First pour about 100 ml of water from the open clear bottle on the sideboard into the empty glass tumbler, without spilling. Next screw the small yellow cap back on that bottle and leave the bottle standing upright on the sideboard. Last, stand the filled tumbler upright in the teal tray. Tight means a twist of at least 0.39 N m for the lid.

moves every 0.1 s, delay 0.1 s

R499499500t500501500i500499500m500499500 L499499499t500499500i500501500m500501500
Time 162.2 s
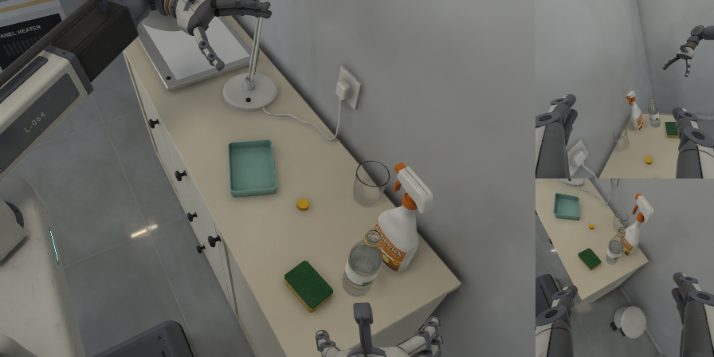C552 R536645295529573561594467494126t500425646i512574647m488574647e494607260 L487620429580507441442530425126t500575645i512426647m488426647e426618443

R500504503503499500500t500509500i500491500m500491500 L501496499504501500500t500491500i500509500m500509500
R501512508506498501500t500512500i500488500m500488500 L503491497511502500500t500488500i500512500m500512500
R502525515512498502500t500511500i500489500m500489500 L506484494520504500500t500489500i500511500m500511500
R503536522517498503500t500507500i500499500m500499500 L508478491529507501500t500491500i500511500m500511500
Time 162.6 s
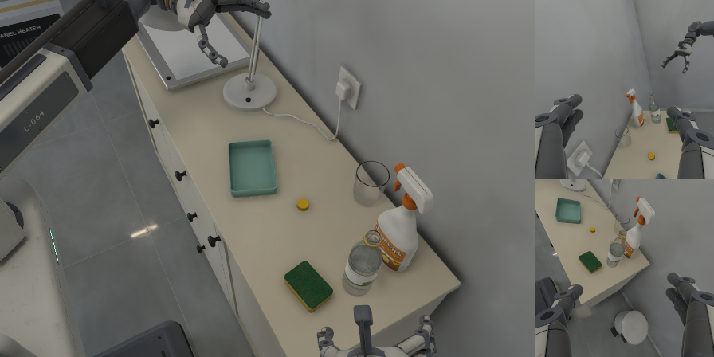C552 R536648298528570566595468494112t500435646i512564647m488564647e495609259 L488619429579513440440537429112t500566646i512436647m488436647e427615443

R503544527521499505500t500507502i500494501m500494501 L511476490535510501500t500493500i500511500m500511500
R504548529522500506500t500497500i500497500m500497500 L512478489537513500500t500494500i500511500m500511500
R504549530522503506500t500499499i500497499m500497499 L512482489536516500500t500494500i500511500m500511500
R503549531521506507500t500500498i500499499m500499499 L512486489535518500500t500494500i500511500m500511500
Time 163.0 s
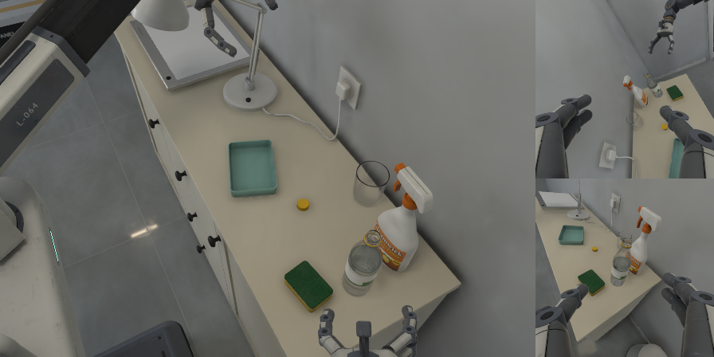C552 R538665309523551583597478487103t500439647i512559647m488559647e498630260 L492611425570541442432563463091t500557646i512448647m488448647e434596441

R502548531519508508500t500508500i500495500m500495500 L513491489534521500500t500493500i500511500m500511500
R503547530517509509500t500523501i500483501m500483501 L514496488533523500500t500492500i500512500m500512500
R502540526513509508500t500505501i500496501m500496501 L514501487532525500500t500491500i500505500m500505500
R501530520509508506500t500495499i500504499m500504499 L514506487531527501500t500491500i500505500m500505500
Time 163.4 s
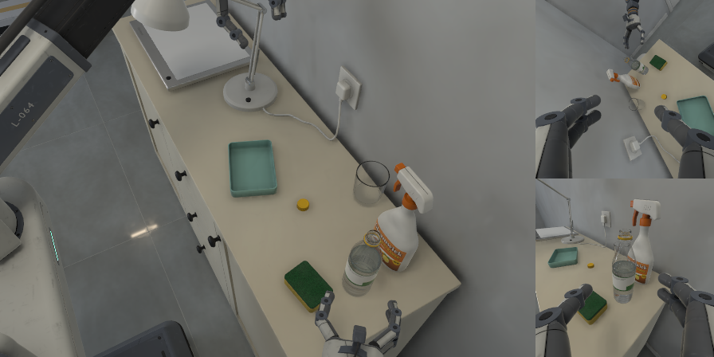C552 R540684322528530591596494473082t500451647i512550647m488550647e499655265 L497609421554567449429569516070t500549646i512461647m488461647e447579435

R500517512505506504500 L514512487530529502500t500491500i500503500m500503500
R500507504 L515518486528531502500t500491500
Ri500503500m500503500 L516527485526533502500t500493499i500509499m500509499
Rt500499500 L516535485524534503500t500497500i500501500m500501500
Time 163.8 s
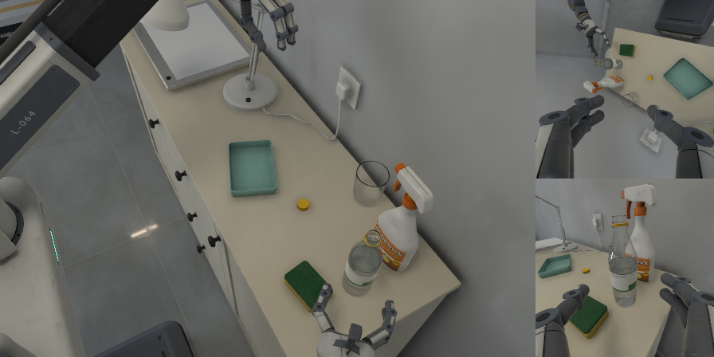C552 R540691326532526591594500466098t500442646i512557646m488557646e497665269 L503616416534586462446551567056t500538646i512464647m488464647e462573425

Ri500501500m500501500 L516544485523534504500t500499500
L516550485520533504500
L515554485517530504500i500498500m500498500
L513556486514527504500
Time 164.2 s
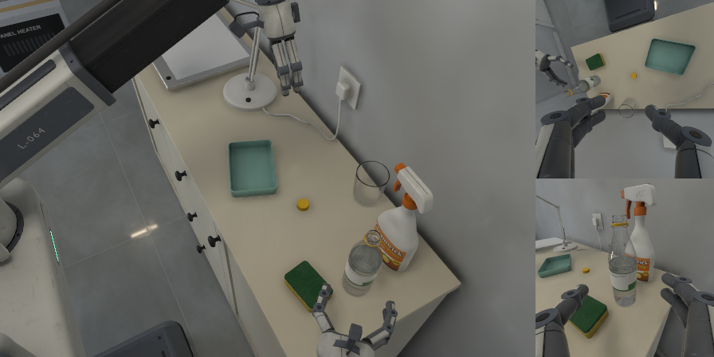C552 R540691326532526591594500467100t500441646i512558647m488558647e497665269 L509634410516596478483525595053t500536646i512466647m488466647e478582413

L512557488512524503500
L511557489510521503500
L511557490508518503500
L510557490506516502500
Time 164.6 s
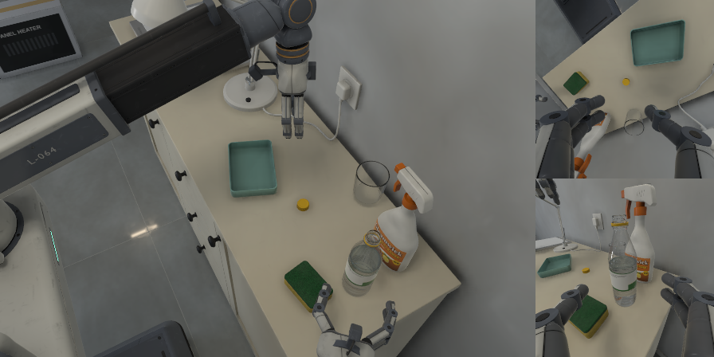C552 R540691326532526591594500467100t500441646i512558647m488558647e497665269 L514655406506599489511511599054t500536646i512465647m488465647e487600402

L509557491505514502500
L508557491504512502500
L508557491503510501500
R499499500 L508555492502509501500
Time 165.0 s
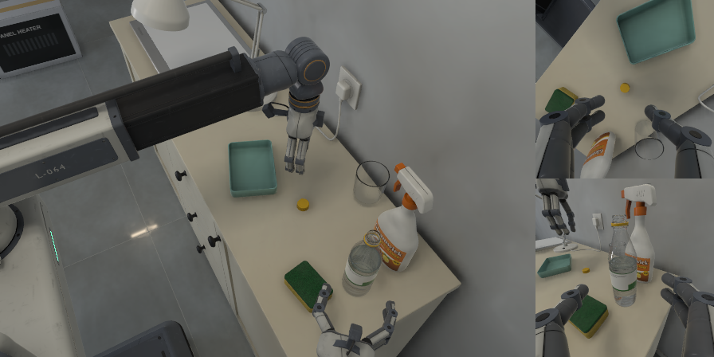C552 R540691326532526591594500467100t500441646i512558647m488558647e497665269 L518679403501600495530504595054t500536646i512465647m488465647e494619396

L506547494502507501500
L505536495501505501500
L502521497
L500508499
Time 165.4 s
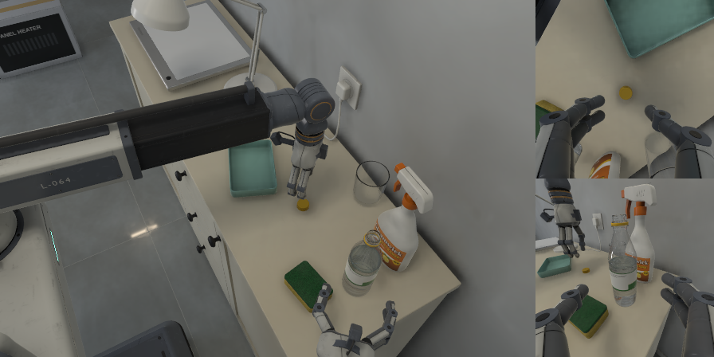C552 R540691326532526591594500467100t500441646i512558647m488558647e497665269 L520698400499600498540503592054t500536646i512465647m488465647e498636393

hold
hold
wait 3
R499497500 L499498500
R498497500 L499497500
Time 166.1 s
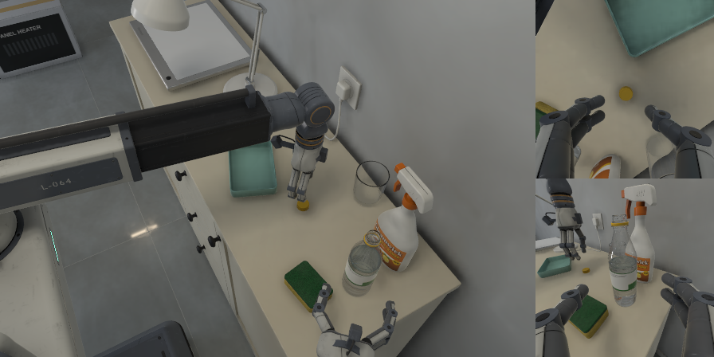C552 R540691326532526591594500467100t500441646i512558647m488558647e497665269 L521701400499600498540503591054t500536646i512465647m488465647e498638393

hold
R499498500
hold
hold
R501503506t500506500i500495500m500495500 L499509500t500499500
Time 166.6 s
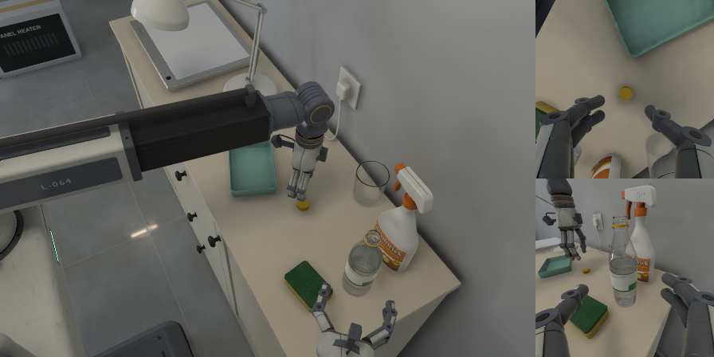C552 R540690326532526591594500467100t500441646i512558647m488558647e497665269 L521700400499600498540503591054t500536646i512465647m488465647e498637393

R502507513 L499520500t500493499i500505499m500505499
R505512522i500495500m500495500 L500531501t500497500i500503500m500503500
R506514526i500495500m500495500 L501535501t500492498i500506499m500506499
R508515529i500495500m500495500 L500532500t500501500i500501500m500501500
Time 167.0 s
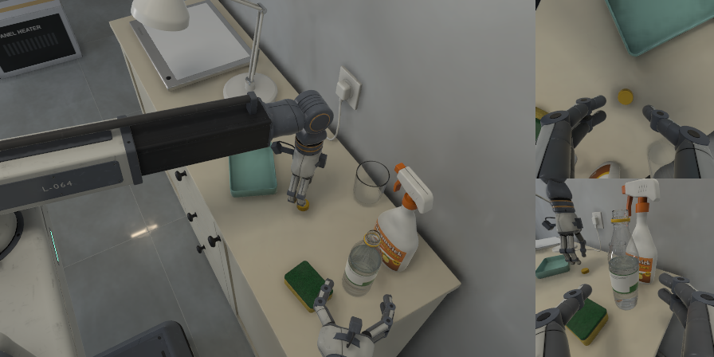C552 R541693331532526591594500467090t500446646i512554646m488554646e498667273 L521707400499600497540503591047t500532645i512468646m488468646e498643393

R507514528t500501500i500495500m500495500 L499525500
R507509525t500503500i500497500m500497500 L499517500i500498501m500498501
R506504521t500504500 L499511500
R505501517t500501500i500498500m500498500 L499505500i500499500m500499500
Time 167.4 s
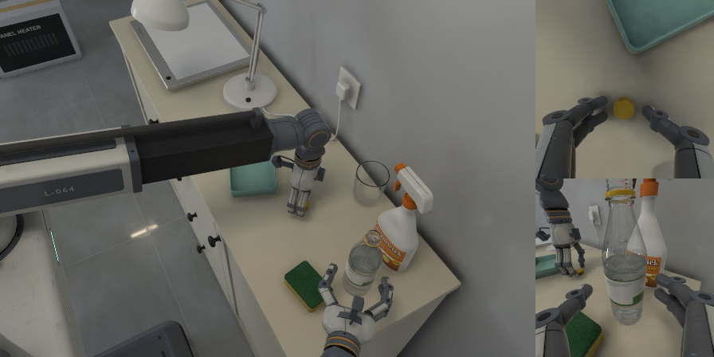C552 R545699342532526591594500467084t500447646i512549646m488549646e502672282 L521719400499600497540503591046t500532645i512469646m488469646e499653393

R503500514t500507500i500493500m500493500 L499503499
R502500508t500501500i500498500m500498500
Rt500501500i500501500m500501500 Lt500502501
hold
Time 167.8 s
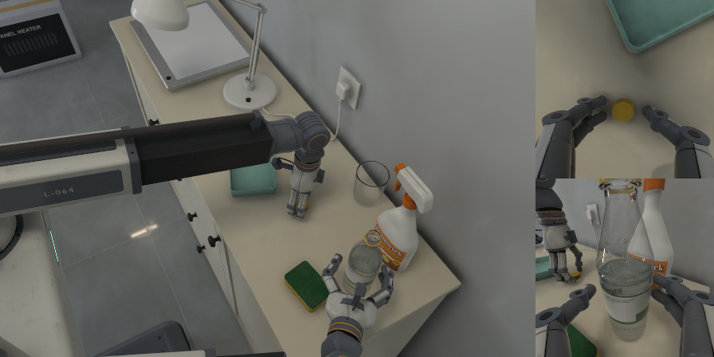C552 R547700348532526591594500467075t500452646i512544646m488544646e504673287 L521719401499600498540502592047t500532645i512468646m488468646e498654393

Ri500503500m500503500
Lt500502501
Rt500505500i500495500m500495500 L499502499
L498500500t500503501
Rt500505500
Rt500503500i500495500m500495500
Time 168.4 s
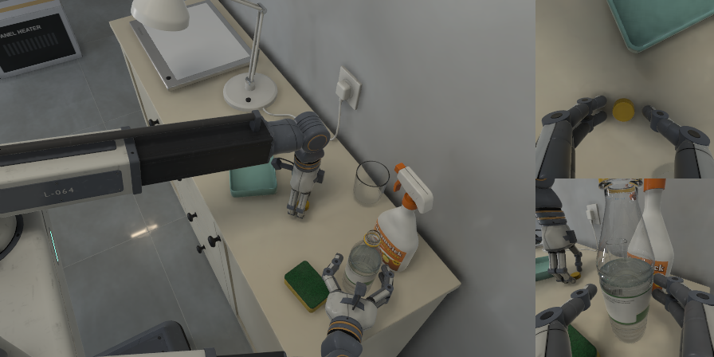C552 R547700348532526591594500467075t500453646i512546646m488546646e504673287 L521719400499600499540502592047t500532645i512468646m488468646e498654393

Rt500504500i500495500m500495500
Rt500504500i500495500m500495500
Rt500504500i500495500m500500501 L499500500
Rt500505500i500495500m500501500
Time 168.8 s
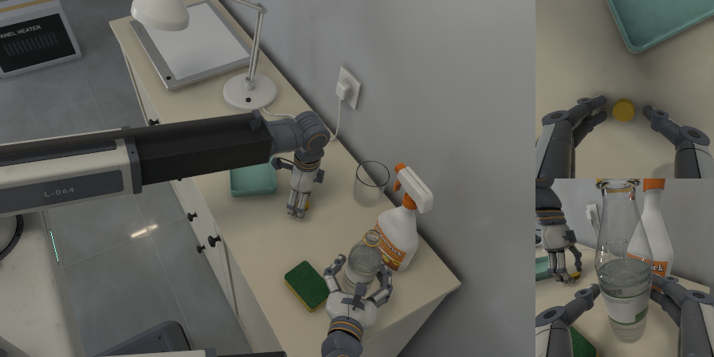C552 R547700348532526591594500467063t500459646i512539646m488540647e504673287 L521719400499600498540502591048t500533645i512468646m488468646e498654393

Rt500505500i500500501
Rt500505500i500501500 L499500500500500500500
Rt500508499i500492499m500493499 Lt500497501i500504500m500504500
Rt500521495i500479496m500481497 Lt500495500i500505500m500505500
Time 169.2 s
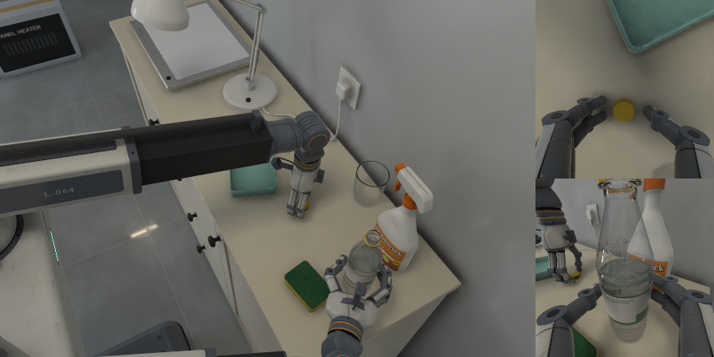C552 R547700348532526591594500467060t500463646i512540647m488542647e504673287 L521719400499600498540502591048t500533645i512468646m488468646e498654393

Rt500533488i500469492m500471494 Lt500495500
Rt500535487i500469492m500471494 Lt500494499i500505500m500505500
Rt500537486i500468491m500470493 Lt500494500i500505500m500505500
L498500499i500505500m500505500
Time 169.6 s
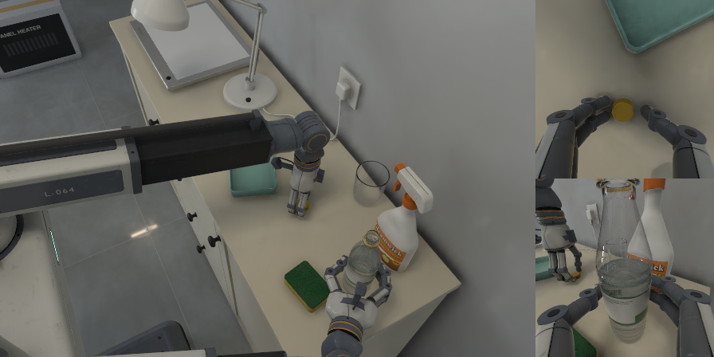C552 R547700348532526591594500467053t500466645i512536646m488537646e504673287 L521719401499600499540502591038t500529646i512474646m488474646e498653393

Lt500495500i500505500m500505500
Lt500494500i500505500m500505500
Lt500494500i500505500m500505500
Lt500494500i500505500m500505500
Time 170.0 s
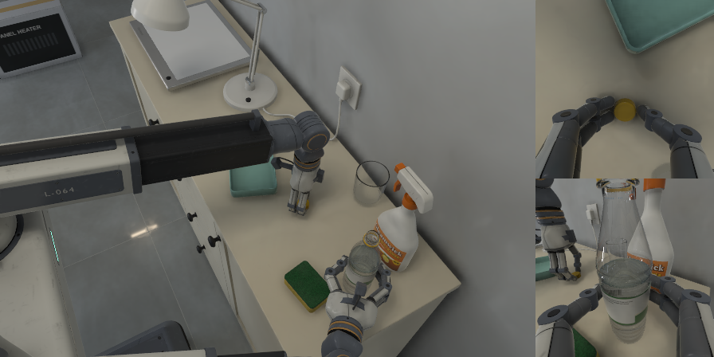C552 R547700348532526591594500467053t500466645i512535646m488537646e504673287 L521719401499600499540502591028t500524646i512479646m488479647e498653393

Lt500499499i500505500m500499500
Lt500500499i500505500m500499500
Lt500495498i500501499m500503499
Lt500491498i500503499m500507499
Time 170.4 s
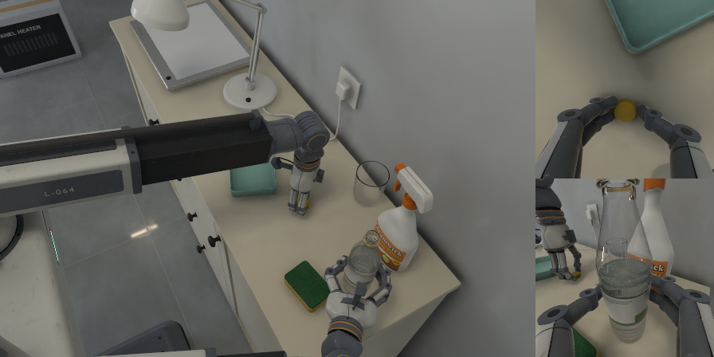C552 R547700348532526591594500467053t500466645i512535646m488537646e504673287 L521719401499600498540502591026t500524646i512483647m488479647e498653393

Lt500487497i500505498m500509498
Li500507498
Lm500509497
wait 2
R499489499 L499490499
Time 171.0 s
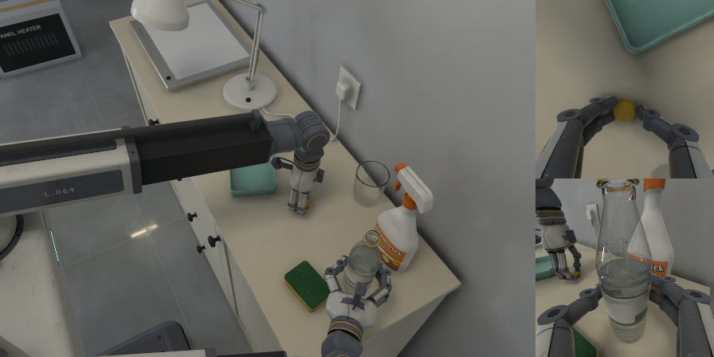C552 R547700348532526591594500467053t500466645i512535646m488537646e504673287 L521719401499600498540502591023t500522645i512483646m488480647e498653393

R499479500 L498480502
R498466505501500502500 L493467511500501500500
R495460514501499504500 L486462523500502500500
R491466529501499509500 L480462534500503500500
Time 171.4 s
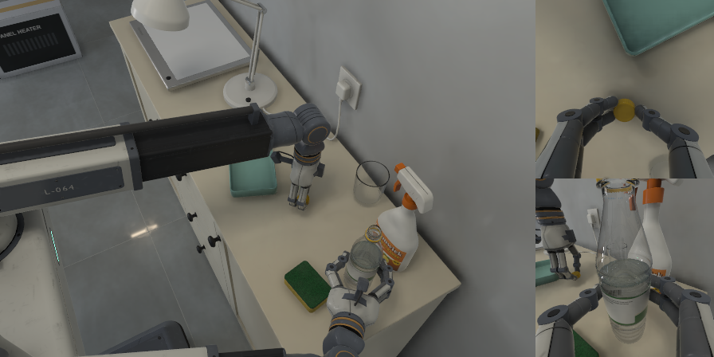C552 R547693348532526591594501467053t500466645i512535646m488537646e504668287 L520713402499600498541502591023t500522646i512483646m488480647e497648394

R487477543501499514500 L478466540500504500500
R485486552501499517500 L476470544500504499500
R484488553501499518500 L475474546501504499500
R484491551501499519500 L473479547501504500500
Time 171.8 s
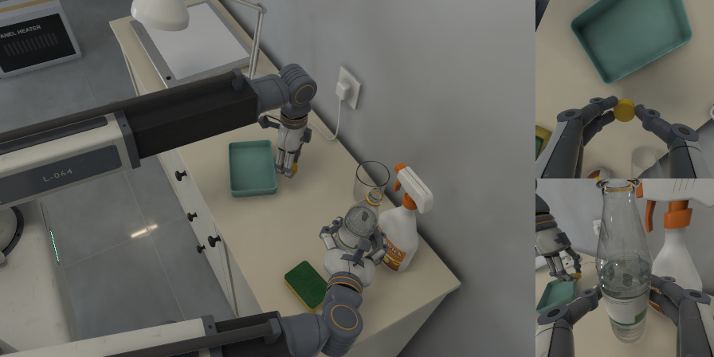C552 R543684361527530592594515468053t500466645i512535646m488537646e504658299 L513701415499600498545502590023t500522646i512483646m488480647e490637407

R485494550502499519500 L473484548501504500500
R486496548502499520500 L474491548501504500500
R486497545502499520500 L475496546501504500500
R488497539501499520500 L479500537501503500500
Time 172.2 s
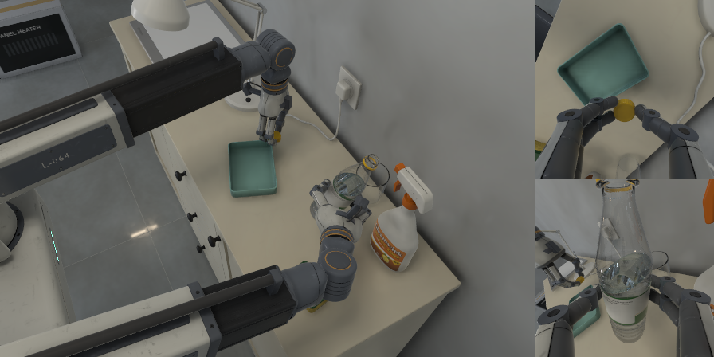C552 R536682384516535592586542470053t500466645i512535646m488537646e505655316 L502693437500600499550501587023t500522646i512483646m488480647e481631423

R490497533501500520500 L485501526501502500500
R492498529501500520500 L492501513
R492502526502500520500
R494511520502500520500
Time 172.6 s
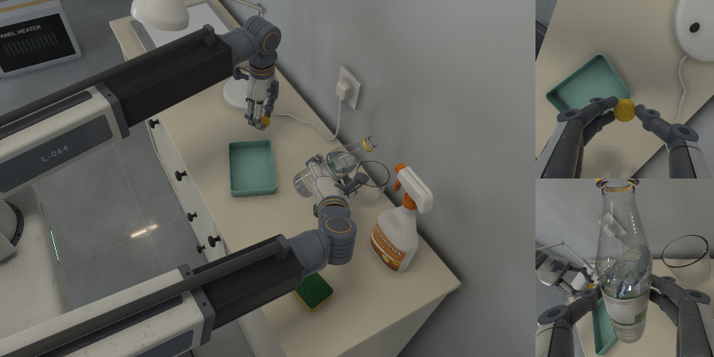C552 R532682399505536593571564471053t500466645i512535646m488537646e508654328 L496694449500600500553500585023t500522646i512483646m488480647e476632432

R495521514501500521500
R497528510501499521500
R497530507501499520500
R497523504501500519500
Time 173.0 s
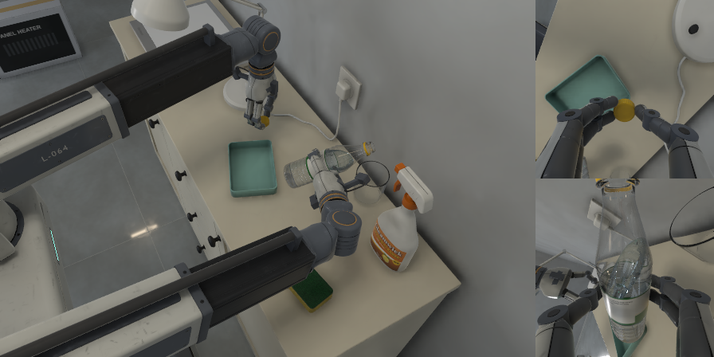C552 R530690406494535594550582472053t500466645i512535646m488537646e513662335 L496694449500600500553500585023t500522646i512483646m488480647e476632432

R496514502501500518500
R497505500501500514500
R498502499500500510500
hold
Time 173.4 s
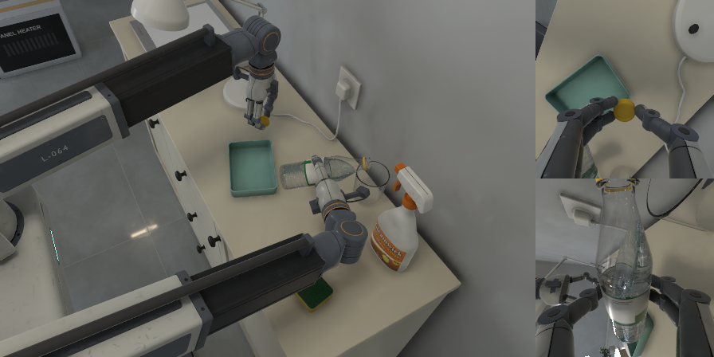C552 R529697408486531594528592474053t500466645i512535646m488537646e517670336 L496694449500600500553500585023t500522646i512483646m488480647e476632432

R499498499500500502500
hold
hold
hold
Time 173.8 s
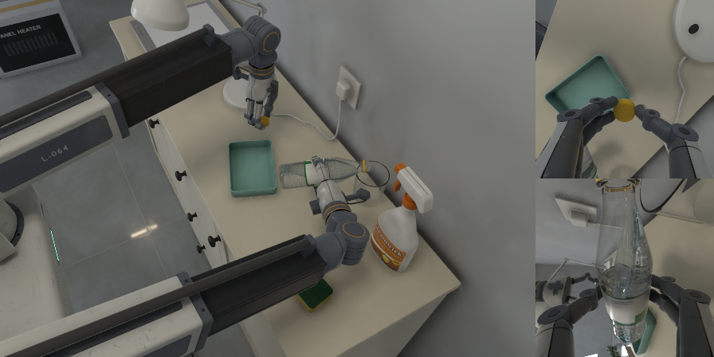C552 R529697407484531594524593473053t500466645i512535646m488537646e518671336 L496694449500600500553500585023t500522646i512483646m488480647e477632432

hold
hold
hold
hold
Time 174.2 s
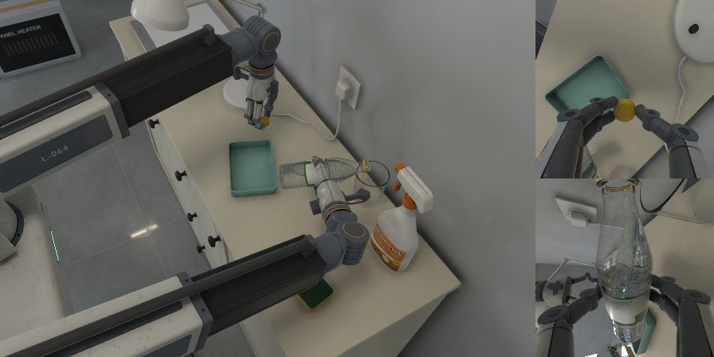C552 R529697407484531594524593473053t500466645i512535646m488537646e518671336 L496694449500600500553500585023t500522646i512483646m488480647e477632432

hold
R499496500500500503500
R498494500500500506500
R498493499500500507500 Lt500491497m500510496
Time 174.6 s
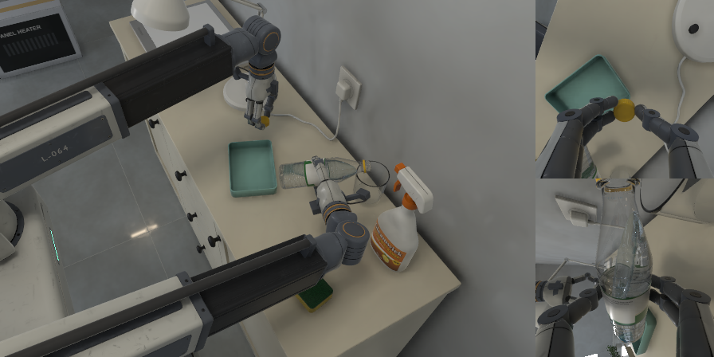C552 R529697408484531594523594473053t500466645i512535646m488537646e518671336 L496694449500600500553500585023t500522646i512483646m488480647e477632432

R499493499501500507500
R500494499501500506500
R500494499501500505500
R499495499500500504500
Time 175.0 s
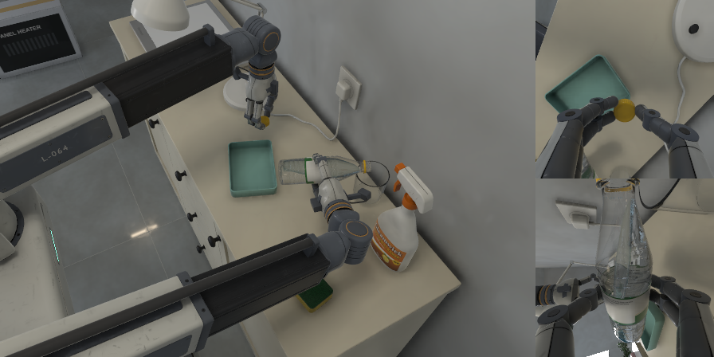C552 R528695408482529594515595474053t500466645i512535646m488537646e519670336 L496694449500600500553500585023t500522646i512483646m488481646e476632432

R499495499500500504500
R499496499500500503500
R500496499500500502500
R500496499500500502500
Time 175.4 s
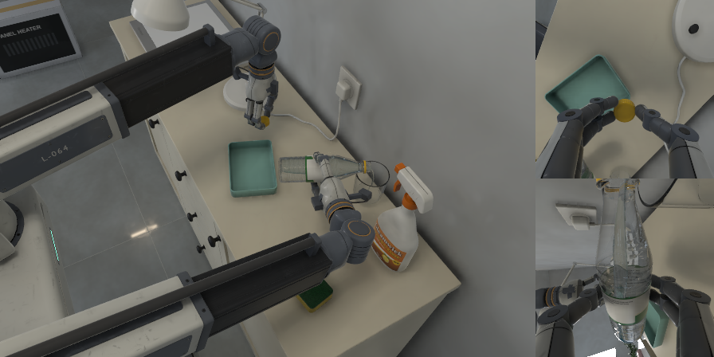C552 R528694408480528594509596474053t500466645i512535646m488537646e520670336 L496694449500600500553500585023t500522646i512483646m488481646e476632432

R499496499
R499496499500500502500
hold
hold
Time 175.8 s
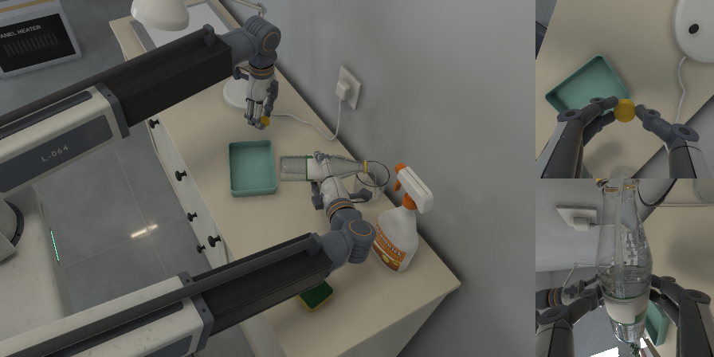C552 R528693408479527594507596474053t500466645i512535646m488537646e520670336 L496694449500600500553500585023t500522646i512483646m488481646e476632432

hold
R499497499
hold
hold
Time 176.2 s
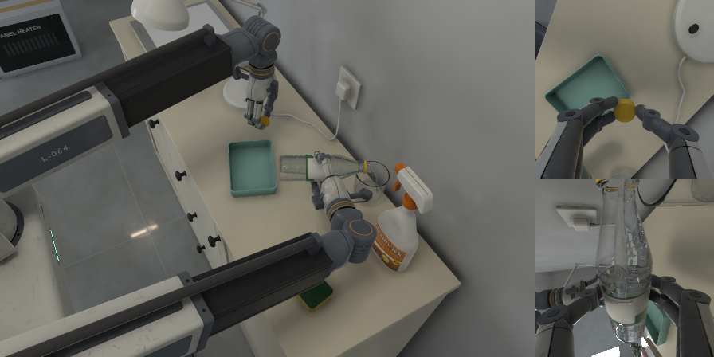C552 R528693408479527594507596474053t500466645i512535646m488537646e521669336 L496694449500600500553500585023t500522646i512483646m488481646e476632432

hold
hold
hold
hold
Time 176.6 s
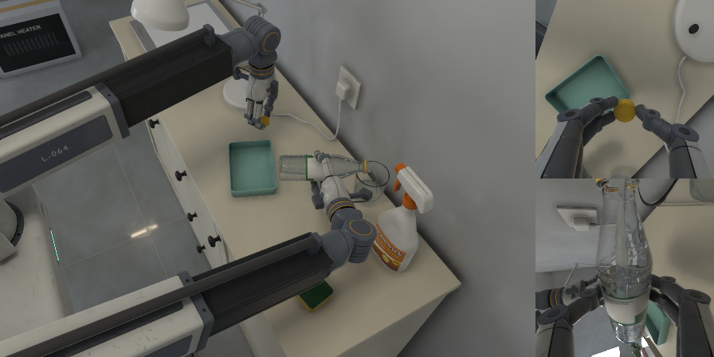C552 R528693408479527594507596474053t500466645i512535646m488537646e521669336 L496694449500600500553500585023t500522646i512483646m488481646e476632432

hold
hold
R499498499501500501500
hold
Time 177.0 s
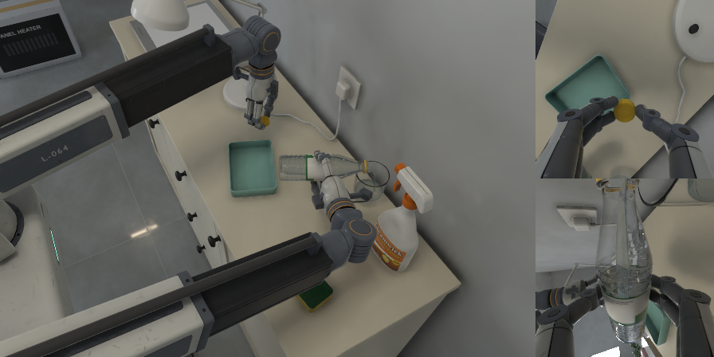C552 R528693408479527594507596474053t500466645i512535646m488537646e521669336 L496694449500600500553500585023t500522646i512483646m488481646e476632432

R500497499500500501500
R500496499500500501500
hold
hold
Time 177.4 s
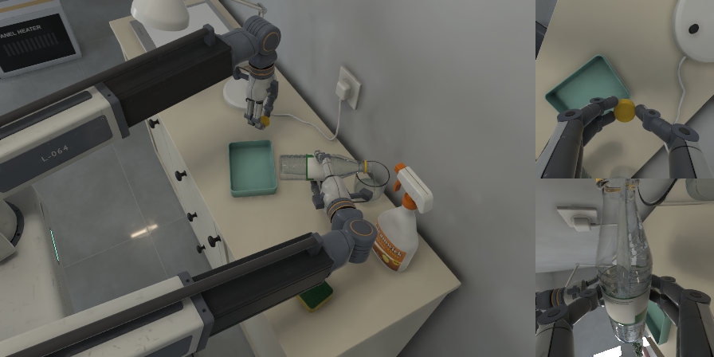C552 R528693408479527594505596474053t500466645i512535646m488537646e521669336 L496694449500600500553500585023t500522646i512483646m488481646e476632432

hold
hold
hold
hold
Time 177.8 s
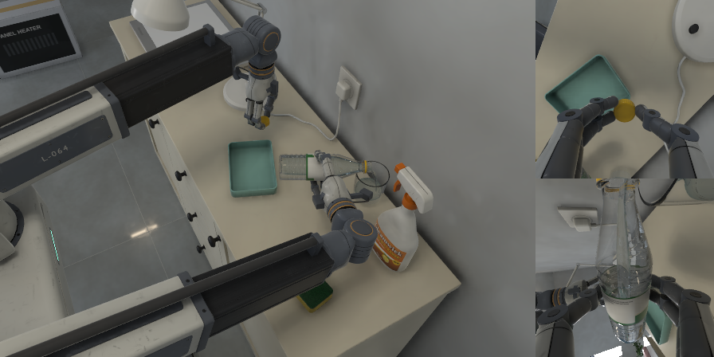C552 R528693408479526594505596474053t500466645i512535646m488537646e521669336 L496694449500600500553500585023t500522646i512483646m488481646e476632432

hold
hold
hold
hold
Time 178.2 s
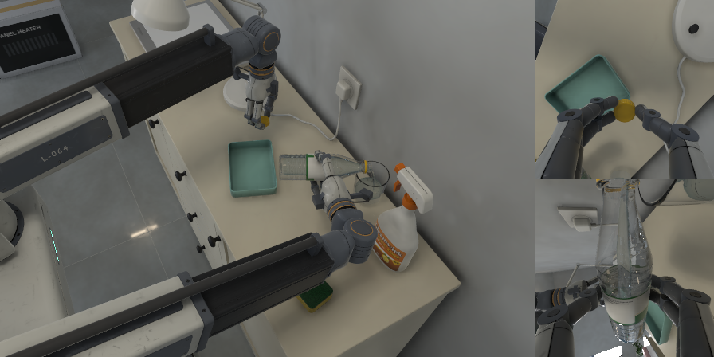C552 R528693408479526594505596474053t500466645i512535646m488537646e521669336 L496694449500600500553500585023t500522646i512483646m488481646e476632432

hold
hold
hold
Li500507497m500509497
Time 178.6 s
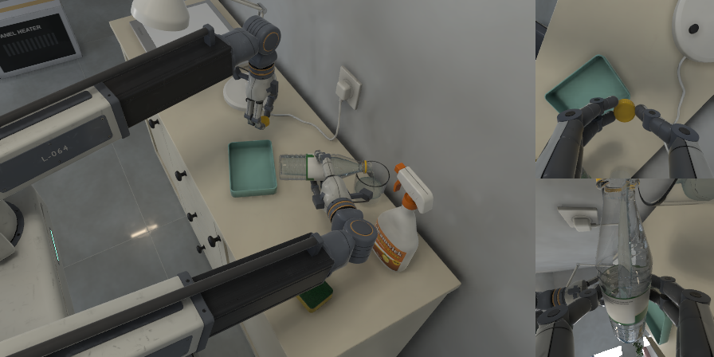C552 R528693408479526594505596474053t500466645i512535646m488537646e521669336 L496694449500600500553500585023t500522646i512483646m488481646e476632432

hold
hold
hold
hold
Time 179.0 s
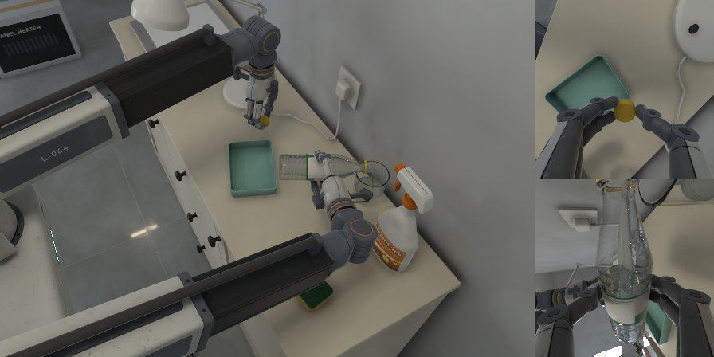C552 R528693408479526594505596474053t500466645i512535646m488537646e521669336 L496694449500600500553500585023t500522646i512484646m488481646e476632432

hold
hold
hold
hold
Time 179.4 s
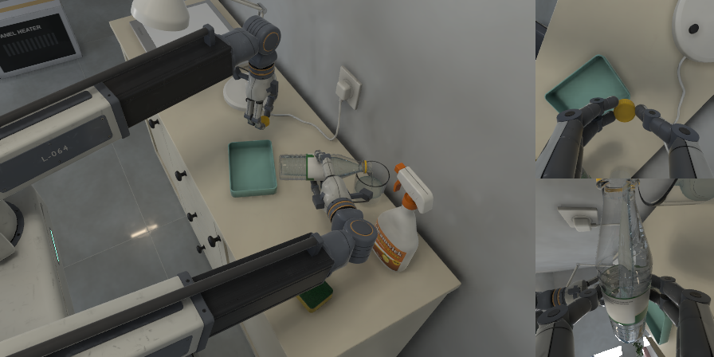C552 R528693408479526594505596474053t500466645i512535646m488537646e521669336 L496694449500600500553500585023t500522646i512484646m488481646e476632432

hold
hold
R499501499500500498500
R499503499500500495500 L500498499500499500500
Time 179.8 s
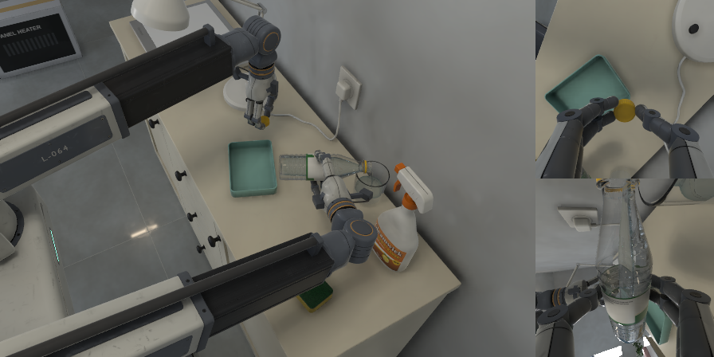C552 R528693408479526594505596474053t500466645i512535646m488537646e521669336 L496694449500600500553500585023t500522646i512484646m488481646e476632432

R499505499500500492500 L505493498500493500500
R499505499500500490500 L513487495500484500500
R499506499499500489500 L523480492500472500500
R500506500499500487500 L530475490500462500500
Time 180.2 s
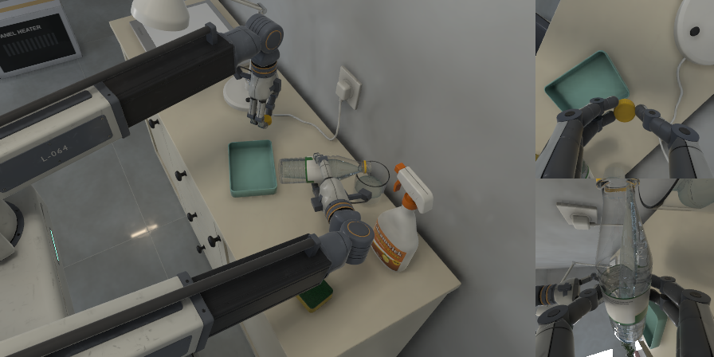C552 R528695407481528594514596474053t500466645i512535646m488537646e520670336 L498692448500600500544500590023t500522646i512484646m488481646e479630432

R501502500499500485500 L533472488500456500500
R502496499500500484500 L532472485500454500500
R502490497500500482500 L527473481500453500500
R501487496499500481500 L521475478500453501500
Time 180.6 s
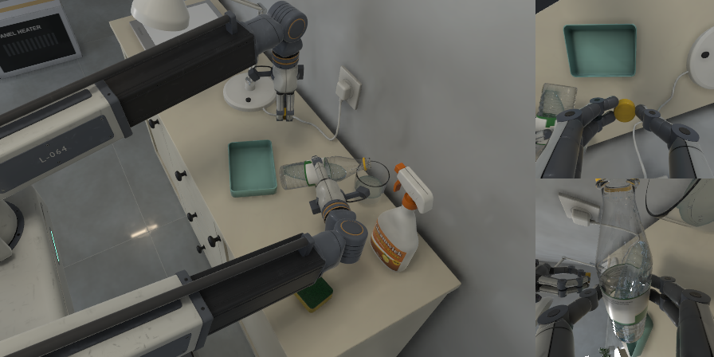C552 R529697408486532594530591473053t500466645i512535646m488537646e517670336 L509684444500600500497500600023t500522646i512484646m488481646e490622429

R500484495499500481500 L517476476500453501500
R499484493500500481500 L514478475500453500500
R500487491500500481500 L512480475501453500500
R500491488499500481500 L511482475501453500500
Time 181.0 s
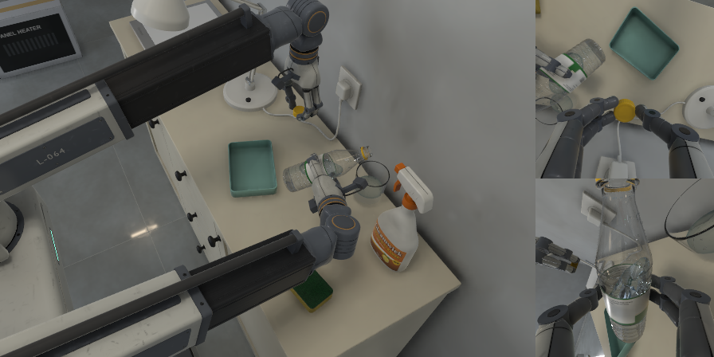C552 R530692406496535593555579472053t500466645i512535646m488537646e512664334 L519673434499600500431500573023t500522646i512484646m488481646e497614421

R500494485499500481500 L511483475500453500500
R500496483500500481500 L511483475500453500500
R500498480500500481500 L510485476500453501500
R501499478499500481500 L509486476500453501500
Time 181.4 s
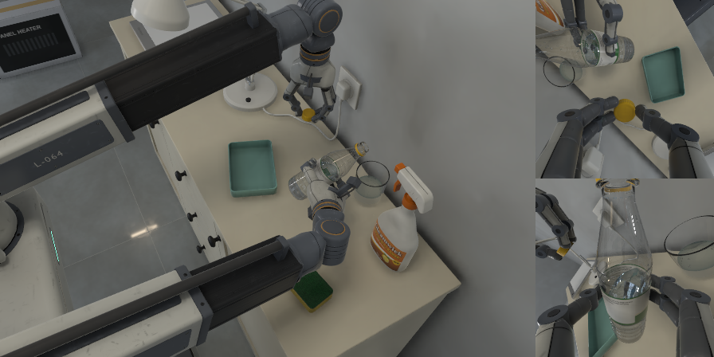C552 R530690401506536593574561472053t500466645i512535646m488537646e506661329 L523667425499600500401499517023t500522646i512484646m488481646e501609413

R501499474499501481500 L509487476500452500500
R501498472500500481500 L509488475501452500500
R502499469500500481500 L508490475501453500500
R502501468499500481500 L508491475501453501500
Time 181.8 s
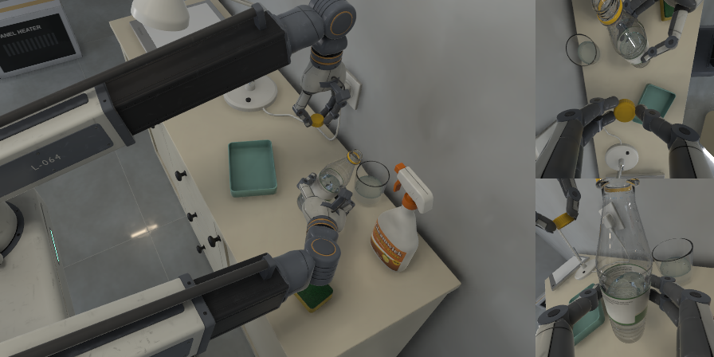C552 R531690391516534593588539471053t500466645i512535646m488537646e501662321 L527662415499600500412499453023t500522646i512484646m488481646e505605405

R503503465499500481500 L508491475500453500500
R502505465499500481500 L508492475501453500500
R503509467499500483500 L507493474501453500500
R502511472499500485500 L507494474501453501500
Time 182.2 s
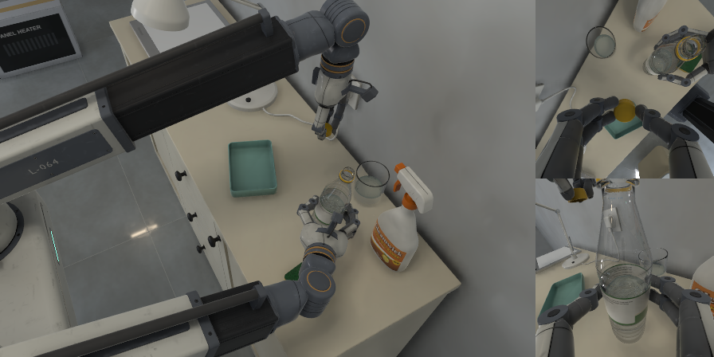C552 R533692378524529593595514471053t500466645i512535646m488537646e497665310 L531659405499600500457499410023t500522646i512484646m488481646e508602397

R501514482500500491500 L508494473501453500500
R499514492500500496500 L508496473501452500500
R499512498 L507497472501452500500
R499509499 L506498472501453500500
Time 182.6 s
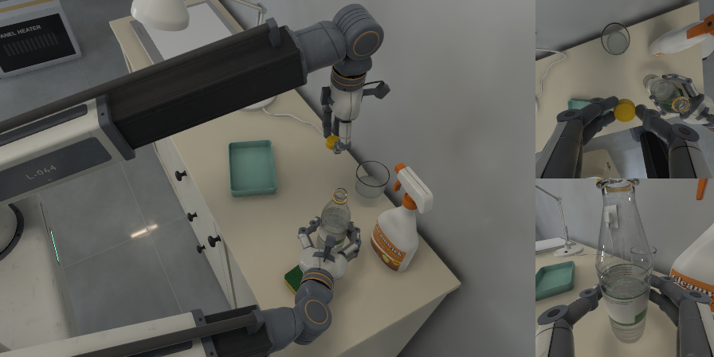C552 R534697370528526592596500471053t500466645i512535646m488537646e495671304 L534657395498600500521501402023t500522646i512484646m488481646e511601387

L506499470501453500500
L504500469501453500500
L500502468501454500500
L495503468501457500500
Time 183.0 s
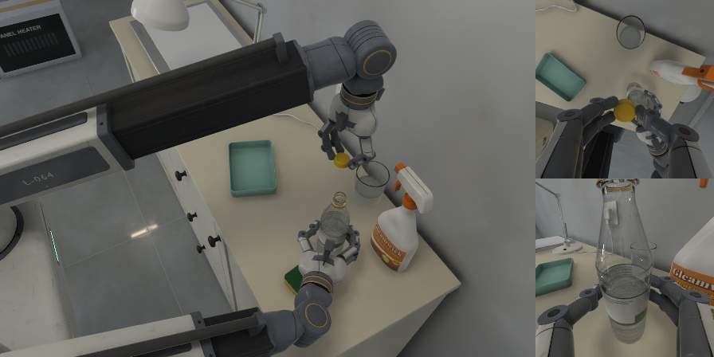C552 R534700370528526592596500471053t500466645i512535646m488537646e496673304 L537658383498600500576502435023t500522646i512484646m488481646e514601377

L492503473500465500500
L492503480500475500500
R499500500 L495501489500486500500
hold
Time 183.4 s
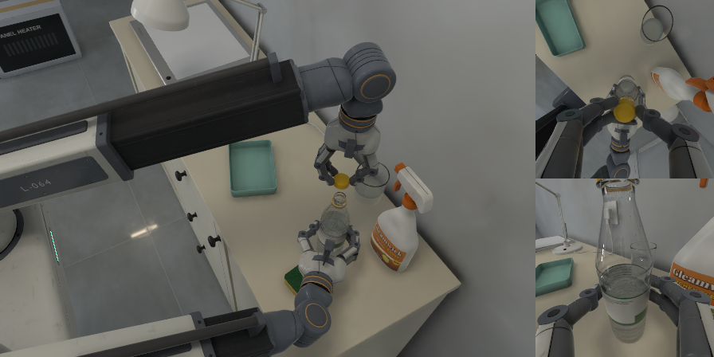C552 R534700370528526592596500471053t500466645i512535646m488537646e496673304 L535659373498600500597502475023t500522646i512484646m488481646e511603368

hold
hold
L500504499
L502510497
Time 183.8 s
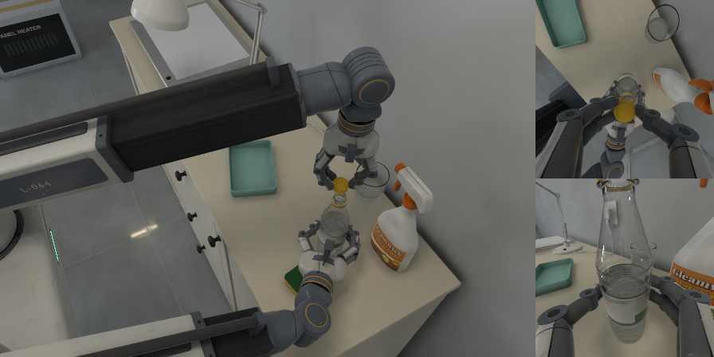C552 R534700370528526592596500471053t500466645i512535646m488537646e496673304 L534660371498600500599502483023t500522646i512484646m488481646e511603367

L502514496
L501513498
L499511499
L499508500
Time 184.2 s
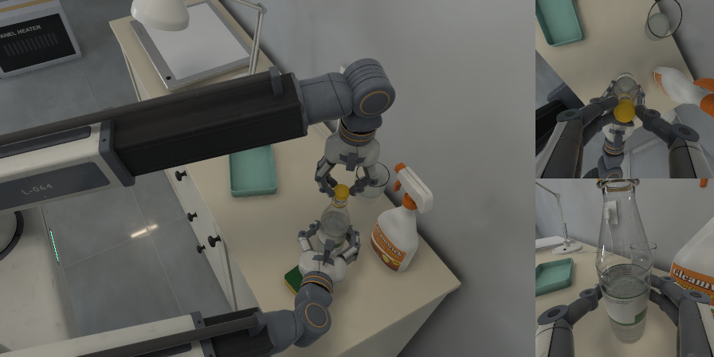C552 R534700370528526592596500471053t500466645i512535646m488537646e496673304 L535665370498600500598502483023t500522646i512484646m488481646e512607366

L499506500
L499505500
hold
hold
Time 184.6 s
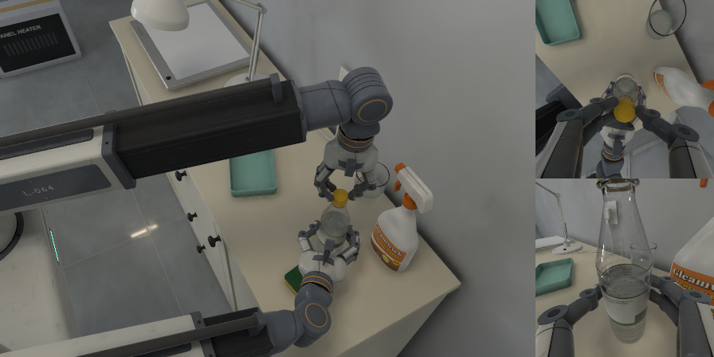C552 R534700370528526592596500471053t500466645i512535646m488537646e496673304 L535668370498600500598502483023t500522646i512484646m488481646e512610366

L499500500
hold
hold
L499500500500510500500t500482493i500512496m500516494
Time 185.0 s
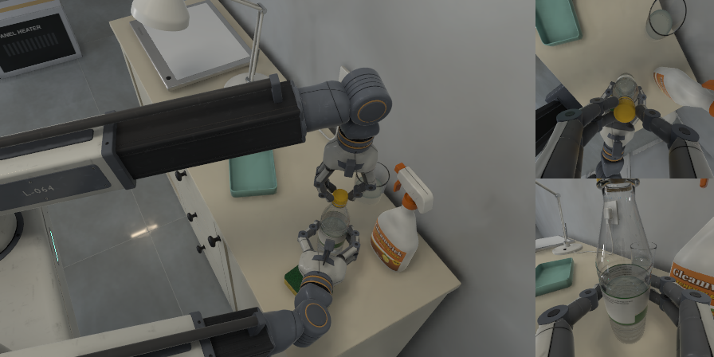C552 R534700370528526592596500471053t500466645i512535646m488537646e496673304 L535668370498600500598502483022t500522646i512484646m488481646e511610366

L500500500500522500500t500471486i500520491m500524489
L500500499500536500500t500466483i500524489m500528487
L500500499500545500500t500466483
L500499499500551500500t500467483m500528486
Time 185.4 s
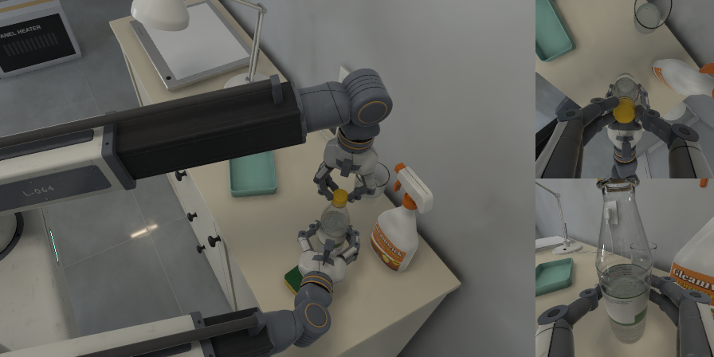C552 R534700370528526592596500471053t500466645i512535646m488537646e496673304 L535668370498600500593502464021t500521645i512485645m488481646e512610366

L500499499500552500500m500529486
L499499499500552500500
L499499499500552500500
L499499499500553500500
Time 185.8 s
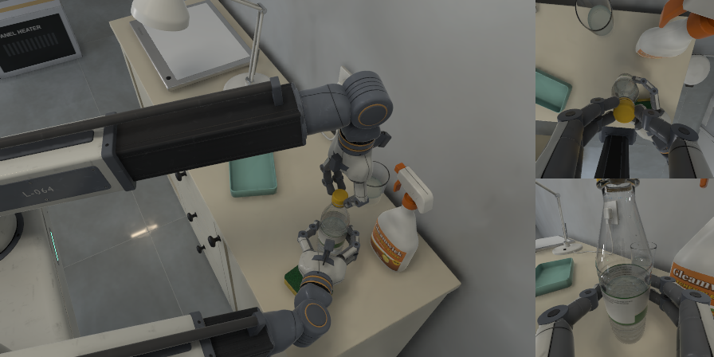C552 R534700370528526592596500471053t500466645i512535646m488537646e496673304 L536668370499600502542502409020t500520645i512485645m488481646e511610365

L499499499500553499500
L499499499500553499500
L499499499500552500500
L498499499500552500500
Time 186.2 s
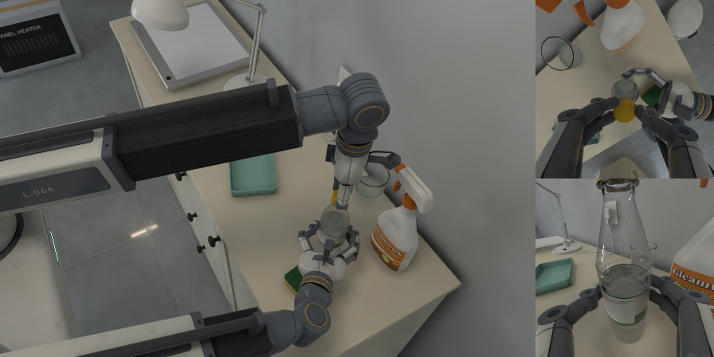C552 R534700370528526592596500471053t500466645i512535646m488537646e496673304 L536669369501600502480502402020t500520645i512485645m488481646e510611365

L498499499500552500500
L498499499500553500500
L498499499500553500500
L498499500499553500500
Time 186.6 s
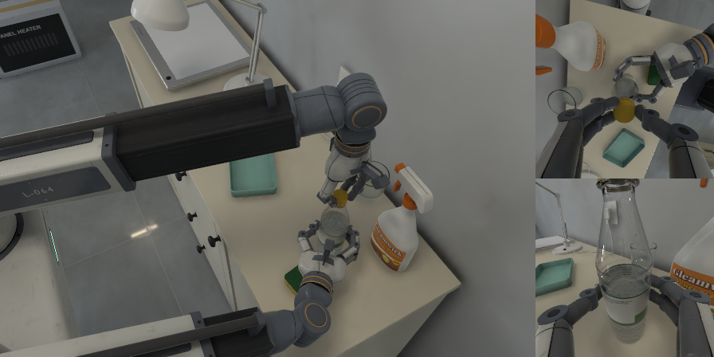C552 R534700370528526592596500471053t500466645i512535646m488537646e496673304 L535669369502600501415502447020t500520645i512485645m488481646e509611364

L498499500499552500500
L498499500500552500500
L498499500500552499500
L498499501500553500500
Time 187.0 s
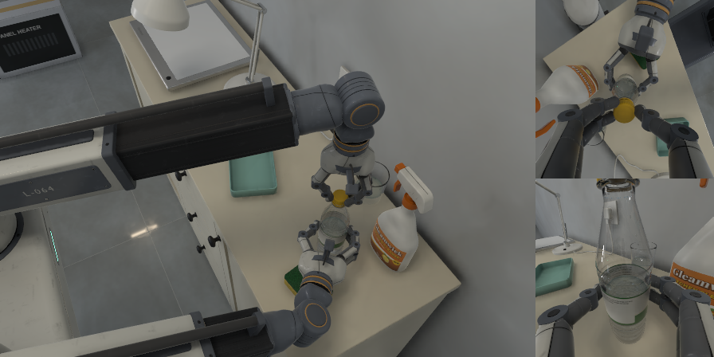C552 R534700370528526592596500471053t500466645i512535646m488537646e496673304 L535669369502600500401502516020t500520645i512485645m488481646e509611365

L498499501500553500500
L499499501500552500500
L499499501499551500500
L499499501500544500500
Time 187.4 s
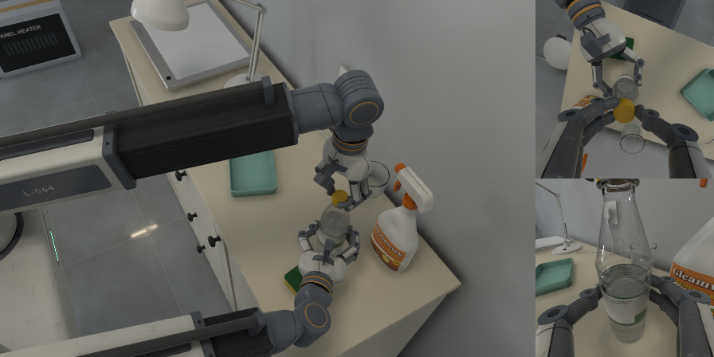C552 R534700370528526592596500471053t500466645i512535646m488537646e496673304 L534669369501600498437502577020t500520645i512485645m488481646e509611366

L499499500500536500500
L499499500500527500500
L499499500500519500500
L499499500500510499500
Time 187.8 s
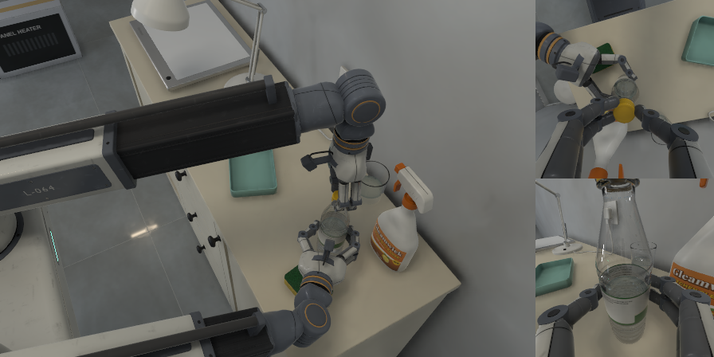C552 R534700370528526592596500471053t500466645i512535646m488536646e495673304 L534669369500600498483502599020t500520645i512485645m488481646e510611367

hold
L499499500500502500500
hold
hold
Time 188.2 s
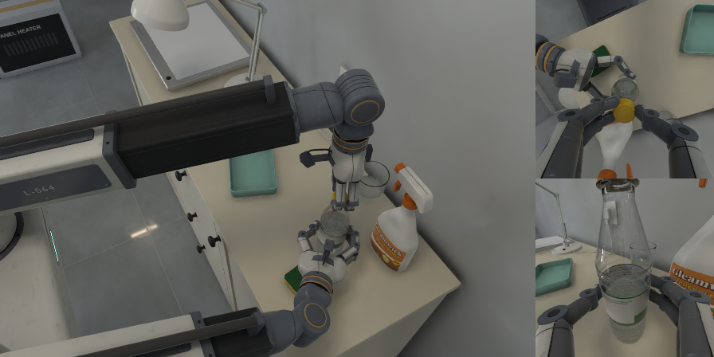C552 R534700370529526592595500470053t500466645i512535646m488536646e495673304 L534669369500600498492502600020t500520645i512485645m488481646e509611367

hold
hold
L499499500500508500500
L499499500500515500500
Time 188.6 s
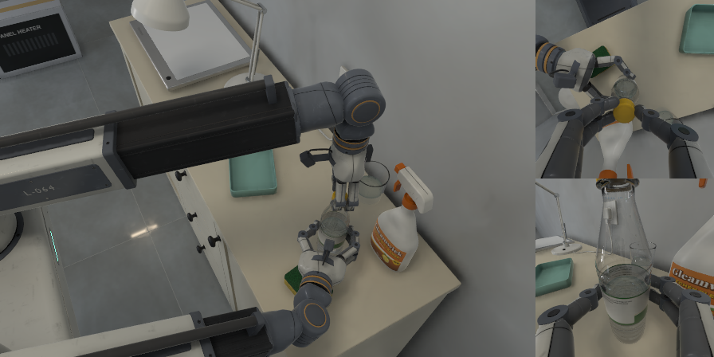C552 R534700370529526592595500470053t500466645i512535646m488536646e495673304 L534669369500600498492502600020t500520645i512485645m488481646e509611367

L499499500500519500500
L499499500500517500500
L499499500500512500500
hold
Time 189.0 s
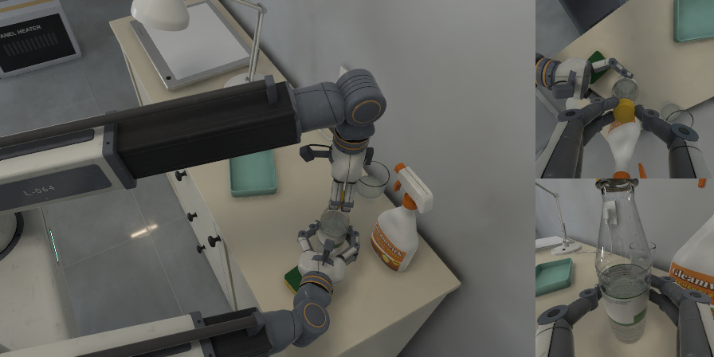C552 R534700370529526592595500470053t500465645i512535646m488536646e495673304 L534669369500600498513502599020t500520645i512485645m488482646e510611367

hold
hold
L499498500500507500500
L499498500500511500500
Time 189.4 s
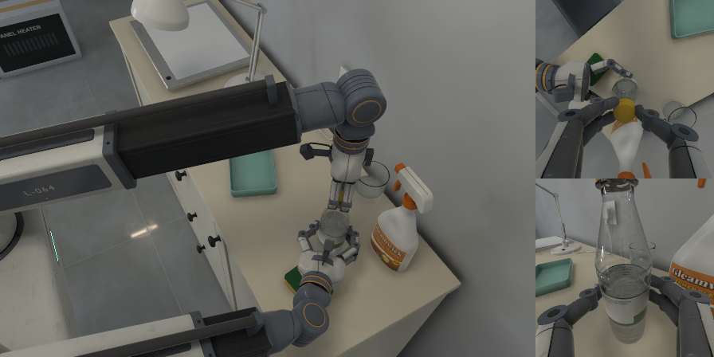C552 R534700370530526592595500469053t500465645i512535646m488536646e495673304 L534669370499600498516502599020t500520645i512485645m488482646e510611367

L499499500500509500500
Rt500537485i500471492
hold
L499499500500502500500
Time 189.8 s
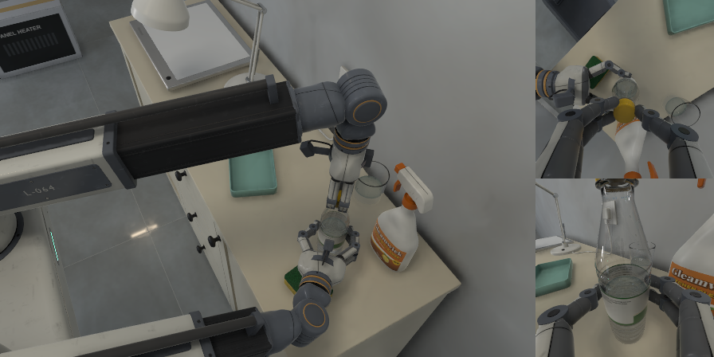C552 R534700370530526592595500469053t500465645i512535646m488536646e495673304 L534669370499600498525502597020t500520645i512485645m488481646e510611367

hold
L499499500500505500500
L500499500500511500500
L500499500500512500500
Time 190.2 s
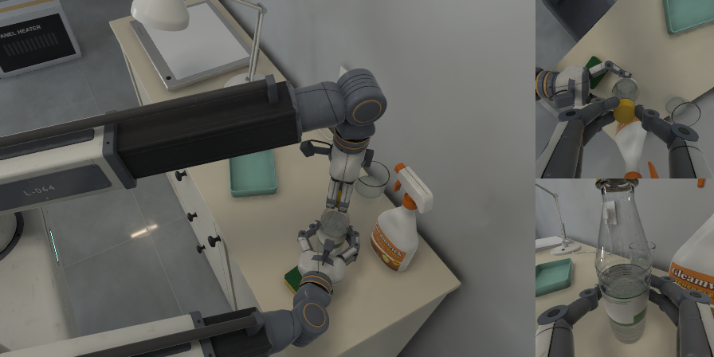C552 R534700370530526592595500469053t500465645i512535646m488536646e495673304 L534669370499600498525502597020t500520645i512485645m488481646e510611367

L499498500500508500500
hold
hold
L500499500500501499500t500475489i500517493m500523490
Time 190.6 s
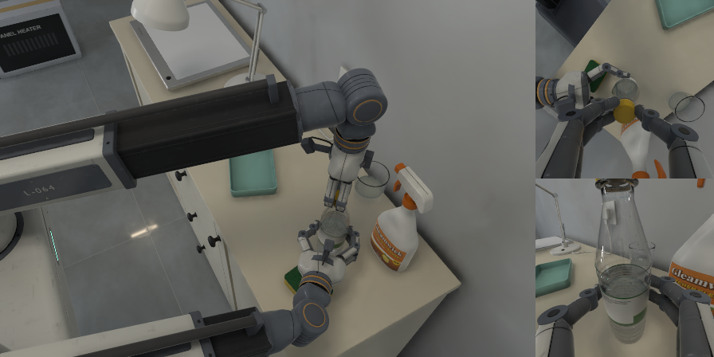C552 R534700370530526592595501469053t500465645i512535646m488536646e495673304 L534669370499600498535503594020t500520645i512485645m488481646e510611367

Lt500491497i500506498m500508497
L499499500500501500500t500501500i500499500m500499500
Lt500502500i500498500m500498500
Lt500503500i500497500m500497500
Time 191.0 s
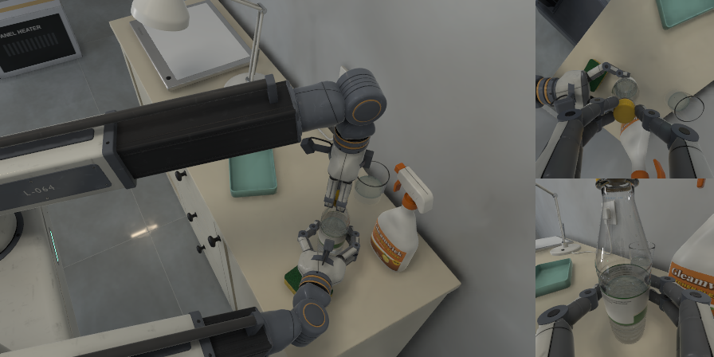C552 R534700370530526592595500469053t500466645i512535646m488536646e495673304 L534669370499600498534502594022t500521645i512484646m488480646e510611367

Lt500504500i500497500m500497500
Lt500513500i500484500m500487500
Lt500516500i500481500m500484500
Lt500512500i500484500m500487500
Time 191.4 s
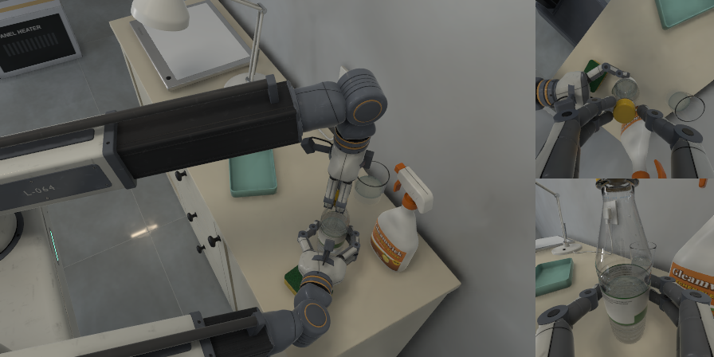C552 R534700370529526592595500470053t500466645i512535646m488536646e495673304 L534669370499600498535502594033t500527645i512479646m488475646e510611367

Li500491500
hold
hold
hold
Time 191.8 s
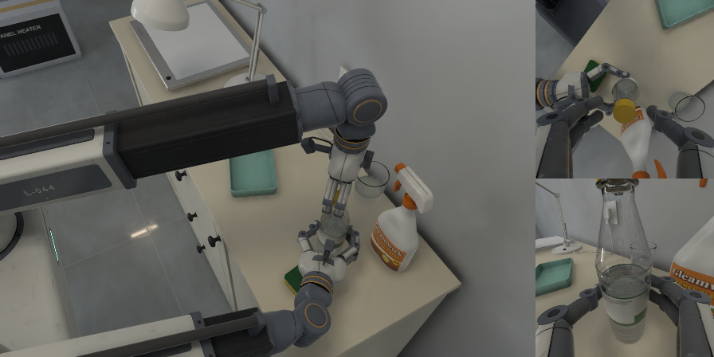C552 R534700370528526592596500471053t500466645i512535646m488536646e496673304 L534669370499600498535502593059t500539645i512463646m488463646e510611367

hold
L499498499
L499495499
L499492500
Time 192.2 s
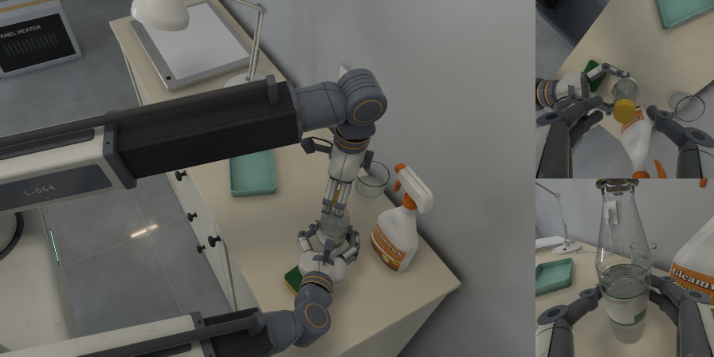C552 R534700370528526592596500471053t500466645i512535646m488536646e496673304 L534669370499600498535502593059t500539645i512463646m488463646e510611367

L499488500
L499485500
L500488500
hold
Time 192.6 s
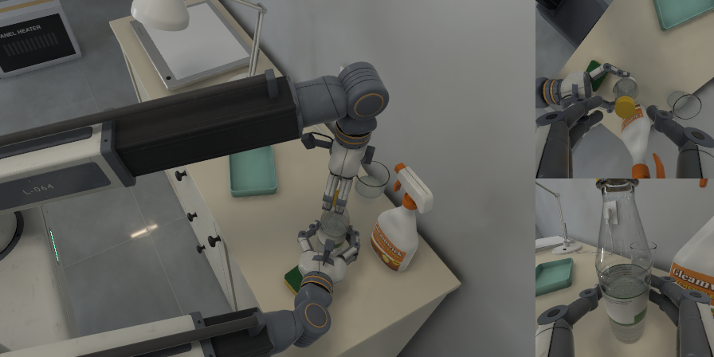C552 R534700370528526592596500471053t500466645i512535646m488536646e496673304 L534665370499600498535503593059t500539645i512463646m488463646e510608367

hold
hold
hold
hold
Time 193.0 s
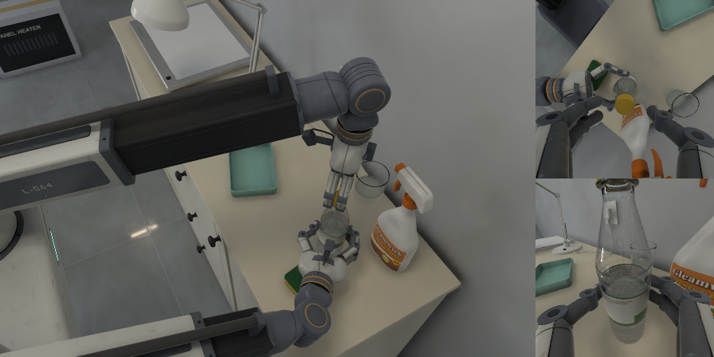C552 R534700370528526592596500471053t500466645i512535646m488536646e496673304 L534664370499600498535502593059t500539645i512462646m488463646e510607367

Rt500520495i500485498m500485498 L498489500t500508500i500491500m500491500
Rt500499500i500499500m500499500 L496478502500497499500t500517500i500483500m500483500
Rt500498500i500501500m500501500 L487470509500484496500t500521500i500479500m500479500
Rt500498500i500502500m500502500 L478470517499471493500
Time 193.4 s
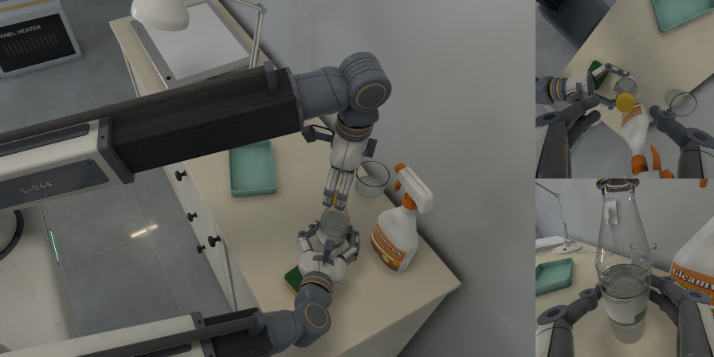C552 R534700370528526592596500471055t500465645i512536646m488537646e496673304 L534660370499600498534502594073t500545646i512456646m488456647e510604367

Rt500498500i500503500m500503500 L471473523497461491500
R498500499t500493500i500507500m500507500 L472477524496457490500i500497500
R496498491t500487500i500512500m500512500 L474481523495456491500
R493495481t500490500i500509500m500509500 L478485522493456491500
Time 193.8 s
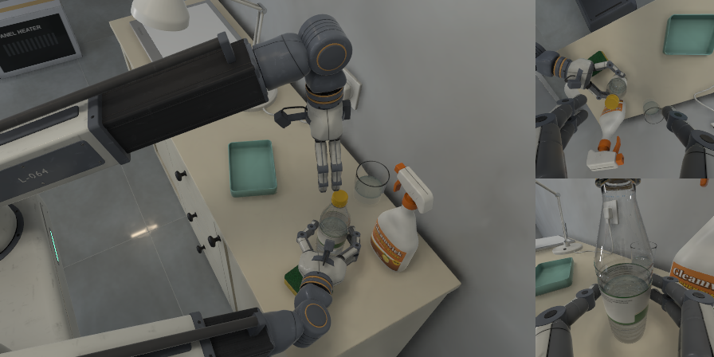C552 R534700370528526592596500471063t500460645i512540646m488541646e495673303 L525650378512599497487504599102t500560645i512441646m488441646e494596374

R490488468i500505500m500503500 L482489521492457490500
R488482460t500499500 L484494520491457490500
R490476456 L488497518489457490500
R493474458500501500500 L491500518488457490500
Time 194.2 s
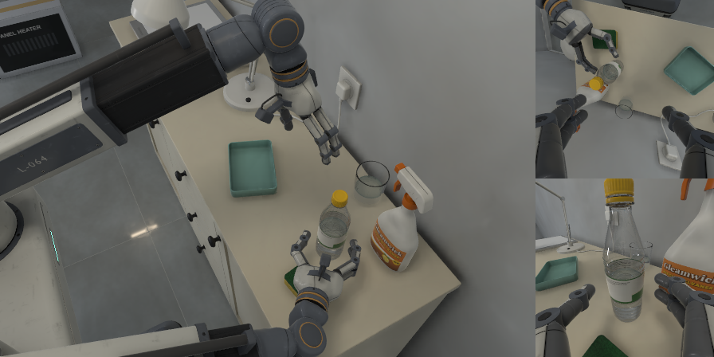C552 R531698361528526592596500471081t500451645i512548646m488549646e491670294 L519646386525597498441517579103t500561645i512440646m488441646e479594380

R497479465500502499500 L495505517486458490500
R499487473500502500500 L498509515485458489500
R501493485 L501513514484459489500
L504516512483459489500
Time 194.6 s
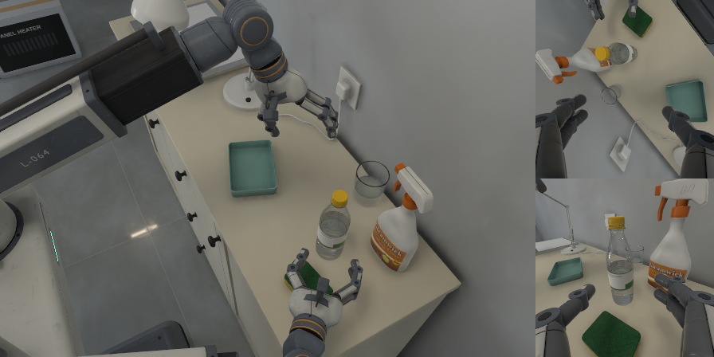C552 R529689344530526592595500469080t500451645i512548646m488548646e487663283 L516648394541591500411540521103t500561645i512440646m488441646e469598384

L507520512482460488500
R499499500 L511524511481461488500
L514528509479462487500
L517531508478462487500
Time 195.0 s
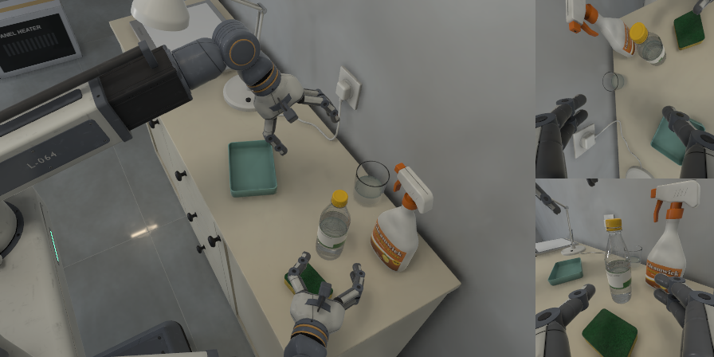C552 R529688343530526592595500468080t500451645i512548646m488548646e488662282 L520655399553584504423551462103t500561645i512440646m488441646e464609386

L520535507477462486500
L524538506477463486500
L527542505476465486500
L529544504475466485500
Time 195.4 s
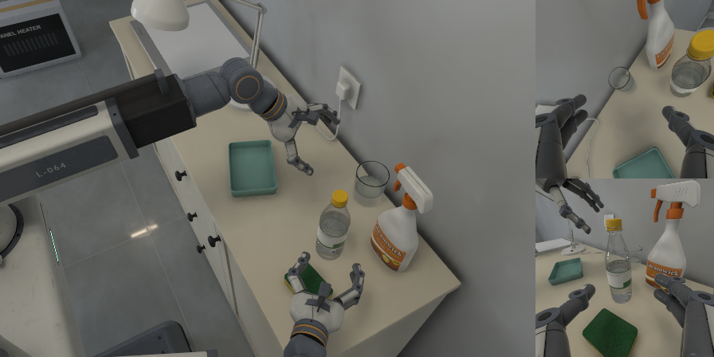C552 R529688343530526592595500468080t500451645i512548646m488548646e488662282 L528669402565576510464541416103t500561645i512440646m488441646e466624386

L530545502476469485500
L529543501478472486500
L524534500483479489500
L517524500488485492500
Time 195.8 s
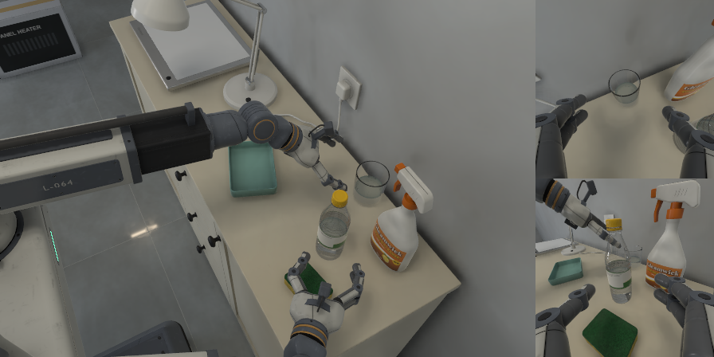C552 R529688343530526592595500468080t500451645i512548646m488548646e488662282 L540687403573566516510512401103t500561645i512440646m488441646e472643384

L509512500494492496500
L503504499
hold
hold
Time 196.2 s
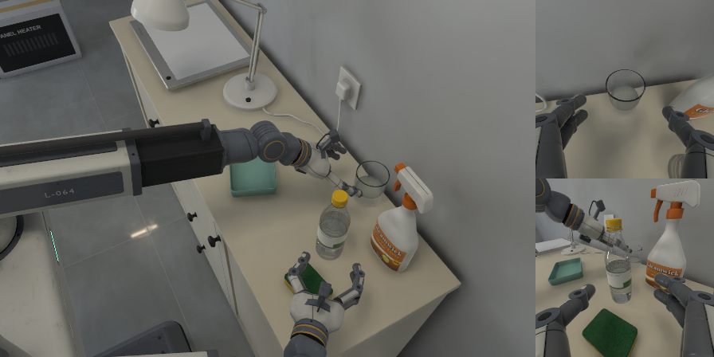C552 R529688343530526592595500468080t500451645i512548646m488548646e488662282 L545694403575563519524500403103t500561645i512440646m488441646e476650383

hold
L506505502t500494500i500506500m500505500
L513512504
L521520505t500498500i500501500m500501500
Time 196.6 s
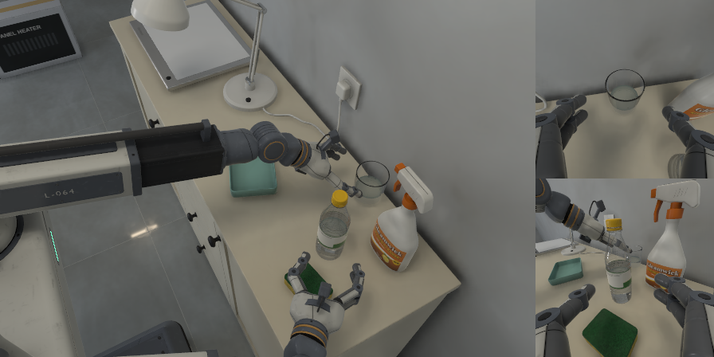C552 R529688343530526592595500468080t500451645i512548646m488548646e488662282 L545694403575563519524500403103t500561645i512440646m488441646e477651383

L524522506t500492501i500505501m500506501
L523521506t500500501i500501500m500502500
L520517506t500496501i500507501m500507501
L516513504t500487500i500513500m500513500
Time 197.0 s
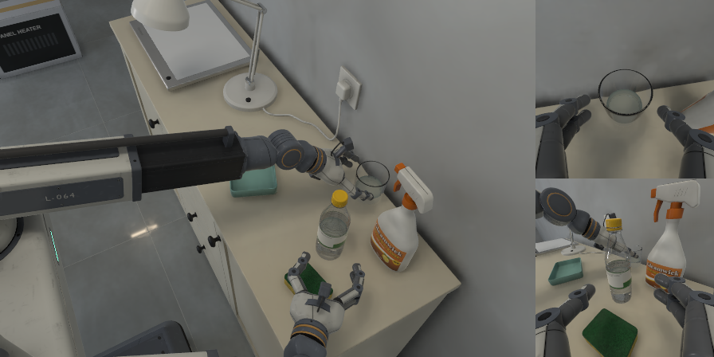C552 R529688343530526592595500468080t500451645i512548646m488548646e488662282 L555703406575563519524500403090t500553646i512446647m488447647e486658386

L512510503t500501499i500499500m500499500
L506504501
hold
L499498500
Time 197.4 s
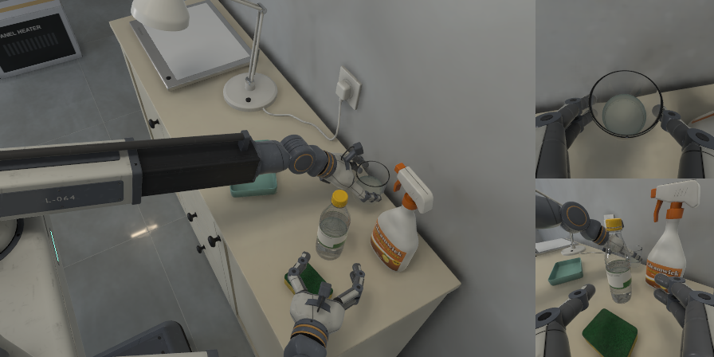C552 R529688343530526592595500468080t500451645i512548646m488548646e488662282 L560708407575563519524500403080t500549646i512452647m488452647e492662388

hold
hold
Lt500495500i500504500m500504500
hold
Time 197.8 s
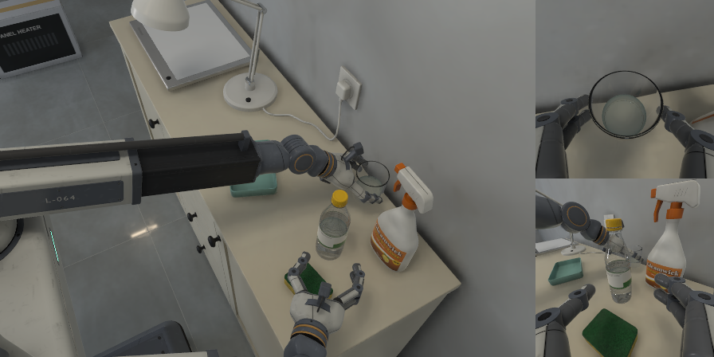C552 R529688343530526592595500468080t500451645i512548646m488548646e488662282 L561708407575563519524500403091t500555645i512446647m488447647e492662388

Lt500495500i500504500m500504500
Li500504500m500505500
Li500504500
Lt500498500i500504500m500505500
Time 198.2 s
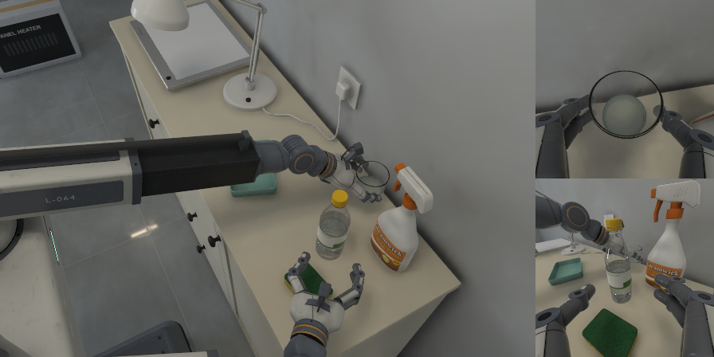C552 R529688343530526592595500468080t500451645i512548646m488548646e488662282 L561708407575563519524500403082t500550645i512450647m488451647e492662388

Lt500497500i500505500m500505500
Lt500497500i500505500m500505500
Lt500497500i500505500m500505500
Lt500497500i500500499m500505500
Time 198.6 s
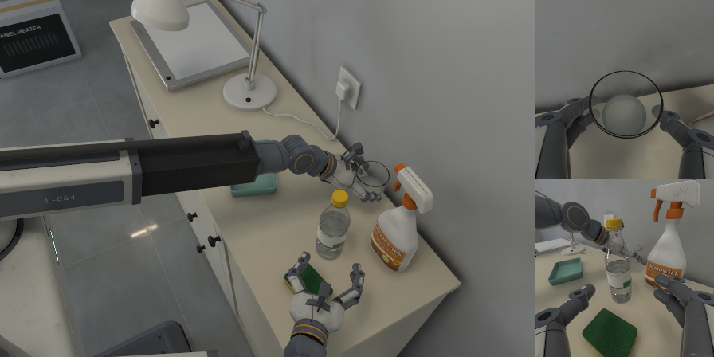C552 R529688343530526592595500468080t500451645i512548646m488548646e488662282 L561708407575563519524500403074t500547645i512455647m488457647e492662388

Lt500501500m500501500
Lt500487499i500511499m500510499
Lt500472495i500523497m500521496
Lt500461491i500531495m500530494
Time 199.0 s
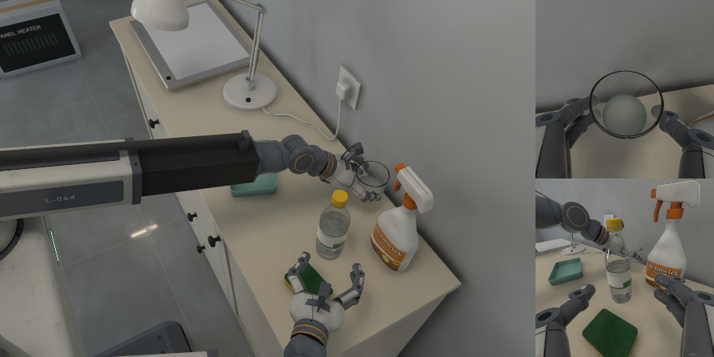C552 R529688343530526592595500468080t500451645i512548646m488548646e488662282 L561708407575563519524500403072t500546645i512456646m488458647e492662388

hold
Lt500460489i500532493m500531493
hold
Lm500531493
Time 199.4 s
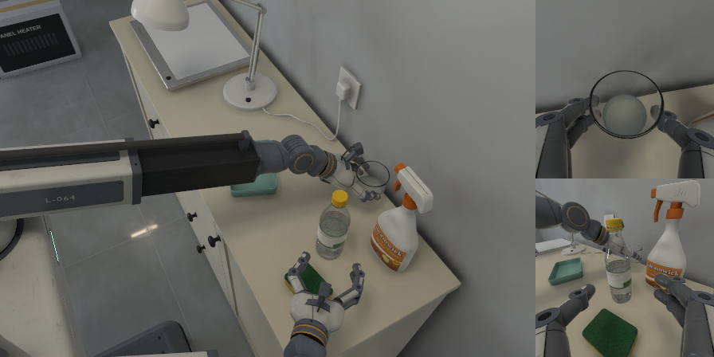C552 R529688343530526592595500468080t500451645i512548646m488548646e488662282 L561708407575563519524500403068t500544645i512458646m488460646e492662388

Lt500461489
L499497500
L499490500
L499482500
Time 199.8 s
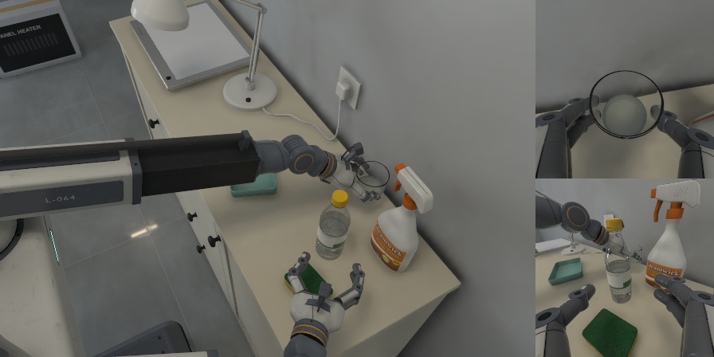C552 R529688343530526592595500468080t500451645i512548646m488548646e488662282 L561708407575563519524500403068t500544645i512458646m488460646e492662388

L497470500
L492465501500501499500
L478470505500503499500
L463483509500505500500
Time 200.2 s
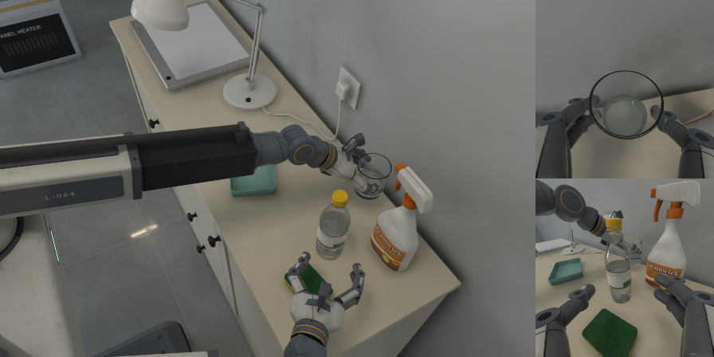C552 R529688343530526592595500468080t500451645i512548646m488548646e488662282 L560699407575563519524500403068t500544645i512458646m488460646e490655388

L454492512500506500500
L453496513500506500500
L453498513500506500500
L453498513500507500500
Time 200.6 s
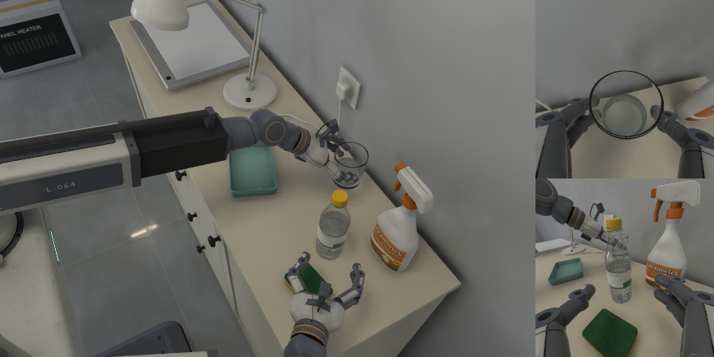C552 R529688343530526592595500468080t500451645i512548646m488548646e488662282 L544695412577563513517500401068t500544645i512458646m488460646e475651393

L453498513500507500500
L453498513500506500500
L453498512500506500500
L453498512500506500500
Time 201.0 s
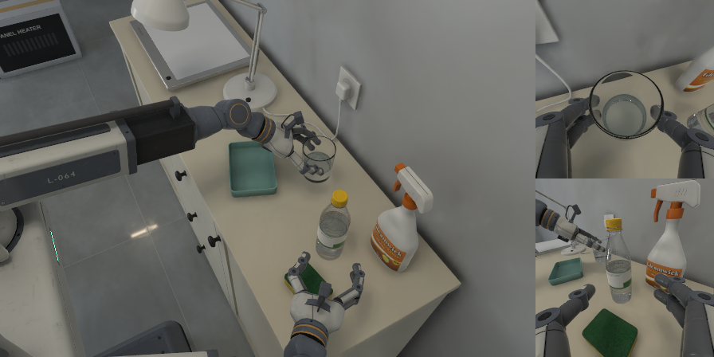C552 R529688343530526592595500469080t500451645i512548646m488548646e488662282 L526695417577563506508500400068t500544645i512458646m488460646e458651400

L453498513500506500500
L453498513500506500500
L454498513500506500500
L454498512500506500500
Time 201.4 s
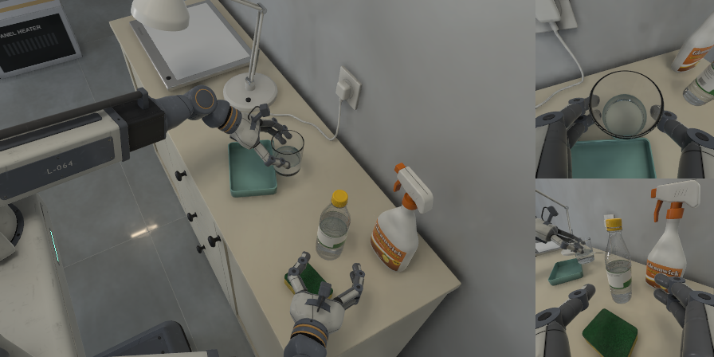C552 R529688343530526592595500469080t500451645i512548646m488548646e488662282 L509695422578563501500500400068t500544645i512458646m488460646e441650406

L456502512500506500500
L460507511500506500500
L473516507
L487521503
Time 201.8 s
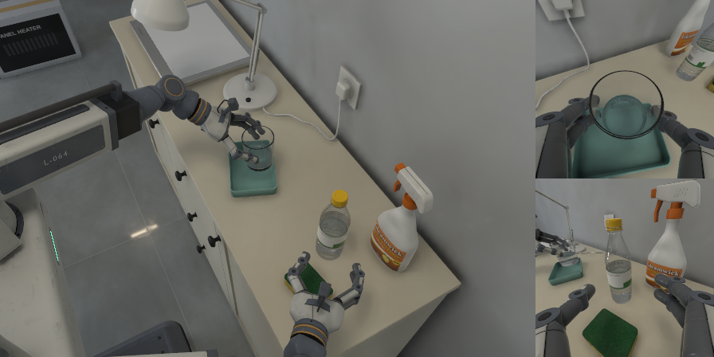C552 R529688343530526592595500469080t500451645i512548646m488548646e488662282 L490696427578563493491500400068t500544645i512458646m488460646e427651412

L497520500
L499514500
L499510499
L499508499
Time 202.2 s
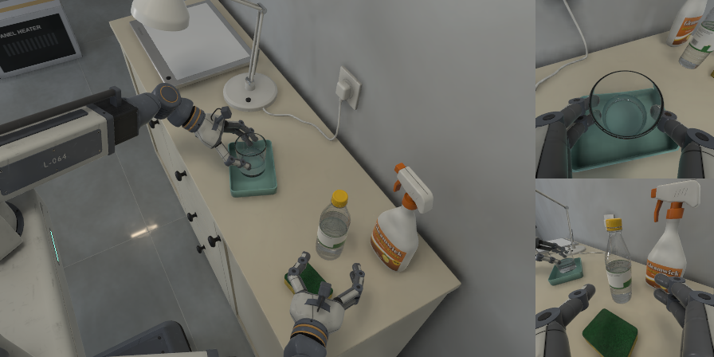C552 R529688343530526592595500468080t500451645i512548646m488548646e488662282 L487704428577563492490500401068t500544645i512458646m488460646e425658414

L499505499
hold
hold
hold
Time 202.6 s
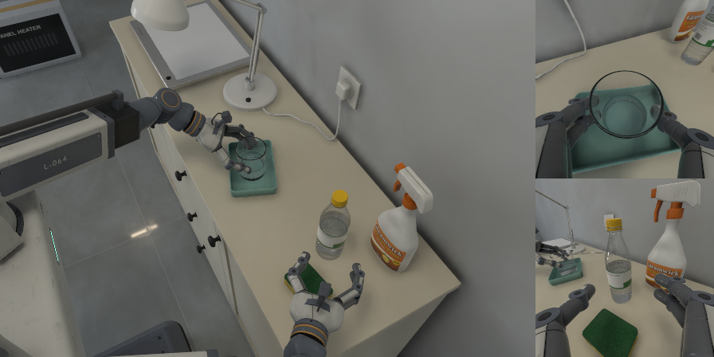C552 R529688343530526592595500468080t500451645i512548646m488548646e488662282 L487707428577563492490500401068t500544645i512458646m488460646e425660414

hold
hold
hold
L500498499
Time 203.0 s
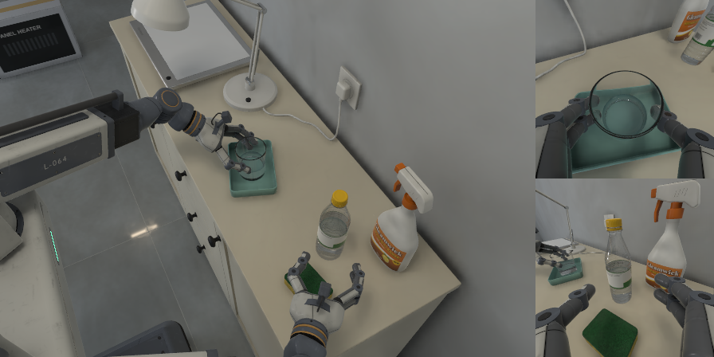C552 R529688343530526592595500468080t500451645i512548646m488548646e488662282 L487707428577563492490500401068t500544645i512458646m488460646e425660414

hold
hold
hold
L499499499t500479497i500517498m500516498
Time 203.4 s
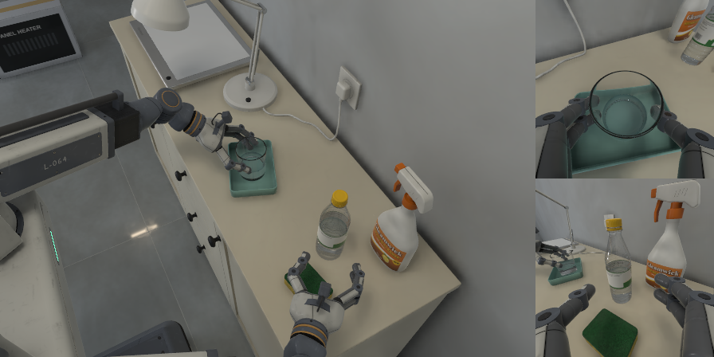C552 R529688343530526592595500468080t500451645i512548646m488548646e488662282 L487707428577563492490500401068t500544645i512458646m488460646e425660414

Lt500499500i500500501m500501500
Lt500501500i500499500m500499500
Lt500503500i500498500m500498500
L500499500t500503500i500497500m500497500
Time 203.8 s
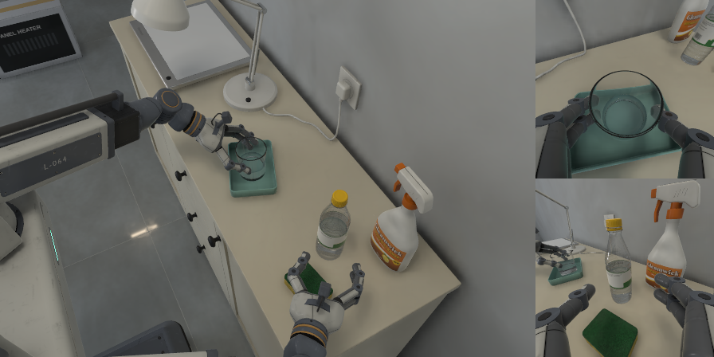C552 R529688343530526592595500468080t500451645i512548646m488548646e488662282 L487707428577563492490500401071t500546645i512456647m488458646e425660413

Lt500507500i500493500m500491500
Lt500510500i500489500m500487500
Lt500508500i500491500m500490500
Lt500504500i500495500
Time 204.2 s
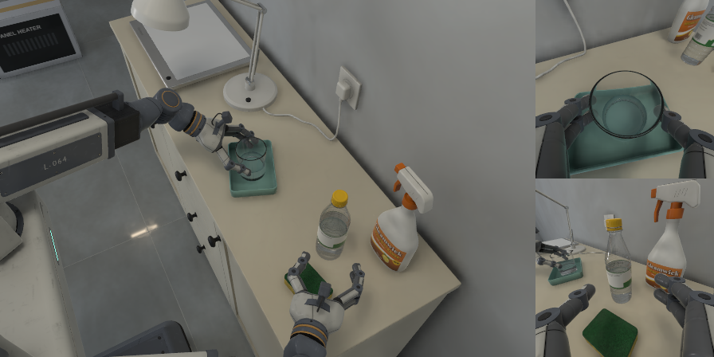C552 R529688343530526592595500468080t500451645i512548646m488548646e488662282 L487707428577563492490500401085t500552645i512450647m488451647e425660414

hold
hold
hold
hold
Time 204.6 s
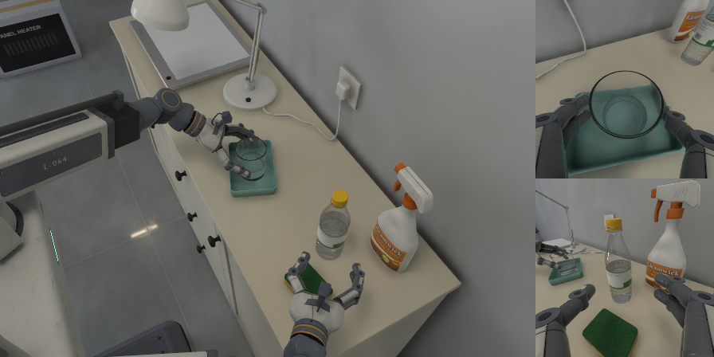C552 R529688343530526592595500468080t500451645i512548646m488548646e488662282 L487707428577563492490500401094t500556645i512445647m488446647e425660414

hold
hold
hold
hold
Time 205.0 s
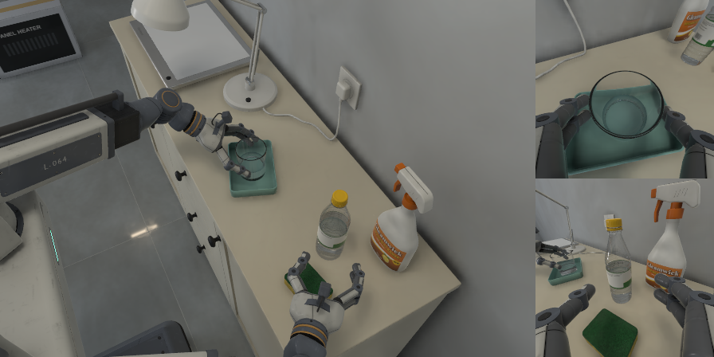C552 R529688343530526592595500468080t500451645i512548646m488548646e488662282 L487707428577563492490500401094t500556645i512445647m488446647e425660414

hold
hold
hold
L497496500
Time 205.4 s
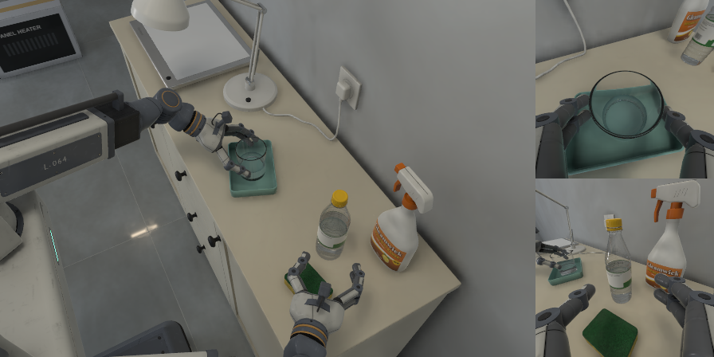C552 R529688343530526592595500468080t500451645i512548646m488548646e488662282 L487707428577563492490500401094t500556645i512445647m488446647e425660414

L493491500
L487482501
L481473501
L478464502
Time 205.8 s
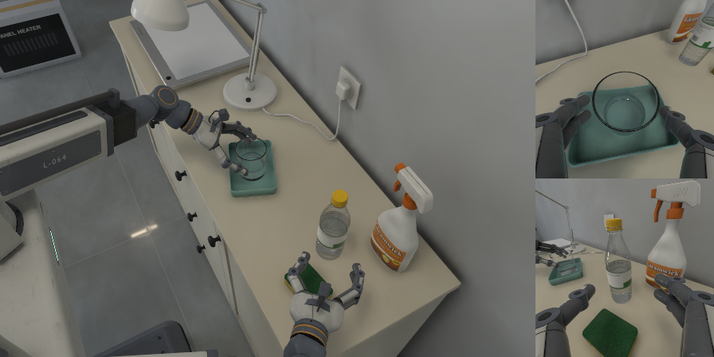C552 R529688343530526592595500468080t500451645i512548646m488548646e488662282 L484704428577563492490500401094t500556645i512445647m488445647e423657413

L479458501
L482459501
L486465501
L491476501
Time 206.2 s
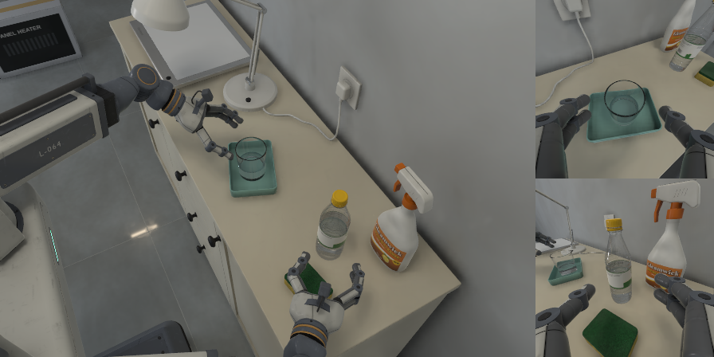C552 R529688343530526592595500468080t500451645i512548646m488548646e488662282 L476689429577563493490500400094t500556645i512445647m488445647e416645412

L496488500
hold
hold
hold
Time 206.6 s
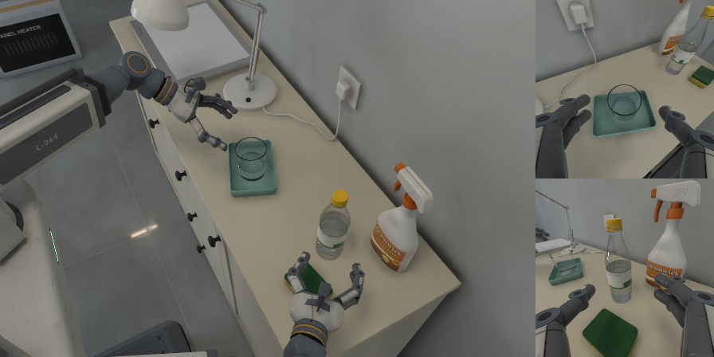C552 R529688343530526592595500468080t500451645i512548646m488548646e488662282 L474683429577563492490500401094t500556645i512445647m488445647e414641412

hold
hold
hold
hold
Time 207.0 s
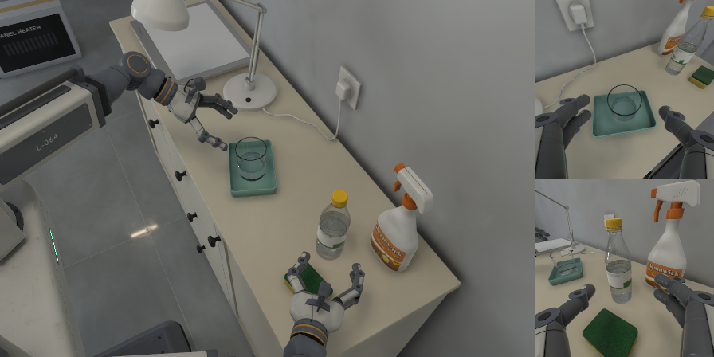C552 R529688343530526592595500468080t500451645i512548646m488548646e488662282 L474683429577563492490500401094t500556645i512445647m488445647e414641412

hold
hold
hold
hold
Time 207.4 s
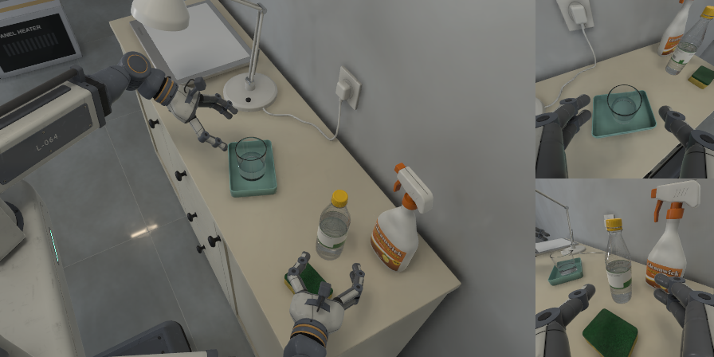C552 R529688343530526592595500468080t500451645i512548646m488548646e488662282 L474683429577563492490500401094t500556645i512445647m488445647e414641412

hold
hold
hold
hold
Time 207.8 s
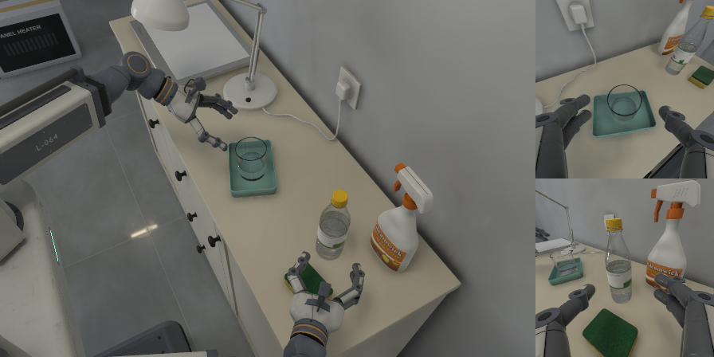C552 R529688343530526592595500468080t500451645i512548646m488548646e488662282 L474683429577563492490500401094t500556645i512445647m488445647e414641412

done
